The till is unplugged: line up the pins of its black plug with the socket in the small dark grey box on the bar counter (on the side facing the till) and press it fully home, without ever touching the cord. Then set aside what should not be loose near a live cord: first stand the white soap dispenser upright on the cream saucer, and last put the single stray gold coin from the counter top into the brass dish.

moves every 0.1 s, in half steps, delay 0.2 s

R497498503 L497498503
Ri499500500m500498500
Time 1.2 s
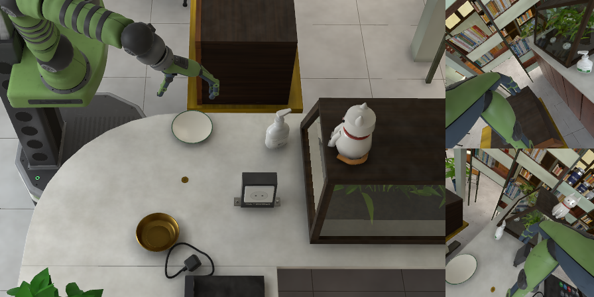C556 R481841523500600500600500503118t515472641i523610644m506610644e373794564 L492844641500600500400500497118t515527641i523390644m506390644e402793713

Ri497500500m499475497
Ri495500500m498442479
Ri494500500m500433451
Ri495500500m502455450
Rm502483463
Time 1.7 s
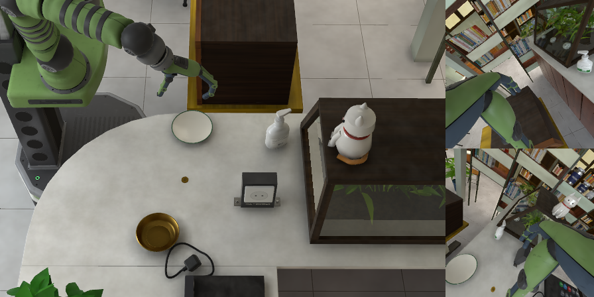C556 R481841523500600500600500503107t515472641i520610644m504579638e373794564 L492844641500600500400500497118t515527641i523390644m506390644e402793713

hold
Rm500499493
Rt500501500i500499500m500500497
R499500497498502499500t500506502i500494500
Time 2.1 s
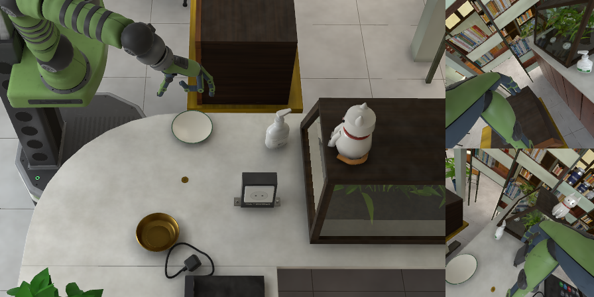C556 R481841523500600500600500503085t515472641i515610644m506534584e373794564 L492844641500600500400500497118t515527641i523390644m506390644e402793713

R501506492496504500500t500511502i500488500
R504516478492508504500t500511504i500488500
R509528465488514504500t500512501i500488500
R513544447483520506500t500509499i500488500
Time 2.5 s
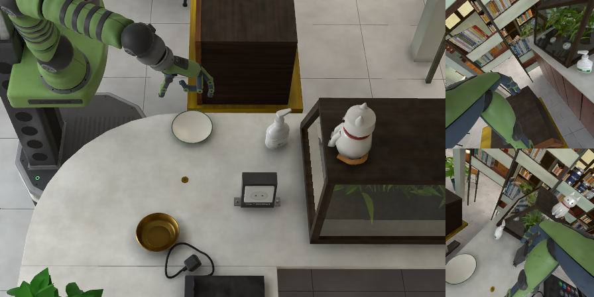C556 R482842522500600499600500502071t515481643i515601644m506534581e373794564 L492844641500600500400500497118t515527641i523390644m506390644e402793713

R518558434478526509500t500505498i500488500
R520566422473530509500t500505500i500488500
R522572417471532510500t500506501i500488500
R522576412469532510500i500495500
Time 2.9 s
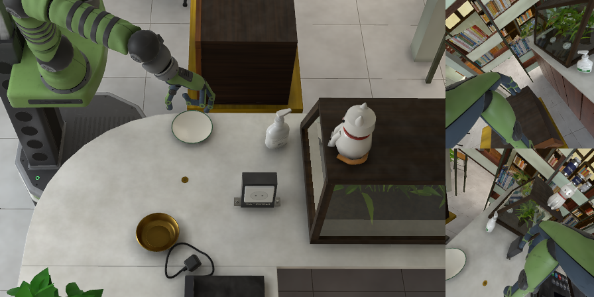C556 R484848514496600491600504492054t515491643i515587644m506534581e377794563 L492844641500600500400500497118t515527641i523390644m506390644e402793713

R522580412469532510500t500507499i500495500
R523582410467532509500t500507501
R522586412467532509500t500510502
R520588411465532508500t500504501i500495499
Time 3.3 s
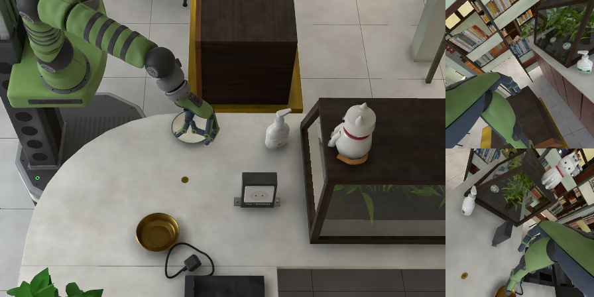C556 R488863496485596475595507470042t515498645i515576644m506534581e389797560 L492844641500600500400500497118t515527641i523390644m506390644e402793713

R518590411465532508500t500513502i501485496m500500497
R517592408465532508500t499503500i500501500m500499500
R517592408465530508500t499499499i499505501
R517592408466528506500t499498499i499508502
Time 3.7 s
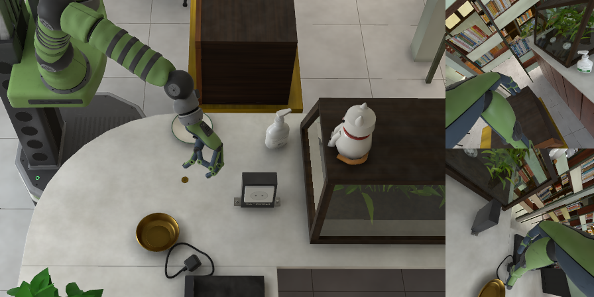C556 R491876482475589462588505454031t516505646i516568642m506534580e400801558 L492844641500600500400500497118t515527641i523390644m506390644e402793713

R515594407466528506500i500503501
R513594407466528505500
R511594406466526505500
R507590411469524503500
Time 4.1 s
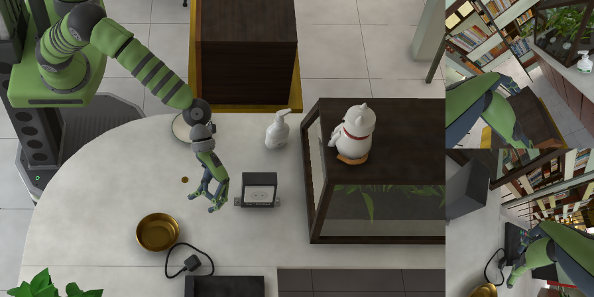C556 R493892465464580452579499438034t515505646i515574644m506534580e418810556 L492844641500600500400500497118t515527641i523390644m506390644e402793713

R501586417473520505500
R495574432478516502500
R490560447484512503500
R487542465489506500500
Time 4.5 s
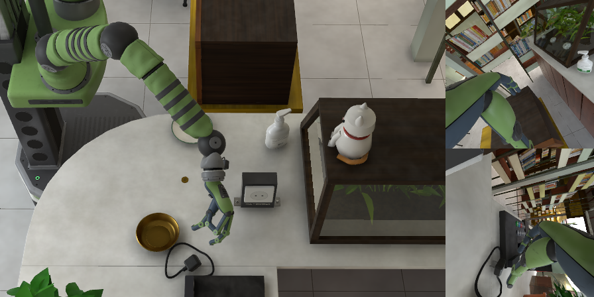C556 R495907449454570445569489429034t515505646i515574644m506534580e437827554 L492844641500600500400500497118t515527641i523390644m506390644e402793713

R486528480
R488514491
hold
hold
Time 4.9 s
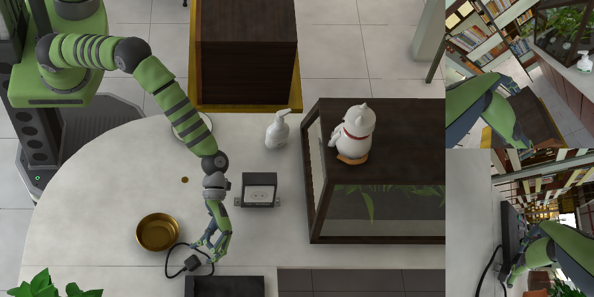C556 R493916442450565443565485426034t515505646i515574644m506534580e443836552 L492844641500600500400500497118t515527641i523390644m506390644e402793714

hold
hold
hold
hold
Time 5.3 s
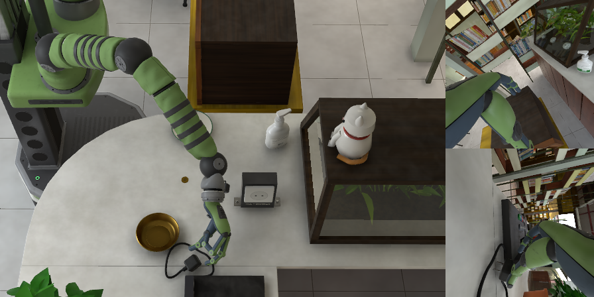C556 R492917441451565442566484426034t515505646i515574644m506534580e444837552 L492844641500600500400500497118t515527641i523390644m506390644e402793713

R497494503
hold
R496494505
hold
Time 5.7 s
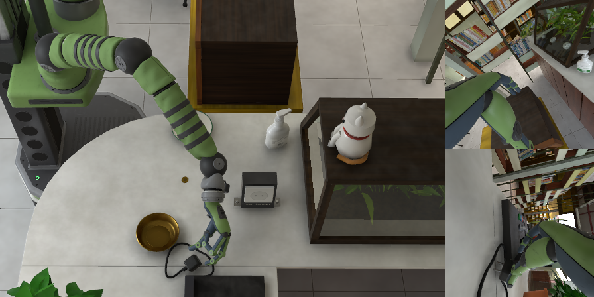C556 R492917441451565442566484426034t515505646i515574644m506534580e444837552 L492844641500600500400500497118t515527641i523390644m506390644e402793713

R497496503
hold
hold
R494502500
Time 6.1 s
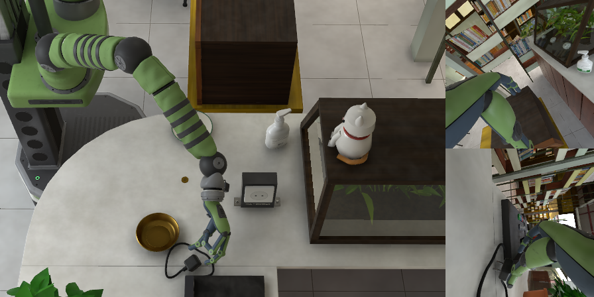C556 R492917441451565442566484426034t515505646i515574644m506534580e443836553 L492844641500600500400500497118t515527641i523390644m506390644e402793713

R490508498498502499500
R481518495
R477524494
R473526492
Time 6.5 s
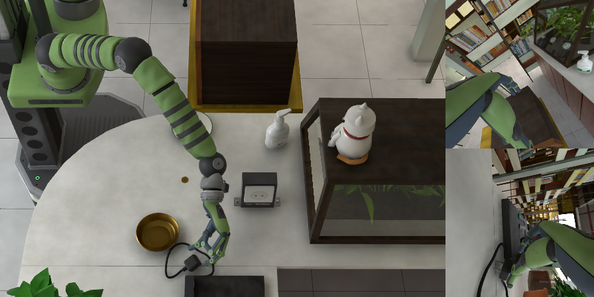C556 R492917441450565442565484426034t515505646i515574644m506534580e444836552 L492844641500600500400500497118t515527641i523390644m506390644e402793713

R476526491
R479520492
R485514494
R490506498
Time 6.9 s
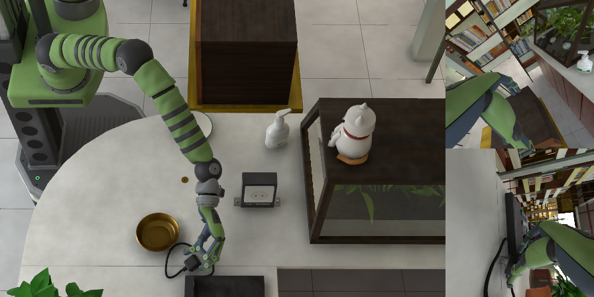C556 R488922440450565442565484426034t515505646i515574644m506534580e444838552 L492844641500600500400500497118t515527641i523390644m506390644e402793713

hold
hold
hold
Rt499503500i500497499
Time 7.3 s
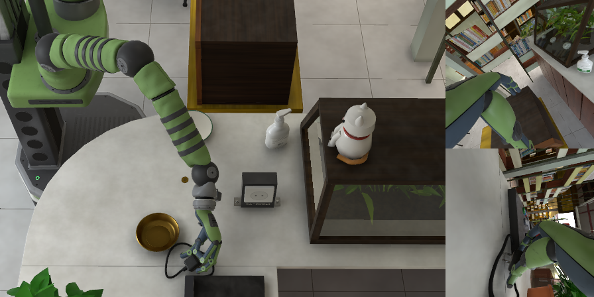C556 R486924439450565442565484426034t515505646i515574644m506534580e445839552 L492844641500600500400500497118t515527641i523390644m506390644e402793713

Rt499505501i500494500
hold
Rt499505500i500496500
Ri500495500
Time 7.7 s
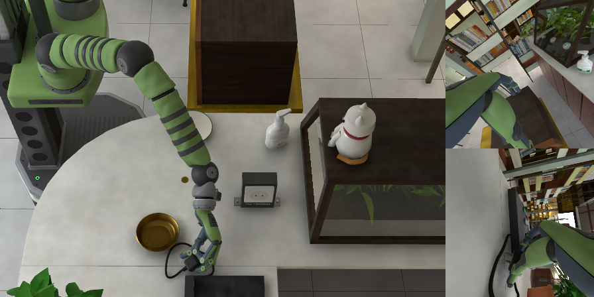C556 R486924439450565442565484426031t516507646i515571644m506534580e445839552 L492844641500600500400500497118t515527641i523390644m506390644e402793713

Rt499499500i500499500
Rt500510502i501488497m500499499
Rt500523502i502478492m500500496
Rt501533500i503471488
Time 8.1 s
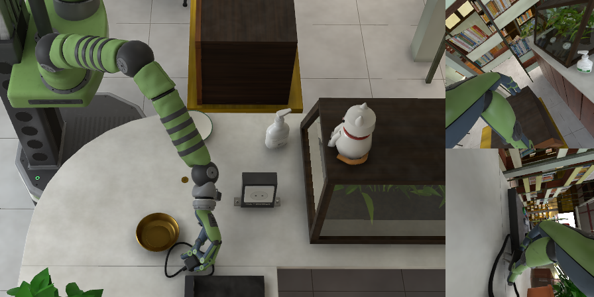C556 R486924439450565442565484426027t516509646i515568644m506534580e445839552 L492844641500600500400500497118t515527641i523390644m506390644e402793713

Rt500530500m501500496
Rt500529499i503468487m501500496
Rt500527499i502469487
Rm500500496
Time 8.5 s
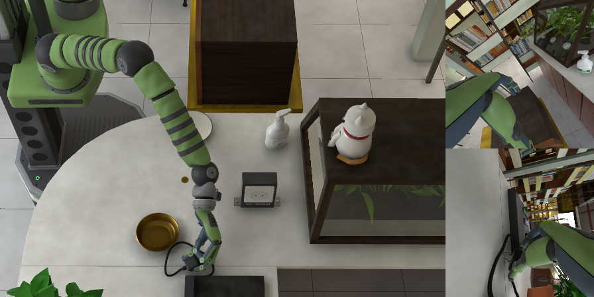C556 R486924439450565442565484426019t516517648i516567644m506535577e445839552 L492844641500600500400500497118t515527641i523390644m506390644e402793713

hold
hold
R499492504m500500496
R499486504
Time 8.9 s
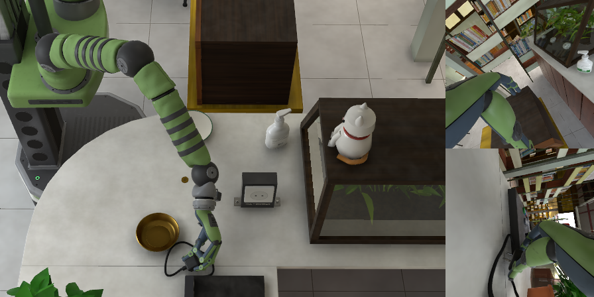C556 R486924439450565442565484426019t516517648i513567644m506536575e445839552 L492844641500600500400500497118t515527641i523390644m506390644e402793713

R500474506500498500500
R502458507503496499500t499527498m501500496
R503436510506494496500
R502416511508490495500
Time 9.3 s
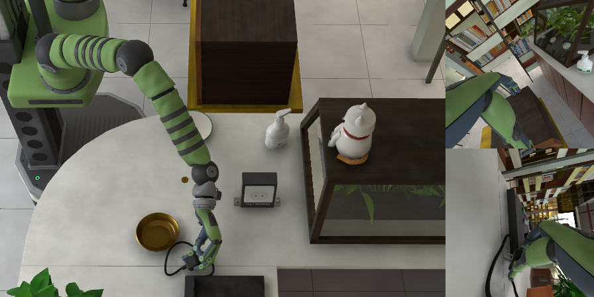C556 R486922439451565442565484426019t516517648i513567644m506536572e443837552 L492844641500600500400500497118t515527641i523390644m506390644e402793713

R501396513512486492500t499526499m500500496
R501382513517484489500
R500370513519480488500
R500366511520478486500
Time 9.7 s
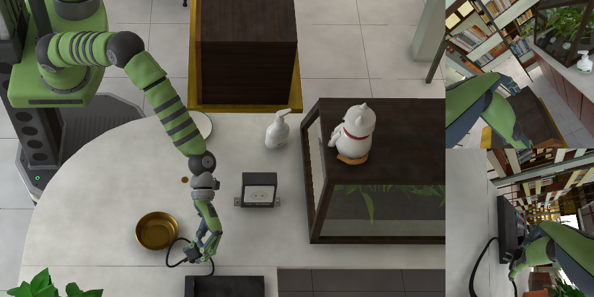C556 R487911440455568442569485429020t516517647i513567644m507537570e437829552 L492844641500600500400500497118t515527641i523390644m506390644e402793713

R500366511518478485500
R500370511518480485500
R500384511517482489500
R499404508514484490500
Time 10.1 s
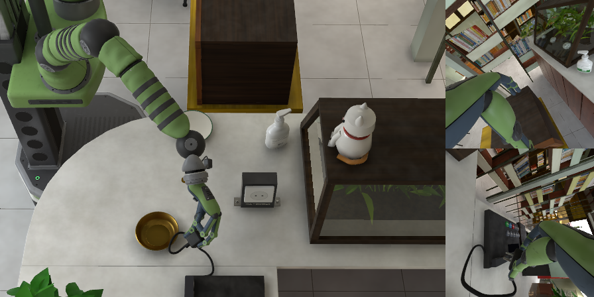C556 R489890442467578446576487436020t516517648i513567644m506537568e421816550 L492844641500600500400500497118t515527641i523390644m506390644e402793713

R500428506511488493500t498526499i505468487
R498450506507492494500
R498470506
hold
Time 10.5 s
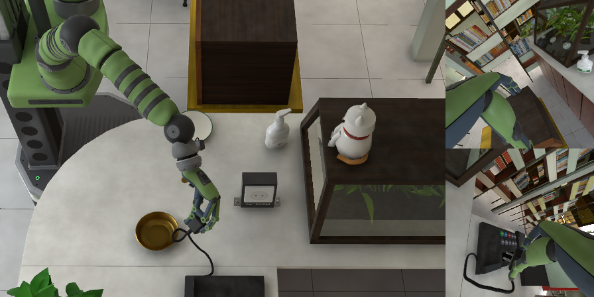C556 R490874443477584450581488442020t516517648i513567644m506537568e411811548 L492844641500600500400500497118t515527641i523390644m506390644e402793713

hold
hold
R500498504503496499500
R507500509505494498500
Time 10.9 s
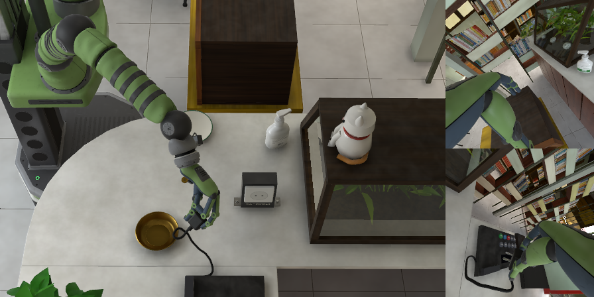C556 R490871444479585451581487443020t515517648i514568644m506537568e409811548 L492844641500600500400500497118t515527641i523390644m506390644e402793713

R516504514508490495500
R526508522512486492500
R536514528518480487500
R544516536523474483500
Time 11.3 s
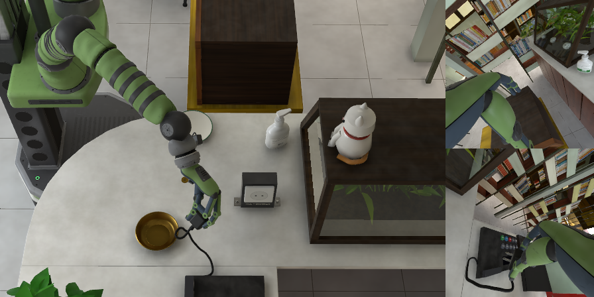C556 R492872445483587453583488446020t515517648i514568644m506537568e408811546 L492844641500600500400500497118t515527641i523390644m506390644e402793713

R549520540526472482500
R553522541527470480500
R557528542527468478500
R557532541527468478500
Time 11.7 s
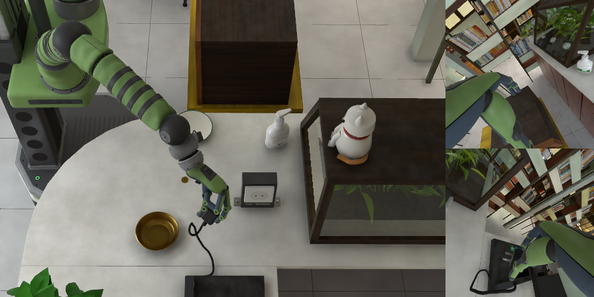C556 R499875450495592462588487455020t515517648i514568645m506537568e407813543 L492844641500600500400500497118t515527641i523390644m506390644e402793713

R558540539529468479500
R558550539529470479500
R559560537529470479500
R560568535527470478500
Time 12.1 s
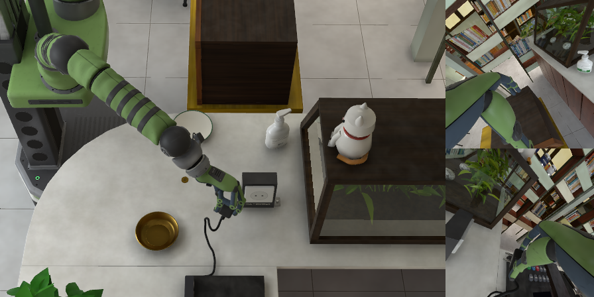C556 R512882459513597480594482471020t514517648i514568645m506537568e406822532 L492844641500600500400500497118t515527641i523390644m506390644e402793713

R558574534527468478500
R556574534527470478500
R548572531527472480500
R543568529524474481500
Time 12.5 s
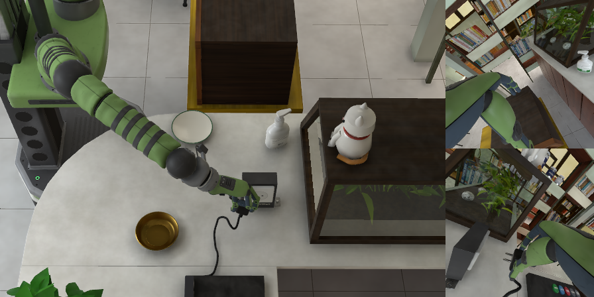C556 R523894466526597499595474485020t514517648i514568645m506537568e408837522 L492844641500600500400500497118t515527641i523390644m506390644e402793714

R531558524519478484500
R525548520516482487500
R514534514512488492500
R507522511508492495500
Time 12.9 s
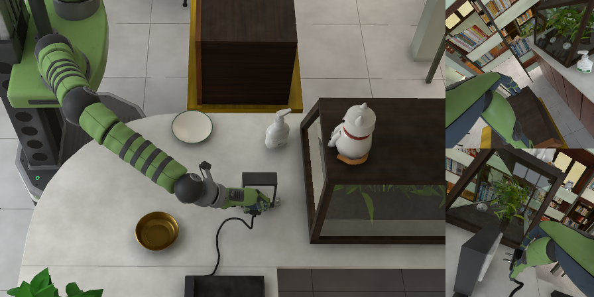C556 R530905471534593515594467494020t514517648i514568645m506537568e411849516 L492844641500600500400500497118t515527641i523390644m506390644e402793714

R502510507
hold
hold
R499496504
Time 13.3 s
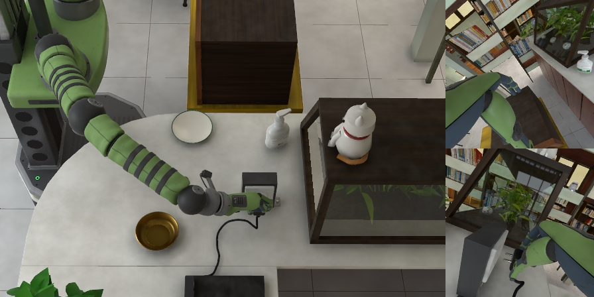C556 R532910473536591522593463498020t514517648i514568645m506537568e413857514 L492844641500600500400500497118t515527641i523390644m506390644e402793714

hold
hold
hold
R498496506503502499500
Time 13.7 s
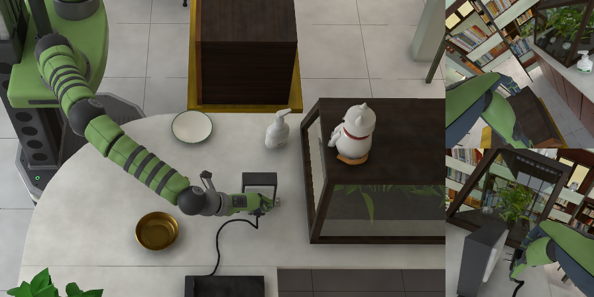C556 R532910473536590522593463498020t514517648i514568645m506537568e413857514 L492844641500600500400500497118t515527641i523390644m506390644e402793714

R497496507504502500500
R497494514507504498500
R497494518507504498500
R499494521507504498500e486494497
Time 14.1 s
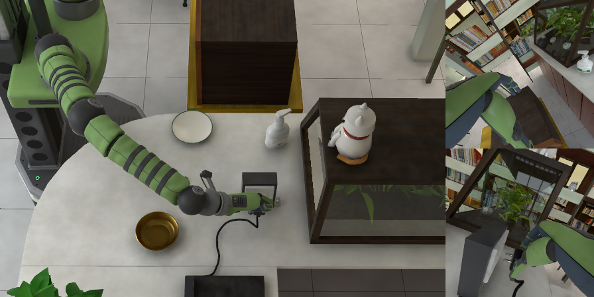C556 R532910473536590523593463497020t514517648i514568645m506537568e413857514 L492844641500600500400500497118t515527641i523390644m506390644e402793714

R499496521t501525499e486496497
R497496518503502499500e491498495
R497496514
R498496512
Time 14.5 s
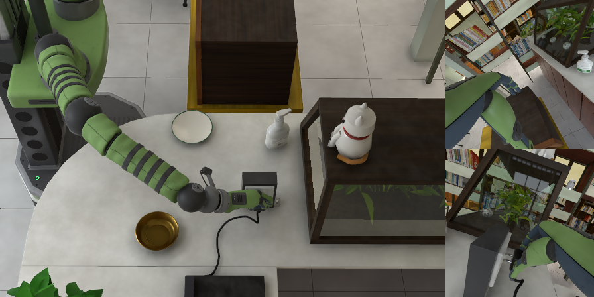C556 R532910476537589525593463494020t514517647i514568645m506537568e411855514 L492844641500600500400500497118t515527641i523390644m506390644e402793714

R498496510
hold
hold
hold
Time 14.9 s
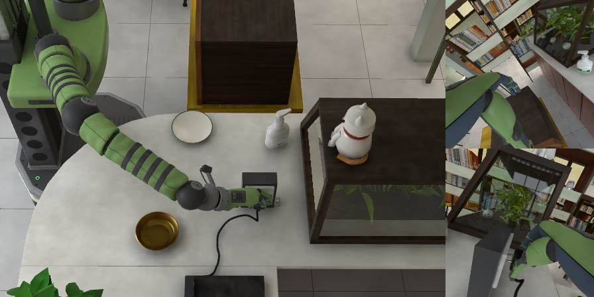C556 R532910477538589525593463493020t514517647i514568645m506537568e409854514 L492844641500600500400500497118t515527641i523390644m506390644e402793714

R499498508
R500498513
R498498516
R499496521
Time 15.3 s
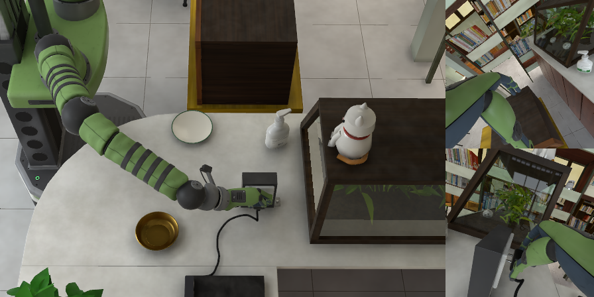C556 R532910477538589525592463493020t514517647i514568645m506537568e409854514 L492844641500600500400500497118t515527641i523390644m506390644e402793714

R500498523
R502498524
R501498526
R502498530
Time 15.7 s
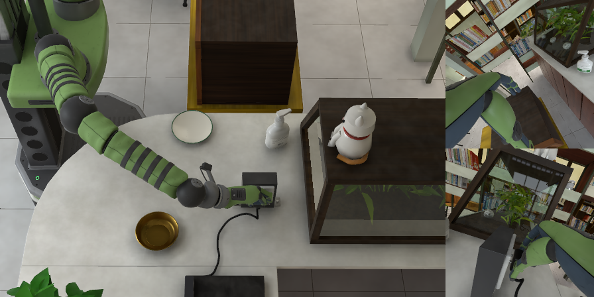C556 R532910479538589525592463493020t513517647i514568645m506537568e408853514 L492844641500600500400500497118t515527641i523390644m506390644e402793714

R503496533
R504496536t504525499i505468487 L499498504
R505498538
R505498538t504528499i504467486
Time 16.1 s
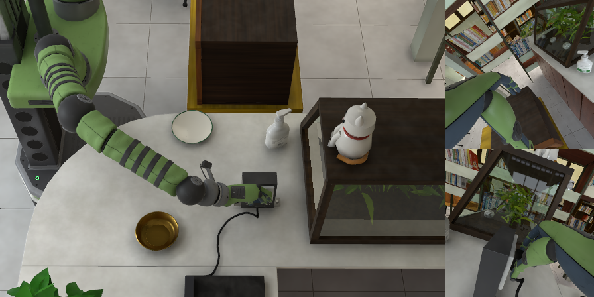C556 R532909480538589524592463492020t512517647i513568645m506537568e407851514 L492844641500600500400500497118t515527641i523390644m506390644e402793714

R506496541
R506496541 L496498505
R509496540 L497498507
hold
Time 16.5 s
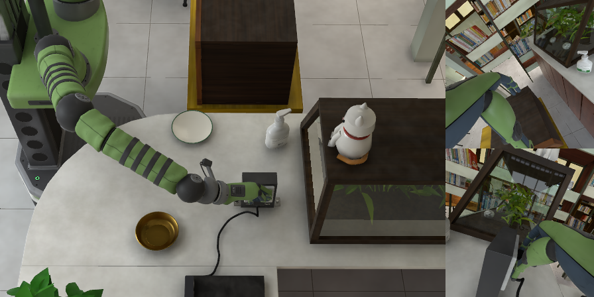C556 R532910481539589524592463491020t511518647i513568645m506538568e406850514 L492844641500600500400500497118t515527641i523390644m506390644e402793714

hold
hold
hold
R508498535
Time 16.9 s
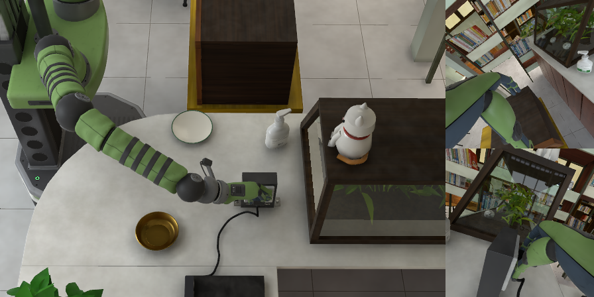C556 R532910482538589524592463491020t510518647i513568644m506538568e406849514 L492844641500600500400500497118t515527641i523390644m506390644e402793714

R505498525 L497498501
R503498516
R500498506
R499496502 L497498503
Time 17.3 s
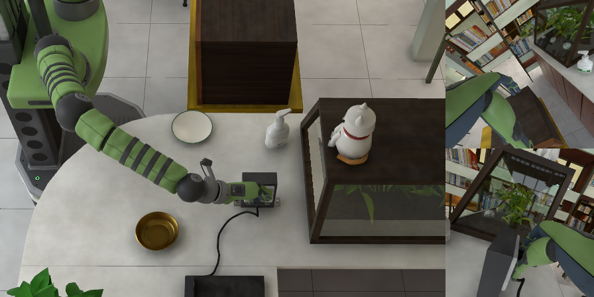C556 R532910482538589524592463491020t510518647i513568644m506538568e407850514 L492844641500600500400500497118t515527641i523390644m506390644e402793714

R500496500
L497498503
R499496502 L496500500
hold
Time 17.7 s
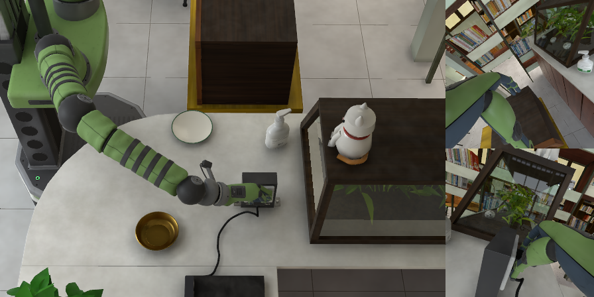C556 R532910481538589525592463492020t513517647i514568645m506537568e408852514 L492844642500600500400500497118t515527641i523390644m506390644e402793714

hold
L497498501
Rt501527499
Rt500514501i502483495
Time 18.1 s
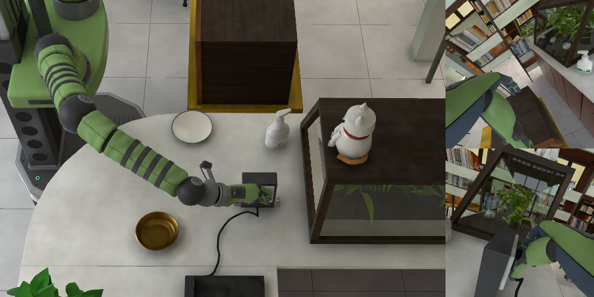C556 R532910481538589525592463493020t514517647i514568645m506537568e408852514 L492844641500600500400500497118t515527641i523390644m506390644e402793714

Rt500500499i500500501m500500499 L498498506
Rt500499500i500501500m500500499
Rt500499500i500501500m500501500
R499498504t500499500i500501499m501500500
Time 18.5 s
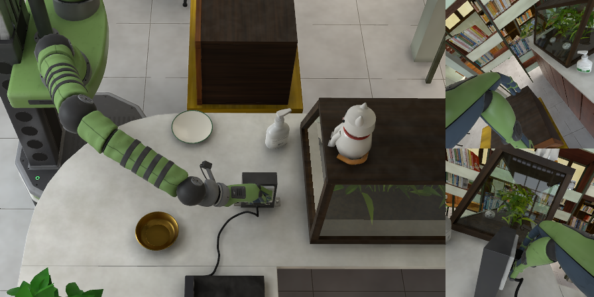C556 R532910481538589525592463493021t514516648i514569645m506537568e408852514 L492844641500600500400500497118t515527641i523390644m506390644e402793713

Rt500498500i500502499m501500500 L497498501
Rt500491499i500508499m500497504
Rt500489498i501507499m500499505 L497498501
Ri501504499m500498508
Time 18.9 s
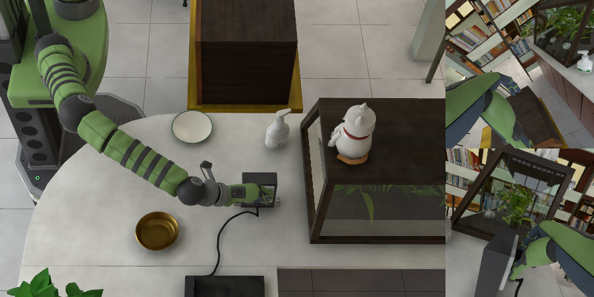C556 R532909481538589526592463493026t515513647i514571645m507537568e408852514 L492844641500600500400500497118t515527641i523390644m506390644e402793714

Rt500498499i501500500m500500505
hold
Rt500502500m500500503 L497498503
R497494501m500500503
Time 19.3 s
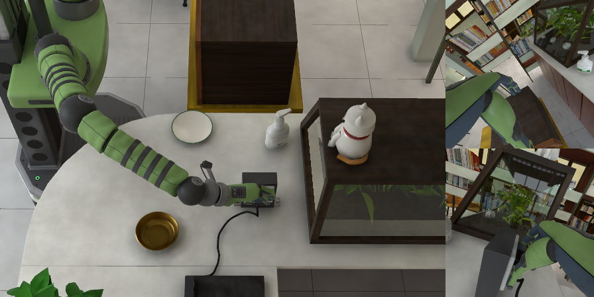C556 R532910481538589526593463493038t515503645i515577644m506535575e408852514 L492844641500600500400500497118t515527641i523390644m506390644e402793713

R498488499
R498476499m500499502
R497464497
R495450496500502500500
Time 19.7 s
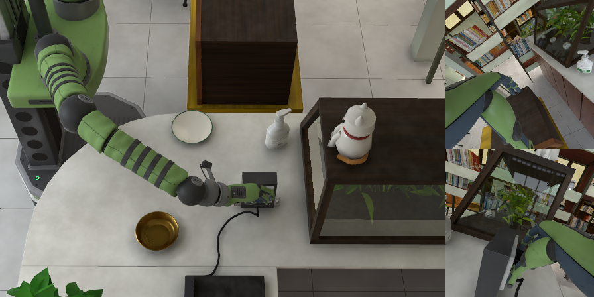C556 R532909481538589526593463493035t515506646i515577644m506536578e408852514 L492844641500600500400500497118t515527641i523390644m506390644e402793713

R493438495503504499500m500499502
R488428498505510498500
R481420499508516495500
R474418501512522492500
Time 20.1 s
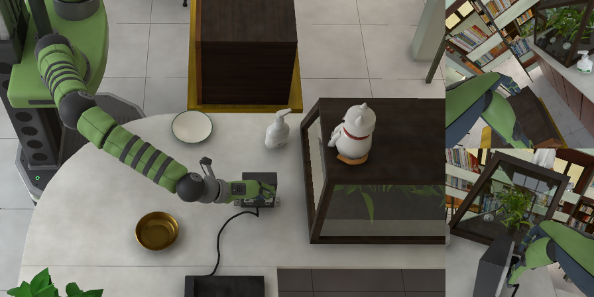C556 R532901480538589526592463491035t516506646i515577644m506535579e408847516 L492844641500600500400500497118t515527641i523390644m506390644e402793713

R469422503514524490500
R473434505514522492500
R479452505511516493500
R488468504508510496500
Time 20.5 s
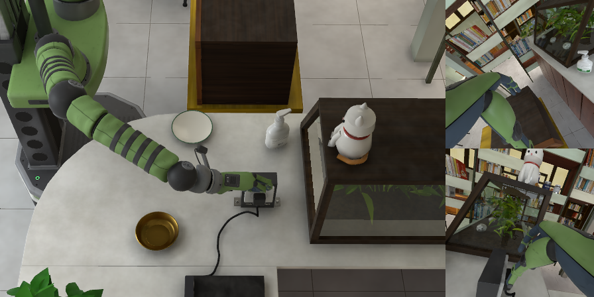C556 R529889479544586526589460479035t516506646i515577644m506535579e402840517 L492844641500600500400500497118t515527641i523390644m506390644e402793713

hold
hold
hold
hold
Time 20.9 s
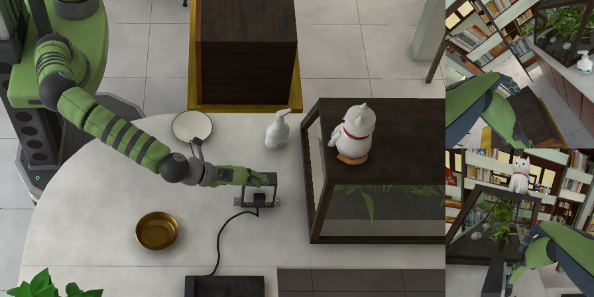C556 R527883480549583527586459470035t516506646i515577644m506535579e397835519 L492844641500600500400500497118t515527641i523390644m506390644e402793713

Rt499498500i500501500m500499502
Rt499491500i501510501m500500509
Rt500482499i504522501m499511539
Rt500476497i507528500m498553559
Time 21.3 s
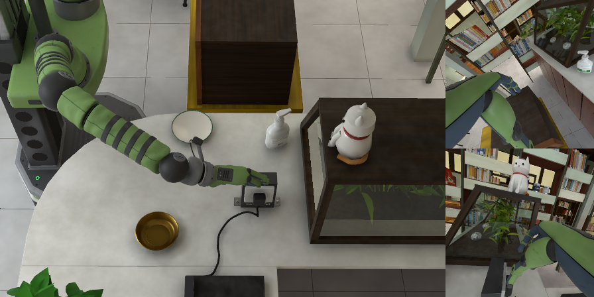C556 R527883480549583528586459470036t516505646i515577644m506535579e397835519 L492844641500600500400500497118t515527641i523390644m506390644e402793713

Rt500477495i506522498m500566548
Rt500484496
Ri501504499m501526502
Rm501515500
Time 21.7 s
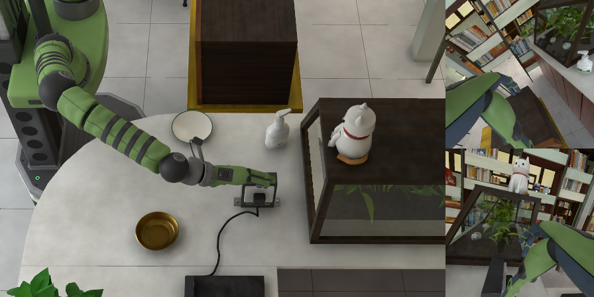C556 R527883480549583528586459470097t515481643i522606644m505580640e397835519 L492844641500600500400500497118t515527641i523390644m506390644e402793713

hold
hold
hold
hold
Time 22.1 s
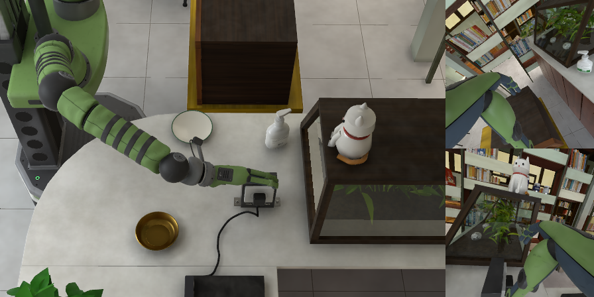C556 R527883480549583528586459470118t515473641i523610643m506610643e397835519 L492844641500600500400500497118t515527641i523390644m506390644e402793713

R495494509500504500500t500509502i500493501m500494501
R494490515504506501500i500488501m500488501
R493482530507512505500t500508501i500490500m500489500
R492478544511518506500i500497500m500496500
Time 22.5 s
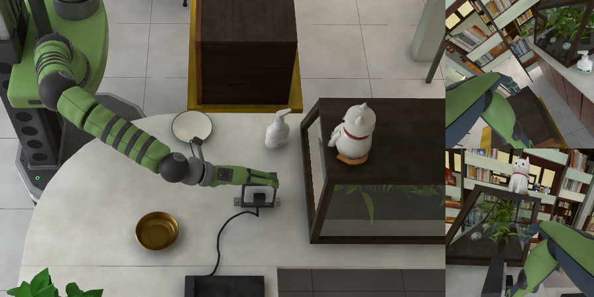C556 R527883480549583527586459470118t515475642i523609644m506609644e397834519 L492844641500600500400500497118t515527641i523390644m506390644e402793713

R496478563512526507500t500503501
R500486575514534507500t500508502i500496501m500498500
R511502585513538505500t500502501i500499500m500499500
R521518593512542502500t500505501i500497500m500498500
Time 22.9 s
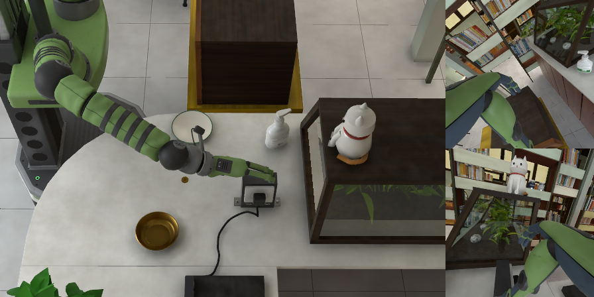C556 R526880486549583527584464460101t515483643i523600644m506600644e395826524 L492844641500600500400500497118t515527641i523390644m506390644e402793713

R528536596510544497500t500508501i500494500m500497500
R533546595509544493500t500510501m500496500
R526552591509542488500t500493498i501503499m500501500
R517556585510540485500
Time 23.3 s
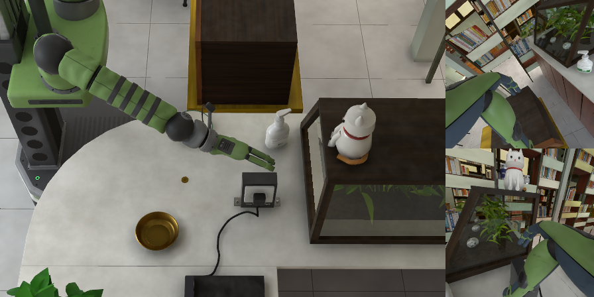C556 R530883501553582522573469439091t516491645i523595644m506597644e397815536 L492844641500600500400500497118t515527641i523390644m506390644e402793713

R502558580513538481500
R491558576517534478500t500498498
R482556572518532475500
R477556568519532473500
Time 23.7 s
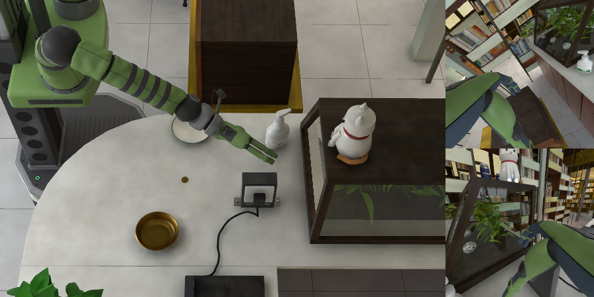C556 R534892515564576513553469421099t515483643i523598644m506598644e401814539 L492844641500600500400500497118t515527641i523390644m506390644e402793713

R477556568519530471500t500499499
R479554567519530471500
R489552564518526475500
R499546559517522478500
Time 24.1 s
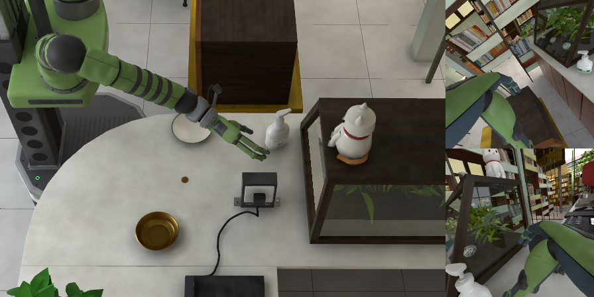C556 R532903527578562506530472409100t515483643i523598643m506598644e406820534 L492844641500600500400500497118t515527641i523390644m506390644e402793713

R509538550512516485500
R514530542509512488500
R517518530
R516512519501504496500
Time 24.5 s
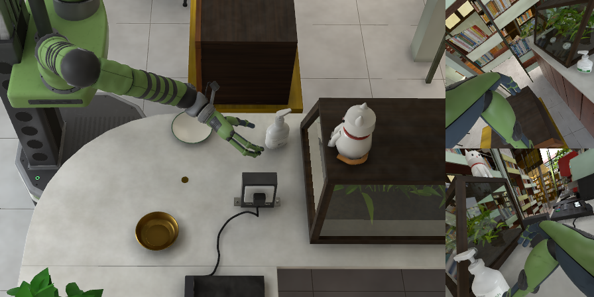C556 R532909536585553502516478404100t515483643i523598643m506598644e413827531 L492844641500600500400500497118t515527641i523390644m506390644e402793713

hold
hold
hold
hold
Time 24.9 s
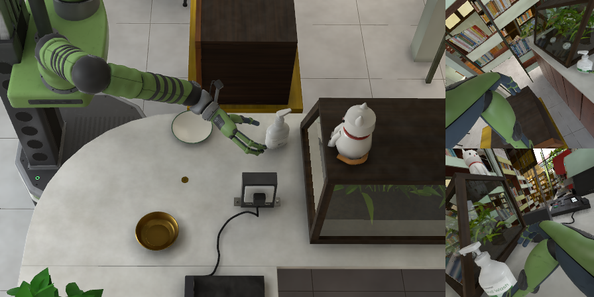C556 R535912539587550500512479403100t515483643i523598643m506598644e418832531 L492844641500600500400500497118t515527641i523390644m506390644e402793713

R504498506
R512500509
R524506515
R535510520
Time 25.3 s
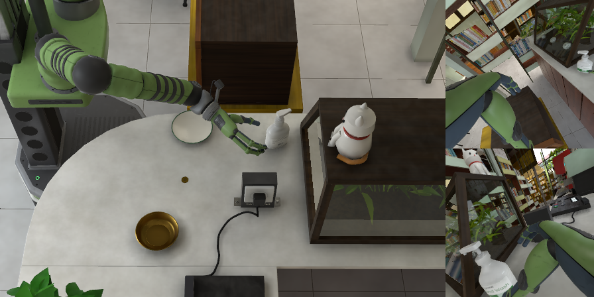C556 R535912539587550500512479403100t515483643i523598643m506598644e418832531 L492844641500600500400500497118t515527641i523390644m506390644e402793713

R548514526e542538501
R553514530500500500500e547542505
R553514530e547542507
R548514526
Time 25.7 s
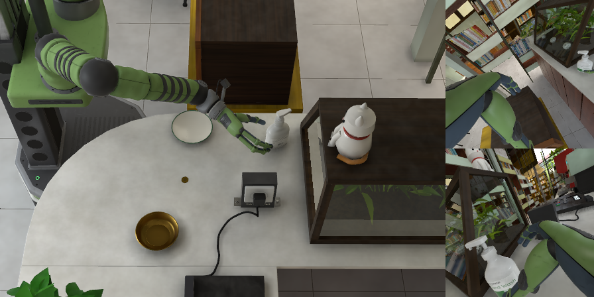C556 R542915543586550500512479403100t515483643i523598643m506598644e425838532 L492844641500600500400500497118t515527641i523390644m506390644e402793713

R537510520
R524506515500500500500
R511502510
hold
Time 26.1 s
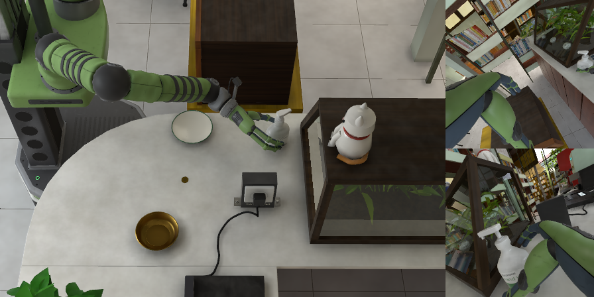C556 R549917546586550500512479403100t515483643i523598643m506598644e430842533 L492844641500600500400500497118t515527641i523390644m506390644e402793713

hold
R499496502
hold
hold
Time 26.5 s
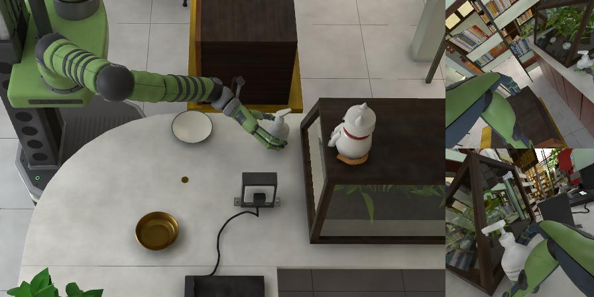C556 R551918547586551500512480403100t515483643i523598643m506598644e432843533 L492844641500600500400500497118t515527641i523390644m506390644e402793713

Rt500502502i500494501m500495500
Rt500503502
Ri500495500m500495500
Rt500505500i500496500m500495500
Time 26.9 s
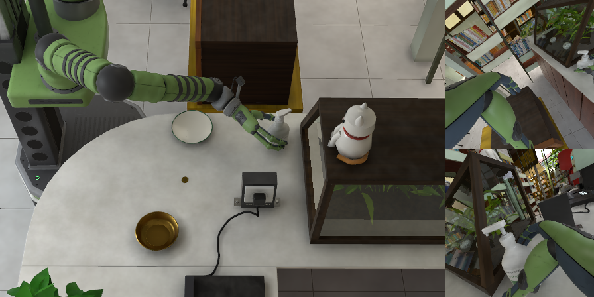C556 R551918547586550500512480403099t515483644i523597644m506597644e432843534 L492844641500600500400500497118t515527641i523390644m506390644e402793713

Rt500506498i500496500m500495500
Rt500504498i500495500m500495500
Ri500496500m500495500
Rt500504499i500495500m500495500
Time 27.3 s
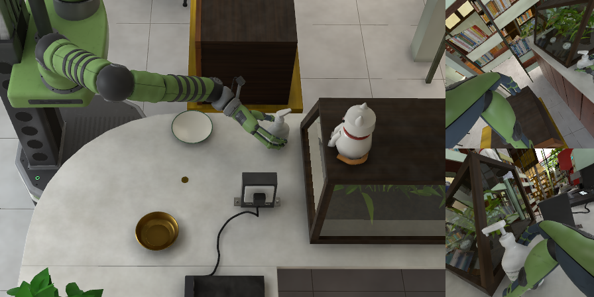C556 R551918547586550500512480403087t515487646i523590644m506590644e432843533 L492844641500600500400500497118t515527641i523390644m506390644e402793713

Rt500504501i500495500m500495500
Rt500504501i500495500m500495500
Ri500495500m500495500
Ri500495500m500495500
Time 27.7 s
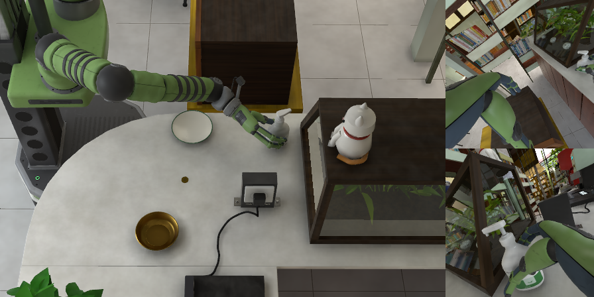C556 R551918547586550500512480403077t515492643i523584644m506584644e432843533 L492844641500600500400500497118t515527641i523390644m506390644e402793713

Rt499503500i500494499m500494499
Rt499504501i500494500m500494500
Rt500504501i500495500m500495500
Rt500504501i500495500m500495500
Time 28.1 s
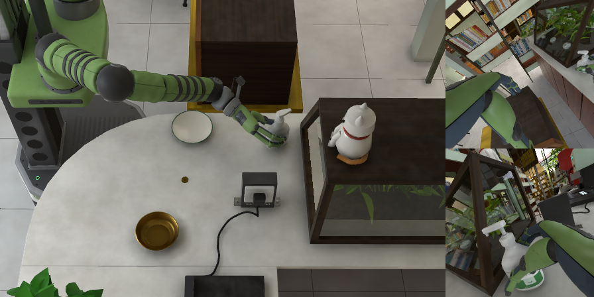C556 R551918547586550500512480403067t515495644i523577644m506577644e432843533 L492844641500600500400500497118t515527641i523390644m506390644e402793713

Rt500504500i500495500m500495500
Rt500498499i500495500m500495500
Rt500502500i499498499m500499499
Rt500510502i499494498m500497498
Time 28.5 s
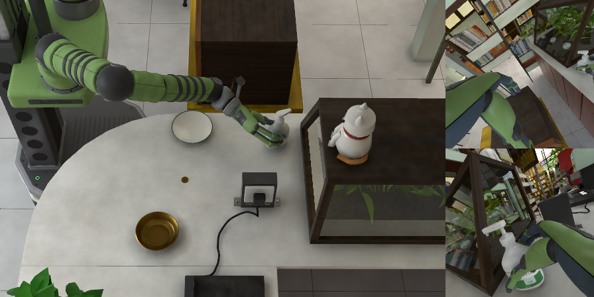C556 R551918547586550500512479403057t515499645i523571644m506571644e432843533 L492844641500600500400500497118t515527641i523390644m506390644e402793713

Rt501519504i499491497m500496498
Rt501520503i499489497m500494498
Rt501519503i499487497m500492498
Rt500516502
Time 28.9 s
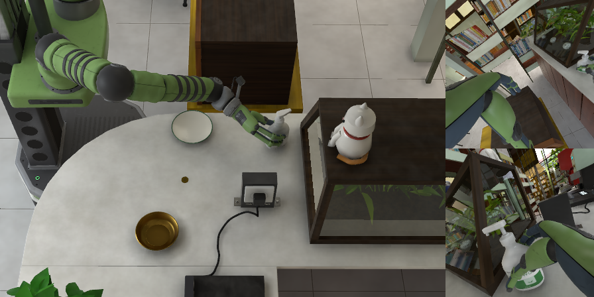C556 R551918547586550500512479403054t515501646i523570644m506571644e432843534 L492844641500600500400500497118t515527641i523390644m506390644e402793713

Ri498486496m500491497
hold
hold
R497492503
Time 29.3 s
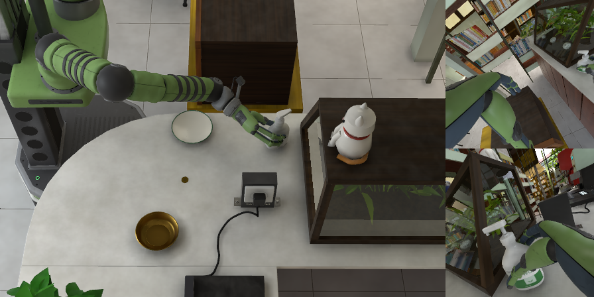C556 R551918547586550500512479403051t514504647i523570644m506571644e432843534 L492844641500600500400500497118t515527641i523390644m506390644e402793713

R495486502
R486478503500496500500
R475468504500492500500
R456462505500484500500
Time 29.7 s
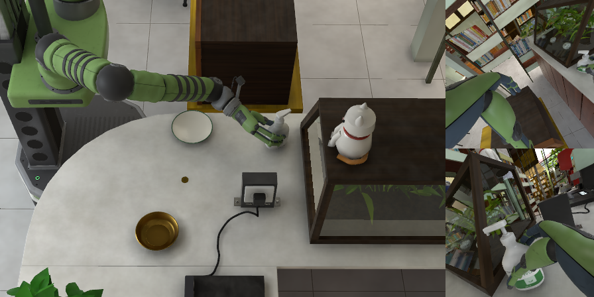C556 R551917547586551500512480403051t514504647i523570644m506571644e432843534 L492844641500600500400500497118t515527641i523390644m506390644e402793713

R436458506500478500500
R416458509500472500500e411434486
R400462510500468500500t503514501i499486496e399430490
R392468515500468500500e395432495
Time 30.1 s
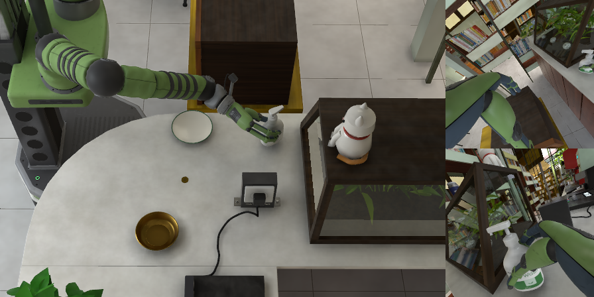C556 R545912548586551507519480404051t514505647i523570644m506571644e424836533 L492844641500600500400500497118t515527641i523390644m506390644e402793713

R387474518500468500500
R385480523500470500500
R385486523500472500500
R387492524500474500500
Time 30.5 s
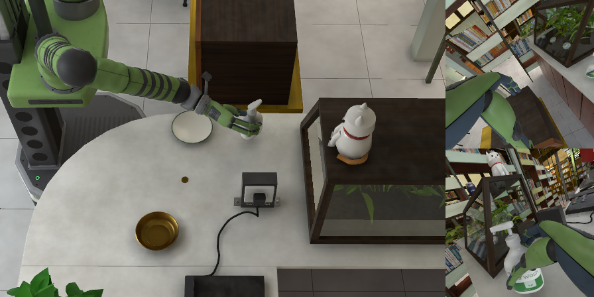C556 R528906551584550522536479409051t515503646i523570644m506570644e407824531 L492844641500600500400500497118t515527641i523390644m506390644e402793713

R391496524500472500500
R396502521500468500500e427466518
R400506516500466500500e432476511
R406514512500462500500
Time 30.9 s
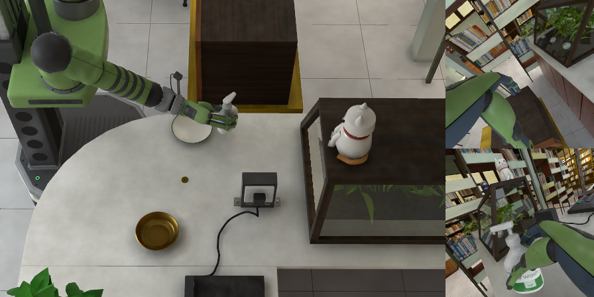C556 R509905555579550535550479416051t515503646i523570644m506570644e392814535 L492844641500600500400500497118t515527641i523390644m506390644e402793713

R414516508500460500500
R424522508502462501500
R436526506502468501500
R454526504500476500500
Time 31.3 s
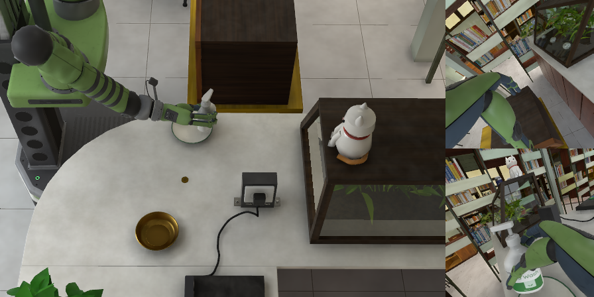C556 R492907558570550550567479428051t515503646i523570644m506570644e382811536 L492844641500600500400500497118t515527641i523390644m506390644e402793713

R469522503500484500500t500515502i499487496
R482516502
R491512501500496500500
R497506501
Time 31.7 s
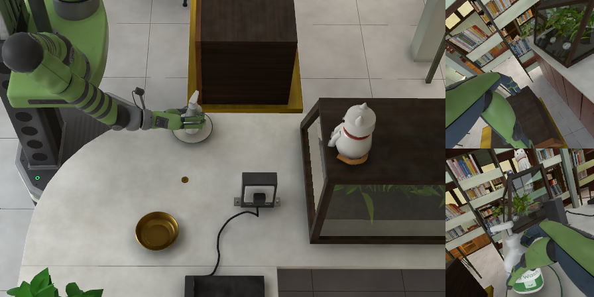C556 R483912560561551561577480440051t515503646i523570644m506570644e376814532 L492844641500600500400500497118t515527641i523390644m506390644e402793713

R499502502
hold
hold
R497498501498500499500
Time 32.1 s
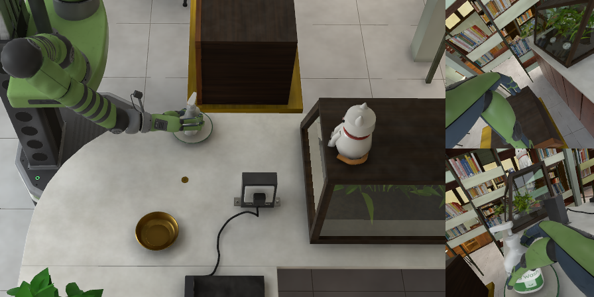C556 R482914560560550562578480441051t514504646i523569644m506570644e376816530 L492844641500600500400500497118t515527641i523390644m506390644e402793713

R498496506490500498500
R498496510482500497500
R498498510482500497500
R497502507486500497500
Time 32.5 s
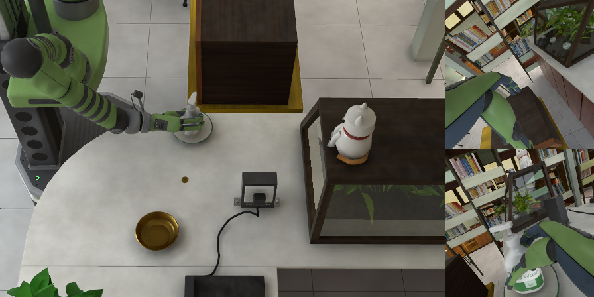C556 R482914560560551561578479441051t514504646i523569644m506570644e376815530 L492844641500600500400500497118t515527641i523390644m506390644e402793713

R498506506
R497508503
R497496501t502514502i499488497m499492498
hold
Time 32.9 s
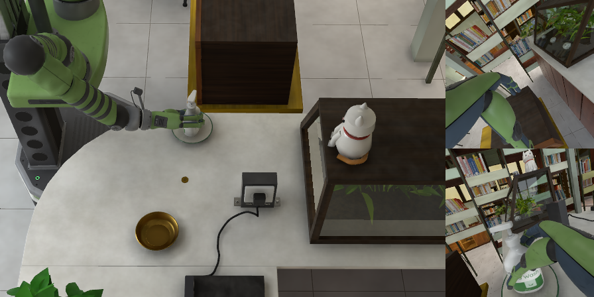C556 R482915561561555557578472444051t514504646i523570644m506571644e378815531 L492844641500600500400500497118t515527641i523390644m506390644e402793713

hold
hold
hold
hold
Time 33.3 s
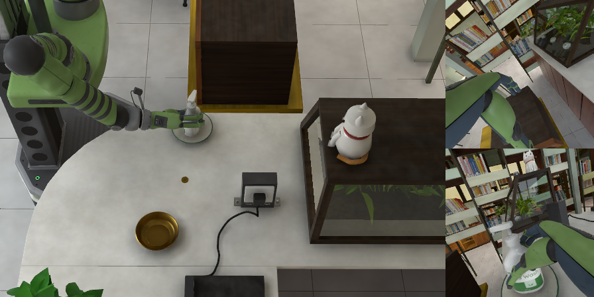C556 R482915560561556557578472444051t515504646i524570644m506571644e378814532 L492844641500600500400500497118t515527641i523390644m506390644e402793713

Rt501513502
R499498504t501506501i499494499m500496499
Rt500499500i500501500m500501500
hold
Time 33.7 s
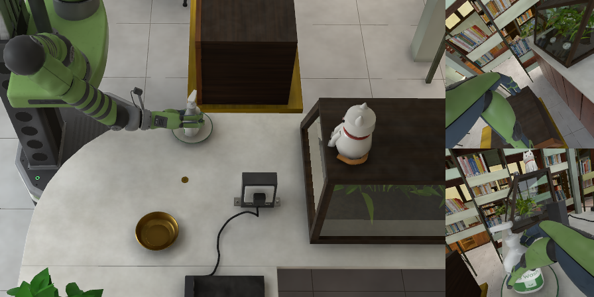C556 R482915560561556557578472444050t515504646i524570644m505571644e378814532 L492844641500600500400500497118t515527641i523390644m506390644e402793713

Rt500499500i500502500m500502500
Rt500499500i500502500m500502500
Rt500497500i500503500m500503500
Rt500490497i500513499m500512499
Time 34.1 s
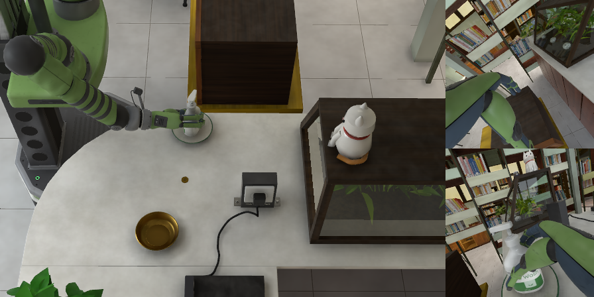C556 R482915561561556557578472444055t515502646i524572644m506572645e378814532 L492844641500600500400500497118t515527641i523390644m506390644e402793713

R497498501t500486498i500517499m500517499
Rt500488499i500516499m500515499
Rt500493501
Rt500499498i499503500
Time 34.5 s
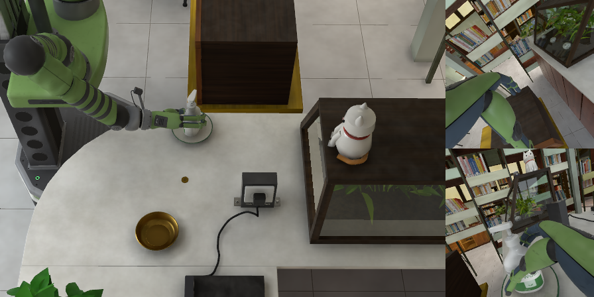C556 R482915561561556557578472444077t515493644i524584644m506584644e378814532 L492844641500600500400500497118t515527641i523390644m506390644e402793713

Rt500502498
hold
hold
R496496499
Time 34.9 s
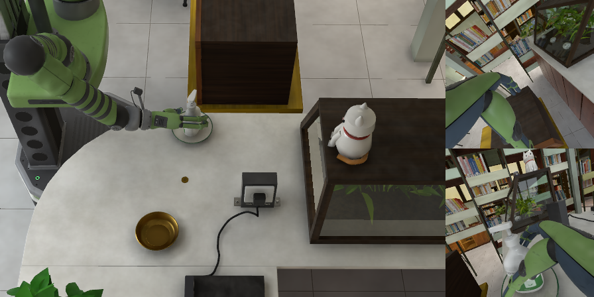C556 R482915561561556557578472444090t515487643i523593643m506592644e378814532 L492844641500600500400500497118t515527641i523390644m506390644e402793713

R495494492
R489490479
R483486464
R478482449
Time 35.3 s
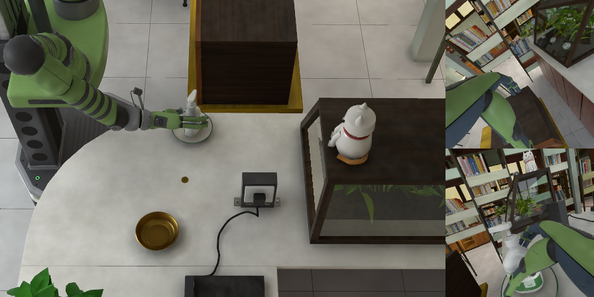C556 R482914560561556557578472444088t515489643i523592643m506592644e377814532 L492844641500600500400500497118t515527641i523390644m506390644e402793713

R474478439
R473476435
R474478439
R478480451
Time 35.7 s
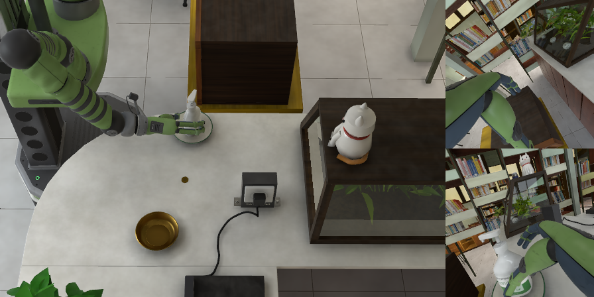C556 R479912552561556557578472444088t515489643i523592643m506592644e375811535 L492844641500600500400500497118t515527641i523390644m506390644e402793713

R483486464
R489490479
hold
hold
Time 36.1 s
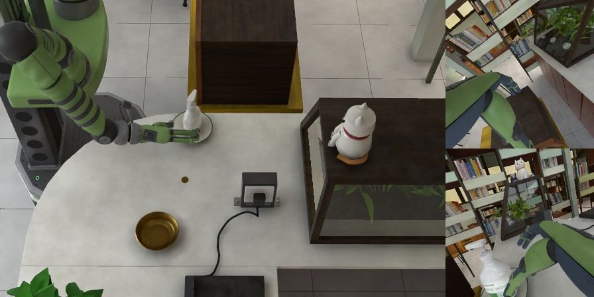C556 R476909543561556557578472444088t515489643i523592643m506592644e373808538 L492844641500600500400500497118t515527641i523390644m506390644e402793713

hold
Rt504502500i500502500m500503500
Rt503516503i500505500m500511500
Rt499517503i500505500
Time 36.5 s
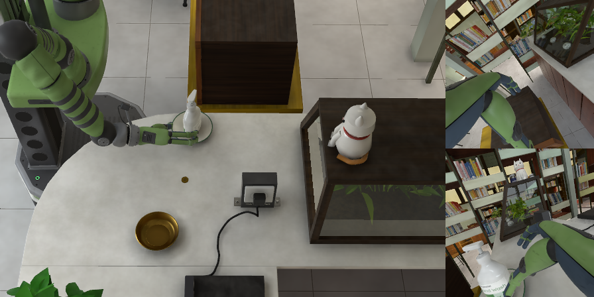C556 R475909541561556557578472444088t515489643i523592643m506592644e373808539 L492844641500600500400500497118t515527641i523390644m506390644e402793713

Rt499530505
Rt501533503
Rt503533501
Rt504530497
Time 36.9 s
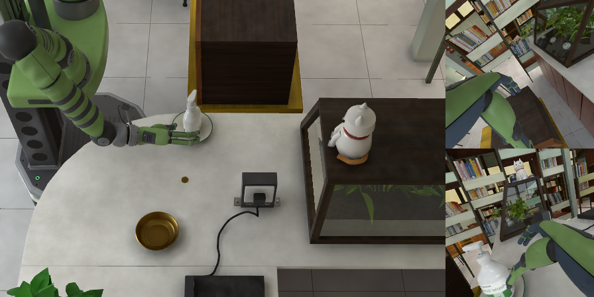C556 R475909541561556557578472444076t516509647i523597644m506603644e373808539 L492844641500600500400500497118t515527641i523390644m506390644e402793713

Rt504526495
Rt503522494
Rt503521493
hold
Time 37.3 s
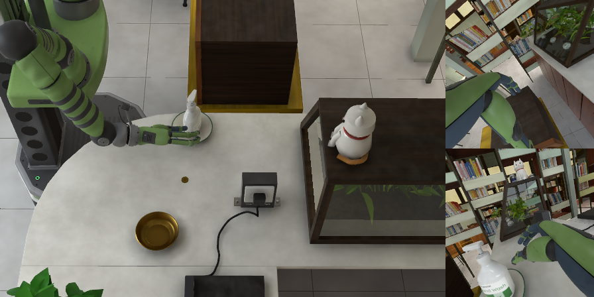C556 R475909541561556557578472444035t520550646i523598644m506603644e373808539 L492844641500600500400500497118t515527641i523390644m506390644e402793713

hold
R501498503497502501500
R504500501494504504500
R509504499491508507500
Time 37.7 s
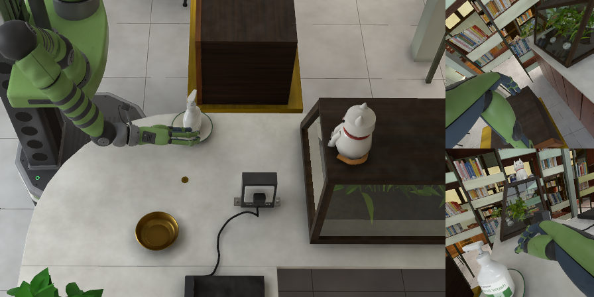C556 R475909541561556557578472444015t523570639i523598644m506603644e373808539 L492844641500600500400500497118t515527641i523390644m506390644e402793713

R512506496486512510500
R519510494481518512500
R522512491475522516500
R521514489472522519500
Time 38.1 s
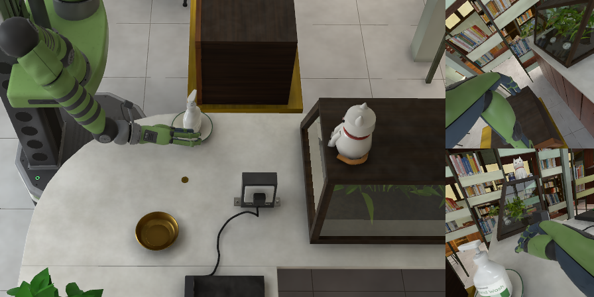C556 R477910541561560552577472442015t523571639i523598644m506603644e374807541 L492844641500600500400500497118t515527641i523390644m506390644e402793713

R518512485468522522500
R511512483468522522500
R505510481469520525500
R498510478471520527500
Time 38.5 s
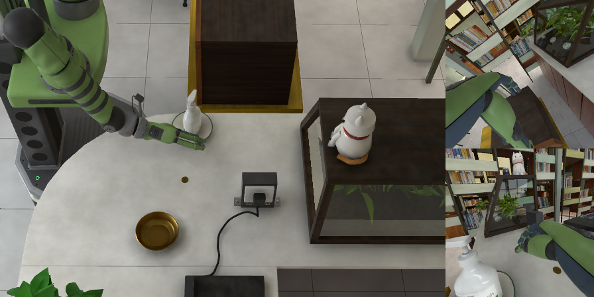C556 R481913537559575531571470437015t523571639i523598644m506603644e379802548 L492844641500600500400500497118t515527641i523390644m506390644e402793713

R493510474470518529500
R487508472472516530500
R483506470473516533500
R480502469475516533500
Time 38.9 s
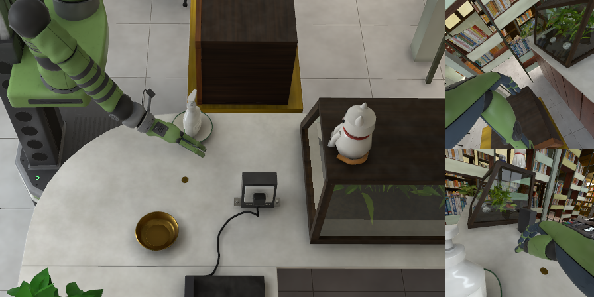C556 R481916532550586513569470434015t523571639i523598644m506603644e381800552 L492844641500600500400500497118t515527641i523390644m506390644e402793713

R479500471476514536500
R476498468478514537500
R474496467480514537500
R473502471482512536500
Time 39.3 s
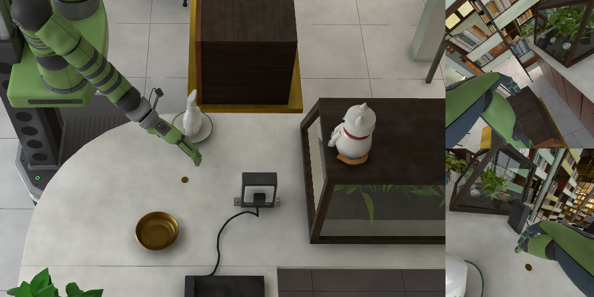C556 R477918526533594496568473432015t523571639i523598644m506603644e382798556 L492844641500600500400500497118t515527641i523390644m506390644e402793713

R474508473485512535500
R478518479489510530500
R483526483491508524500
R486532491494504515500
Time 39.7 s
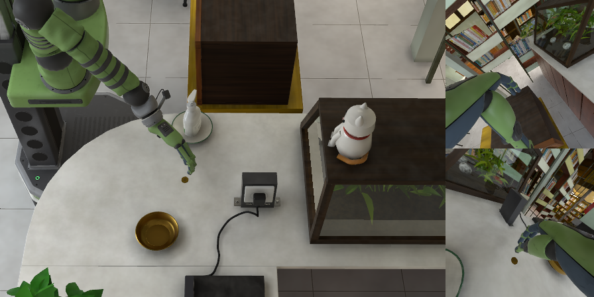C556 R472918519513598484568480430015t523571639i523598644m506603644e383798556 L492844641500600500400500497118t515527641i523390644m506390644e402793713

R491532495495502509500
R494526498
R497518501
R497510501
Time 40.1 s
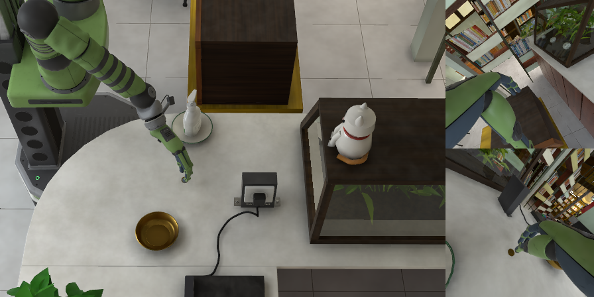C556 R470924517501598480568484428015t523571639i523598644m506603644e386802550 L492844641500600500400500497118t515527641i523390644m506390644e402793713

hold
hold
hold
R499502504
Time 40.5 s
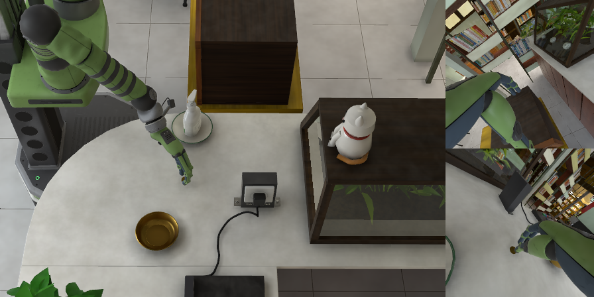C556 R469926516500598479568484428015t523571639i523598644m506603644e388803548 L492844641500600500400500497118t515527641i523390644m506390644e402793713

R499506504e501510485
R499512504
R499516502
R499516502
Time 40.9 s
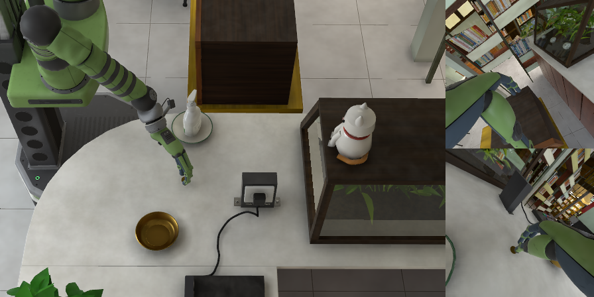C556 R470927517500598479568484428015t523571639i523598644m506603644e388804547 L492844641500600500400500497118t515527641i523390644m506390644e402793713

R499514502
R497512501
R497510501
R497508503
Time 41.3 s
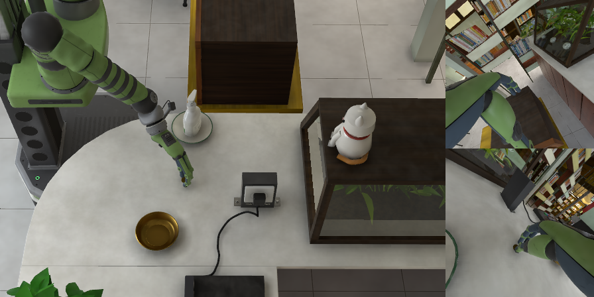C556 R470930517500598479568484428015t523571639i523598644m506603644e389806544 L492844641500600500400500497118t515527641i523390644m506390644e402793713

R497510501t500497502
Rt500494503
Rt501492503
Rt502493503
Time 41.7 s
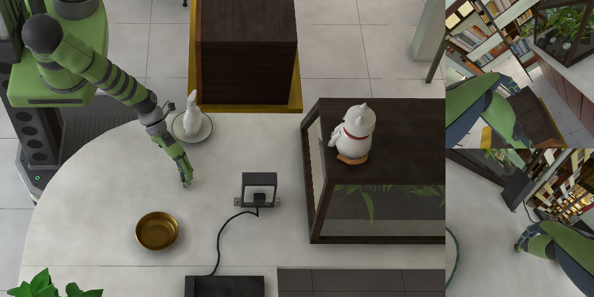C556 R470930517501598478568483428013t523572639i523598644m506603644e389807543 L492844641500600500400500497118t515527641i523390644m506390644e402793713

hold
Rt502493503
Rt502495502
Ri501490500
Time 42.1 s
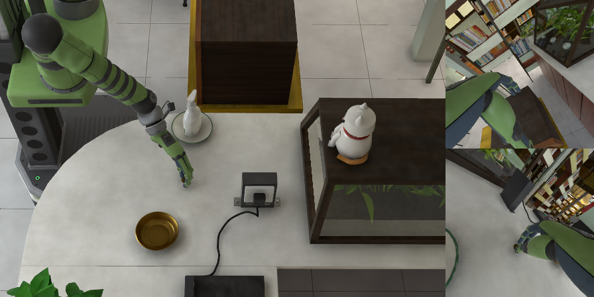C556 R470930517502597478567482428015t524570640i523598644m506603644e389807543 L492844641500600500400500497118t515527641i523390644m506390644e402793713

hold
Rt501495502i501490500
Rt500495502i500492500
Rt500496501i500492500
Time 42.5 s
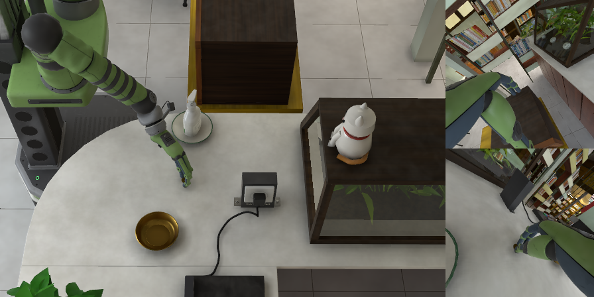C556 R470930517502597477567482428011t524570640i524590644m506603644e389807543 L492844641500600500400500497118t515527641i523390644m506390644e402793713

Rt499496501i500491499
Rt499497501
Ri499493500
Rt500497502i499494500
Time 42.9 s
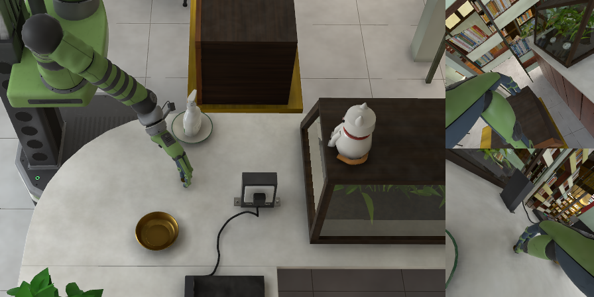C556 R470930516502597477567482428010t523570640i524586644m506603644e389807543 L492844641500600500400500497118t515527641i523390644m506390644e402793713

Rt501498501
Rt502498501
Rt503498500i499493499
Rt503497501
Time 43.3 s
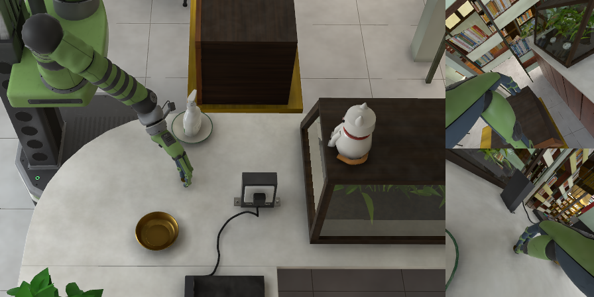C556 R470930517502597477567482428010t523569640i524587644m506603644e389807543 L492844641500600500400500497118t515527641i523390644m506390644e402793713

Rt503497501
Rt502498501
hold
Rt501498501
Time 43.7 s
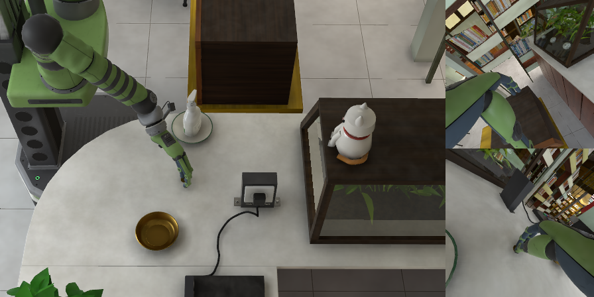C556 R470930516502597477567482428010t524569640i524586644m506603644e389807543 L492844641500600500400500497118t515527641i523390644m506390644e402793713

Rt500498501
R497508503
R497502503t499498501
R496494500
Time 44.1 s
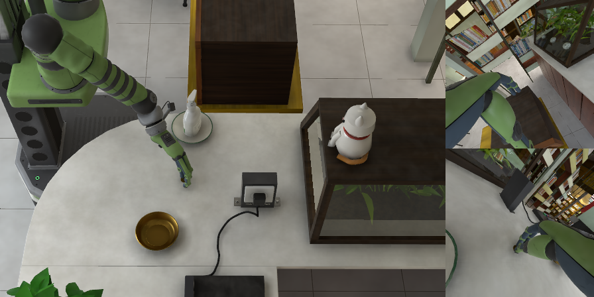C556 R470930516502597477567482428010t524570640i524587644m506603644e389807543 L492844641500600500400500497118t515527641i523390644m506390644e402793713

R493484495
R490474481t500499500
R485464465t501502499i500496500
R480462444502500501500i500498500
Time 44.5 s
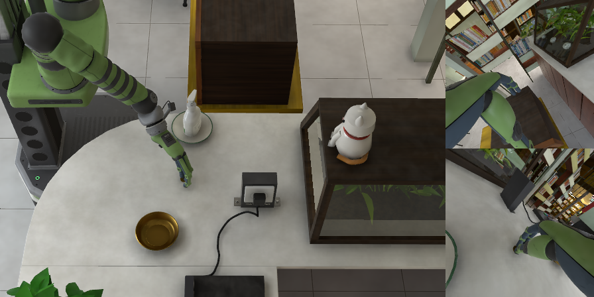C556 R470930516501598478568483428012t523567641i524584643m506603644e389806544 L492844641500600500400500497118t515527641i523390644m506390644e402793713

R474462426t501503499i500497500
R467466411t500502499i500496499
R464470401i500495500
R460474395
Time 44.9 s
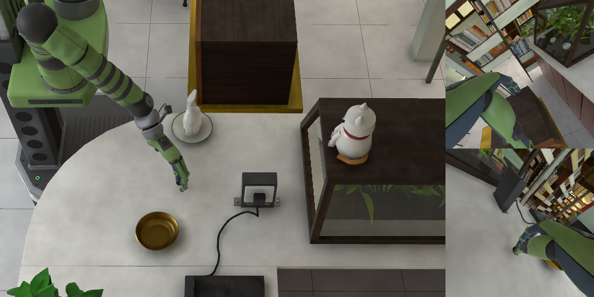C556 R466923506500598479568485428012t523566641i524583644m506603644e384801550 L492844641500600500400500497118t515527641i523390644m506390644e402793713

R459476393499500502500
R460478395
R460480395
R463488403500500500500e491516471
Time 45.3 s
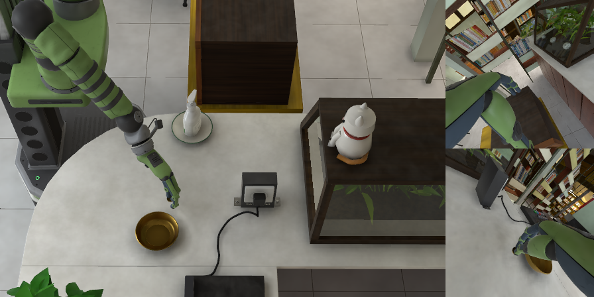C556 R460919488500598480568485428012t523565641i524582644m506603644e382801550 L492844641500600500400500497118t515527641i523390644m506390644e402793713

R468498413e492522465
R474514431
R481526448500500500500
R486536469
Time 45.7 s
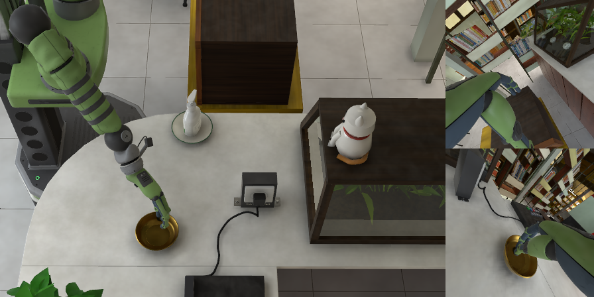C556 R455918472499598480568486428012t523565641i524582644m506603644e381804545 L492844641500600500400500497118t515527641i523390644m506390644e402793713

R491540484
R495536496
R497528501
R497516503
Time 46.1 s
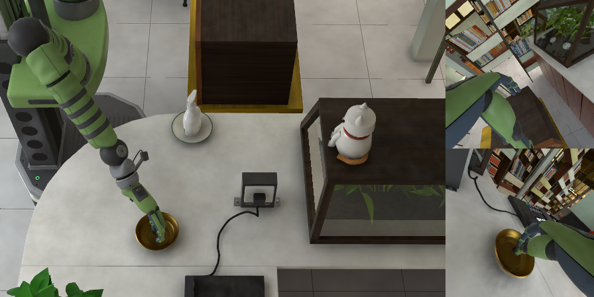C556 R453924466499598480568486428012t523565641i524582644m506603644e381808540 L492844641500600500400500497118t515527641i523390644m506390644e402793713

R499508504
R499502502
hold
hold
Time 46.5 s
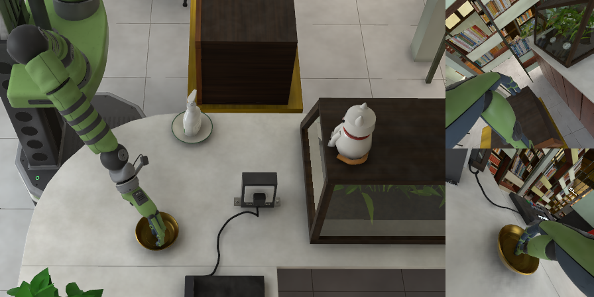C556 R453928466499598480568486428012t523565641i524582644m506603644e380810537 L492844641500600500400500497118t515527641i523390644m506390644e402793713

hold
Rt499500500i500509500
Ri499510500
Rt500499500i498510500
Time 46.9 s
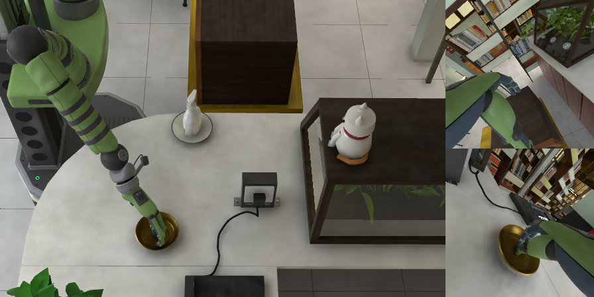C556 R453928466499598480568486428012t523565641i524582644m506603644e380810537 L492844641500600500400500497118t515527641i523390644m506390644e402793713

Ri499510499
Rt501499500i501509499
Ri502506500
Rt501499501
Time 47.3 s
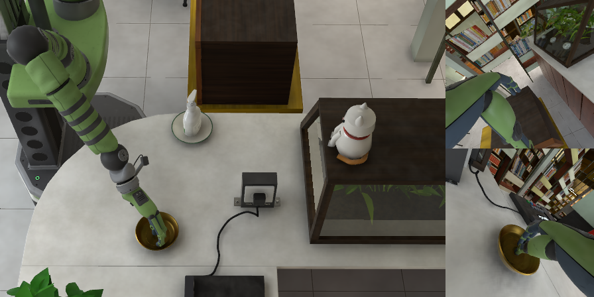C556 R453928466499598480568486428018t522566641i522594644m506603644e380810537 L492844641500600500400500497118t515527641i523390644m506390644e402793713

hold
hold
Rt500499500
hold
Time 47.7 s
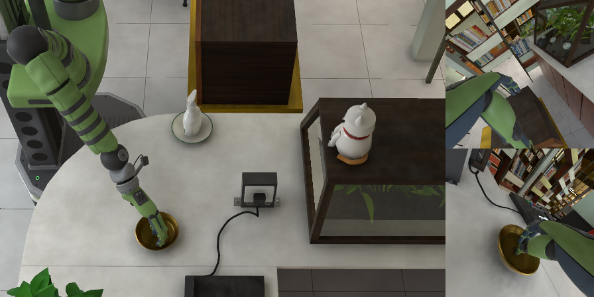C556 R453928466499598480568486428021t523566641i524600644m506603644e380810537 L492844641500600500400500497118t515527641i523390644m506390644e402793713

Rt499499500
hold
Rt498499500
hold
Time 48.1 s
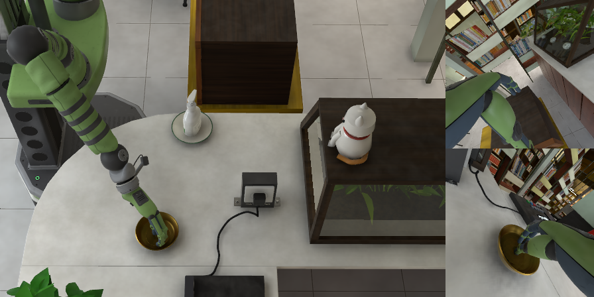C556 R453928466499598480568486428021t523566641i524600644m506603644e380810537 L492844641500600500400500497118t515527641i523390644m506390644e402793713

hold
Rt501500500
R497494503t502500500
R499486504t503499500
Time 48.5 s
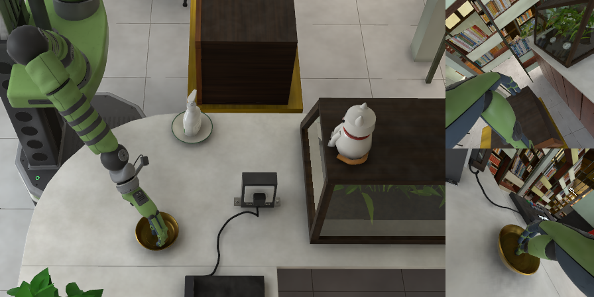C556 R453928466499598480568486428021t521565641i524600644m506603644e380810537 L492844641500600500400500497118t515527641i523390644m506390644e402793713

R499470504t503499500
R499452502t501500500i500501500
R497438501500500500500t499500500i499501500
R497432501
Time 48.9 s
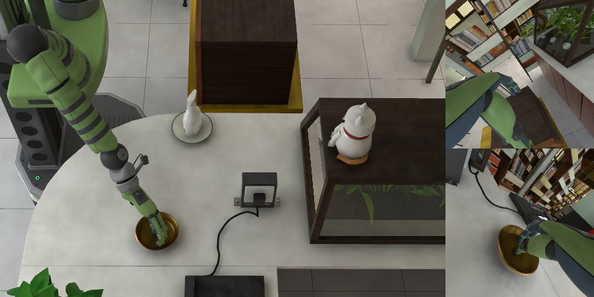C556 R453926466499598480568486428022t524564641i524600644m506603644e380809538 L492844641500600500400500497118t515527641i523390644m506390644e402793713

R497436501
R499448502
R499466502
hold
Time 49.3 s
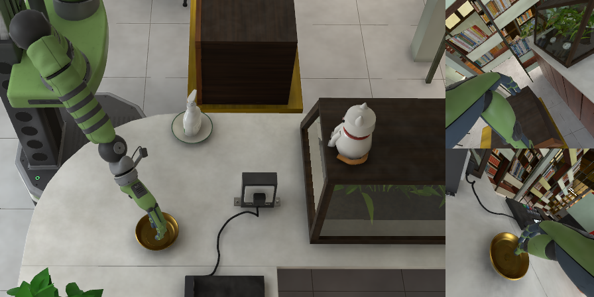C556 R453916466499598480568486428022t523565641i523601644m506603644e382804546 L492844641500600500400500497118t515527641i523390644m506390644e402793713

hold
hold
hold
R496490505t495471507i500473500m500475501
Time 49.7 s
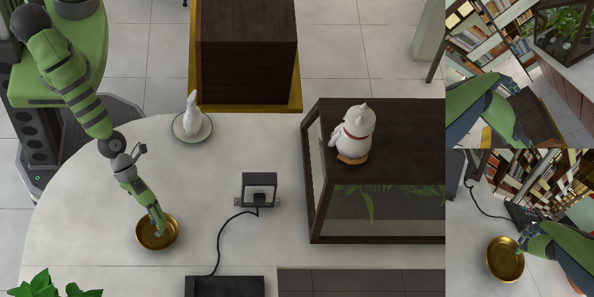C556 R453912466499598480568486428022t523565641i523601644m506603644e382802548 L492844641500600500400500497118t515527641i523390644m506390644e402793713

R493482508498500499500t492438505i500479500m500477500
R490464515494500500500i500491499m500488499
R487450523492498499500t496458496i500510499m500507499
R485434529489498500500t499474497i500515500m500515500
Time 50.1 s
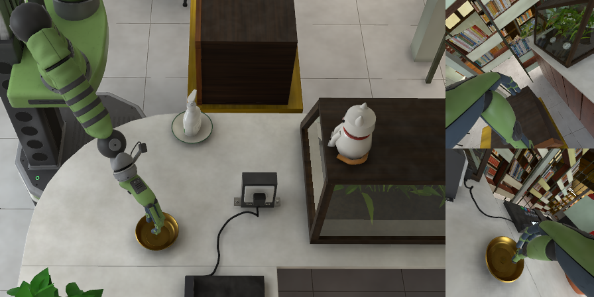C556 R453911466499598480568486428032t519535647i524581644m506584644e382802549 L492844641500600500400500497118t515527641i523390644m506390644e402793713

R482426532487498500500t499477497i500517500m500517500
R482426532487498500500t500481498i500517500m500517500
R483432528487498500500t500483496i500514500m500514500
R485448522492500499500t500490497
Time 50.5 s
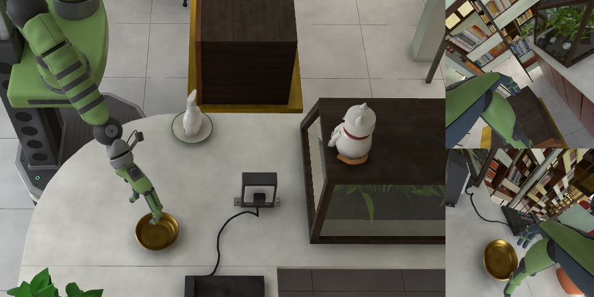C556 R451902470499597474569482430093t515488644i524596644m506597644e379797558 L492844641500600500400500497118t515527641i523390644m506390644e402793713

R490464515494500500500t500495498
hold
R496490505
hold
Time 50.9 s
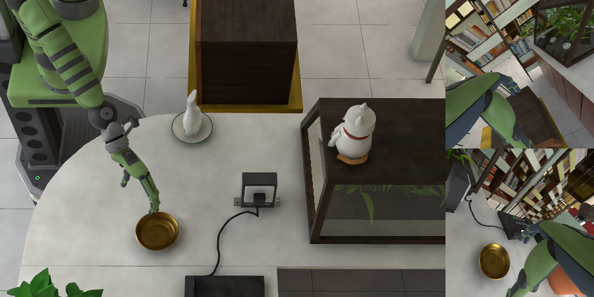C556 R448892473500595468569477431118t515473641i524610644m506610644e376793567 L492844641500600500400500497118t515527641i523390644m506390644e402793713

hold
hold
hold
hold
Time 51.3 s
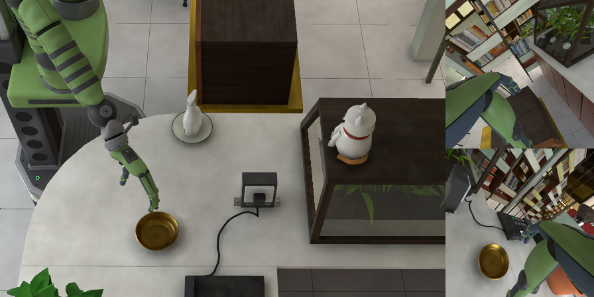C556 R448891473500595468569477431118t515472641i524610644m506610644e375793568 L492844641500600500400500497118t515527641i523390644m506390644e402793713

hold
hold
hold
hold
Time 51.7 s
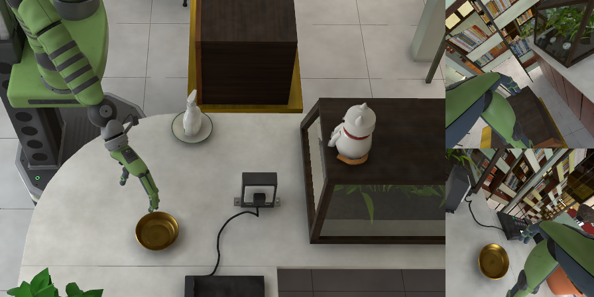C556 R448891473500595468569477431118t515472641i524610644m506610644e375793568 L492844641500600500400500497118t515527641i523390644m506390644e402793713

hold
hold
hold
hold
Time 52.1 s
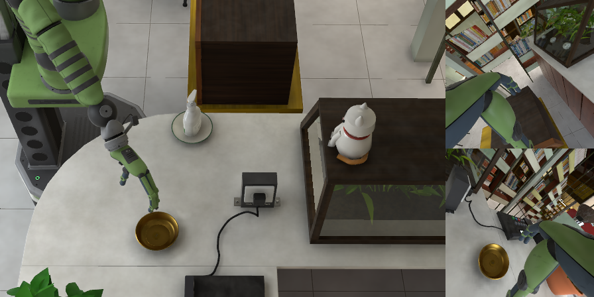C556 R448891473500595468569477431118t515472641i524610644m506610644e376793568 L492844641500600500400500497118t515527641i523390644m506390644e402793713

hold
hold
hold
hold
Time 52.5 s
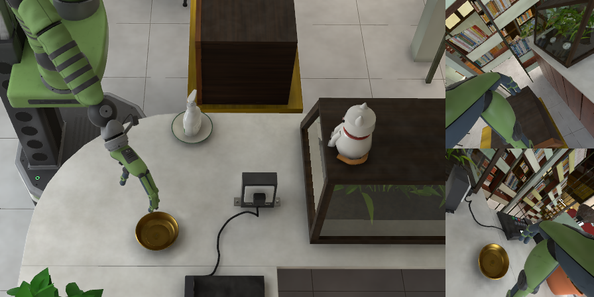C556 R448891473500595468569477431118t515472641i524610644m506610644e376793568 L492844641500600500400500497118t515527641i523390644m506390644e402793713

hold
hold
hold
hold
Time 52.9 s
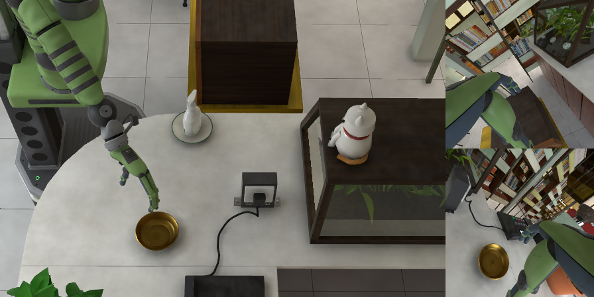C556 R448891473500595468569477431118t515472641i524610644m506610644e376793568 L492844641500600500400500497118t515527641i523390644m506390644e402793713

hold
hold
hold
hold
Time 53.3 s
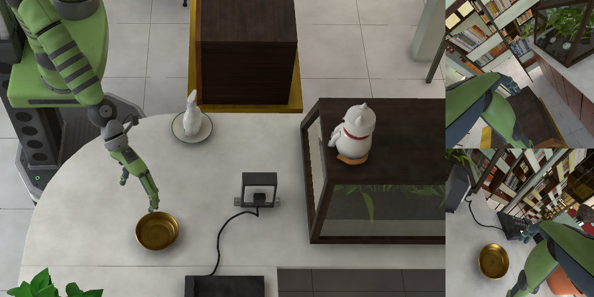C556 R448891473500595468569477431118t515472641i524610644m506610644e376793568 L492844641500600500400500497118t515527641i523390644m506390644e402793713

hold
hold
hold
hold
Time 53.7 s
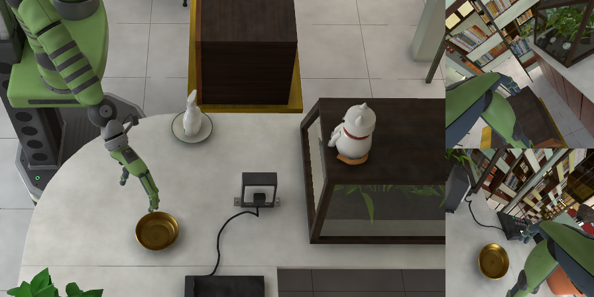C556 R448891473500595468569477431118t515472641i524610644m506610644e376793568 L492844641500600500400500497118t515527641i523390644m506390644e402793713

hold
hold
hold
hold
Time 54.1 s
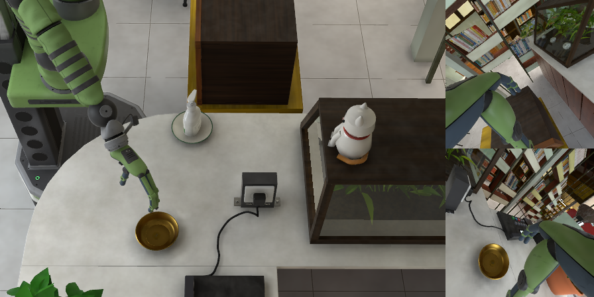C556 R448891473500595468569477431118t515472641i524610644m506610644e376793568 L492844641500600500400500497118t515527641i523390644m506390644e402793713

hold
hold
hold
hold
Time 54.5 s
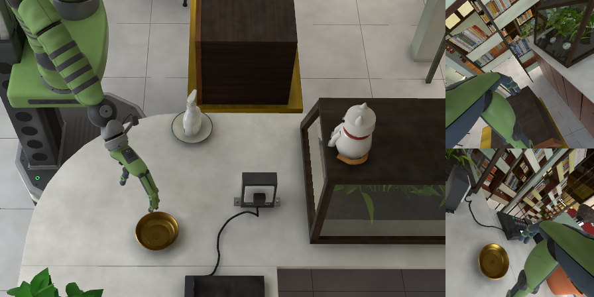C556 R448891473500595468569477431118t515472641i524610644m506610644e376793568 L492844641500600500400500497118t515527641i523390644m506390644e402793713

hold
hold
hold
hold
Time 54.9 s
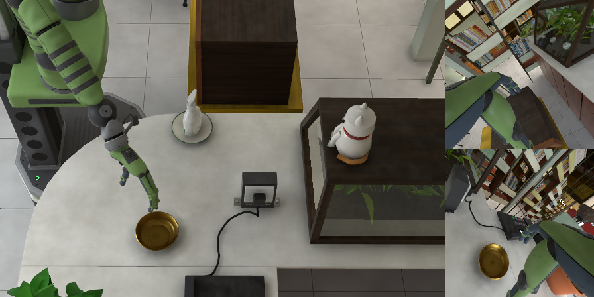C556 R448891473500595468569477431118t515472641i524610644m506610644e376793568 L492844641500600500400500497118t515527641i523390644m506390644e402793713

hold
hold
hold
hold
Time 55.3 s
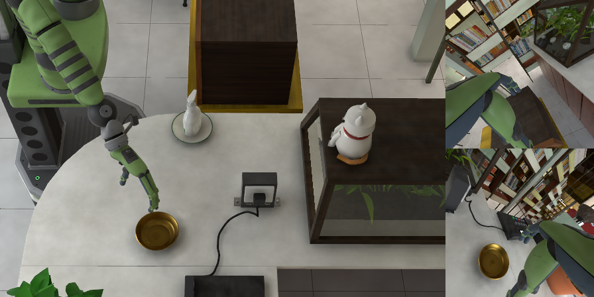C556 R448891473500595468569477431118t515472641i524610644m506610644e376793568 L492844641500600500400500497118t515527641i523390644m506390644e402793713

done
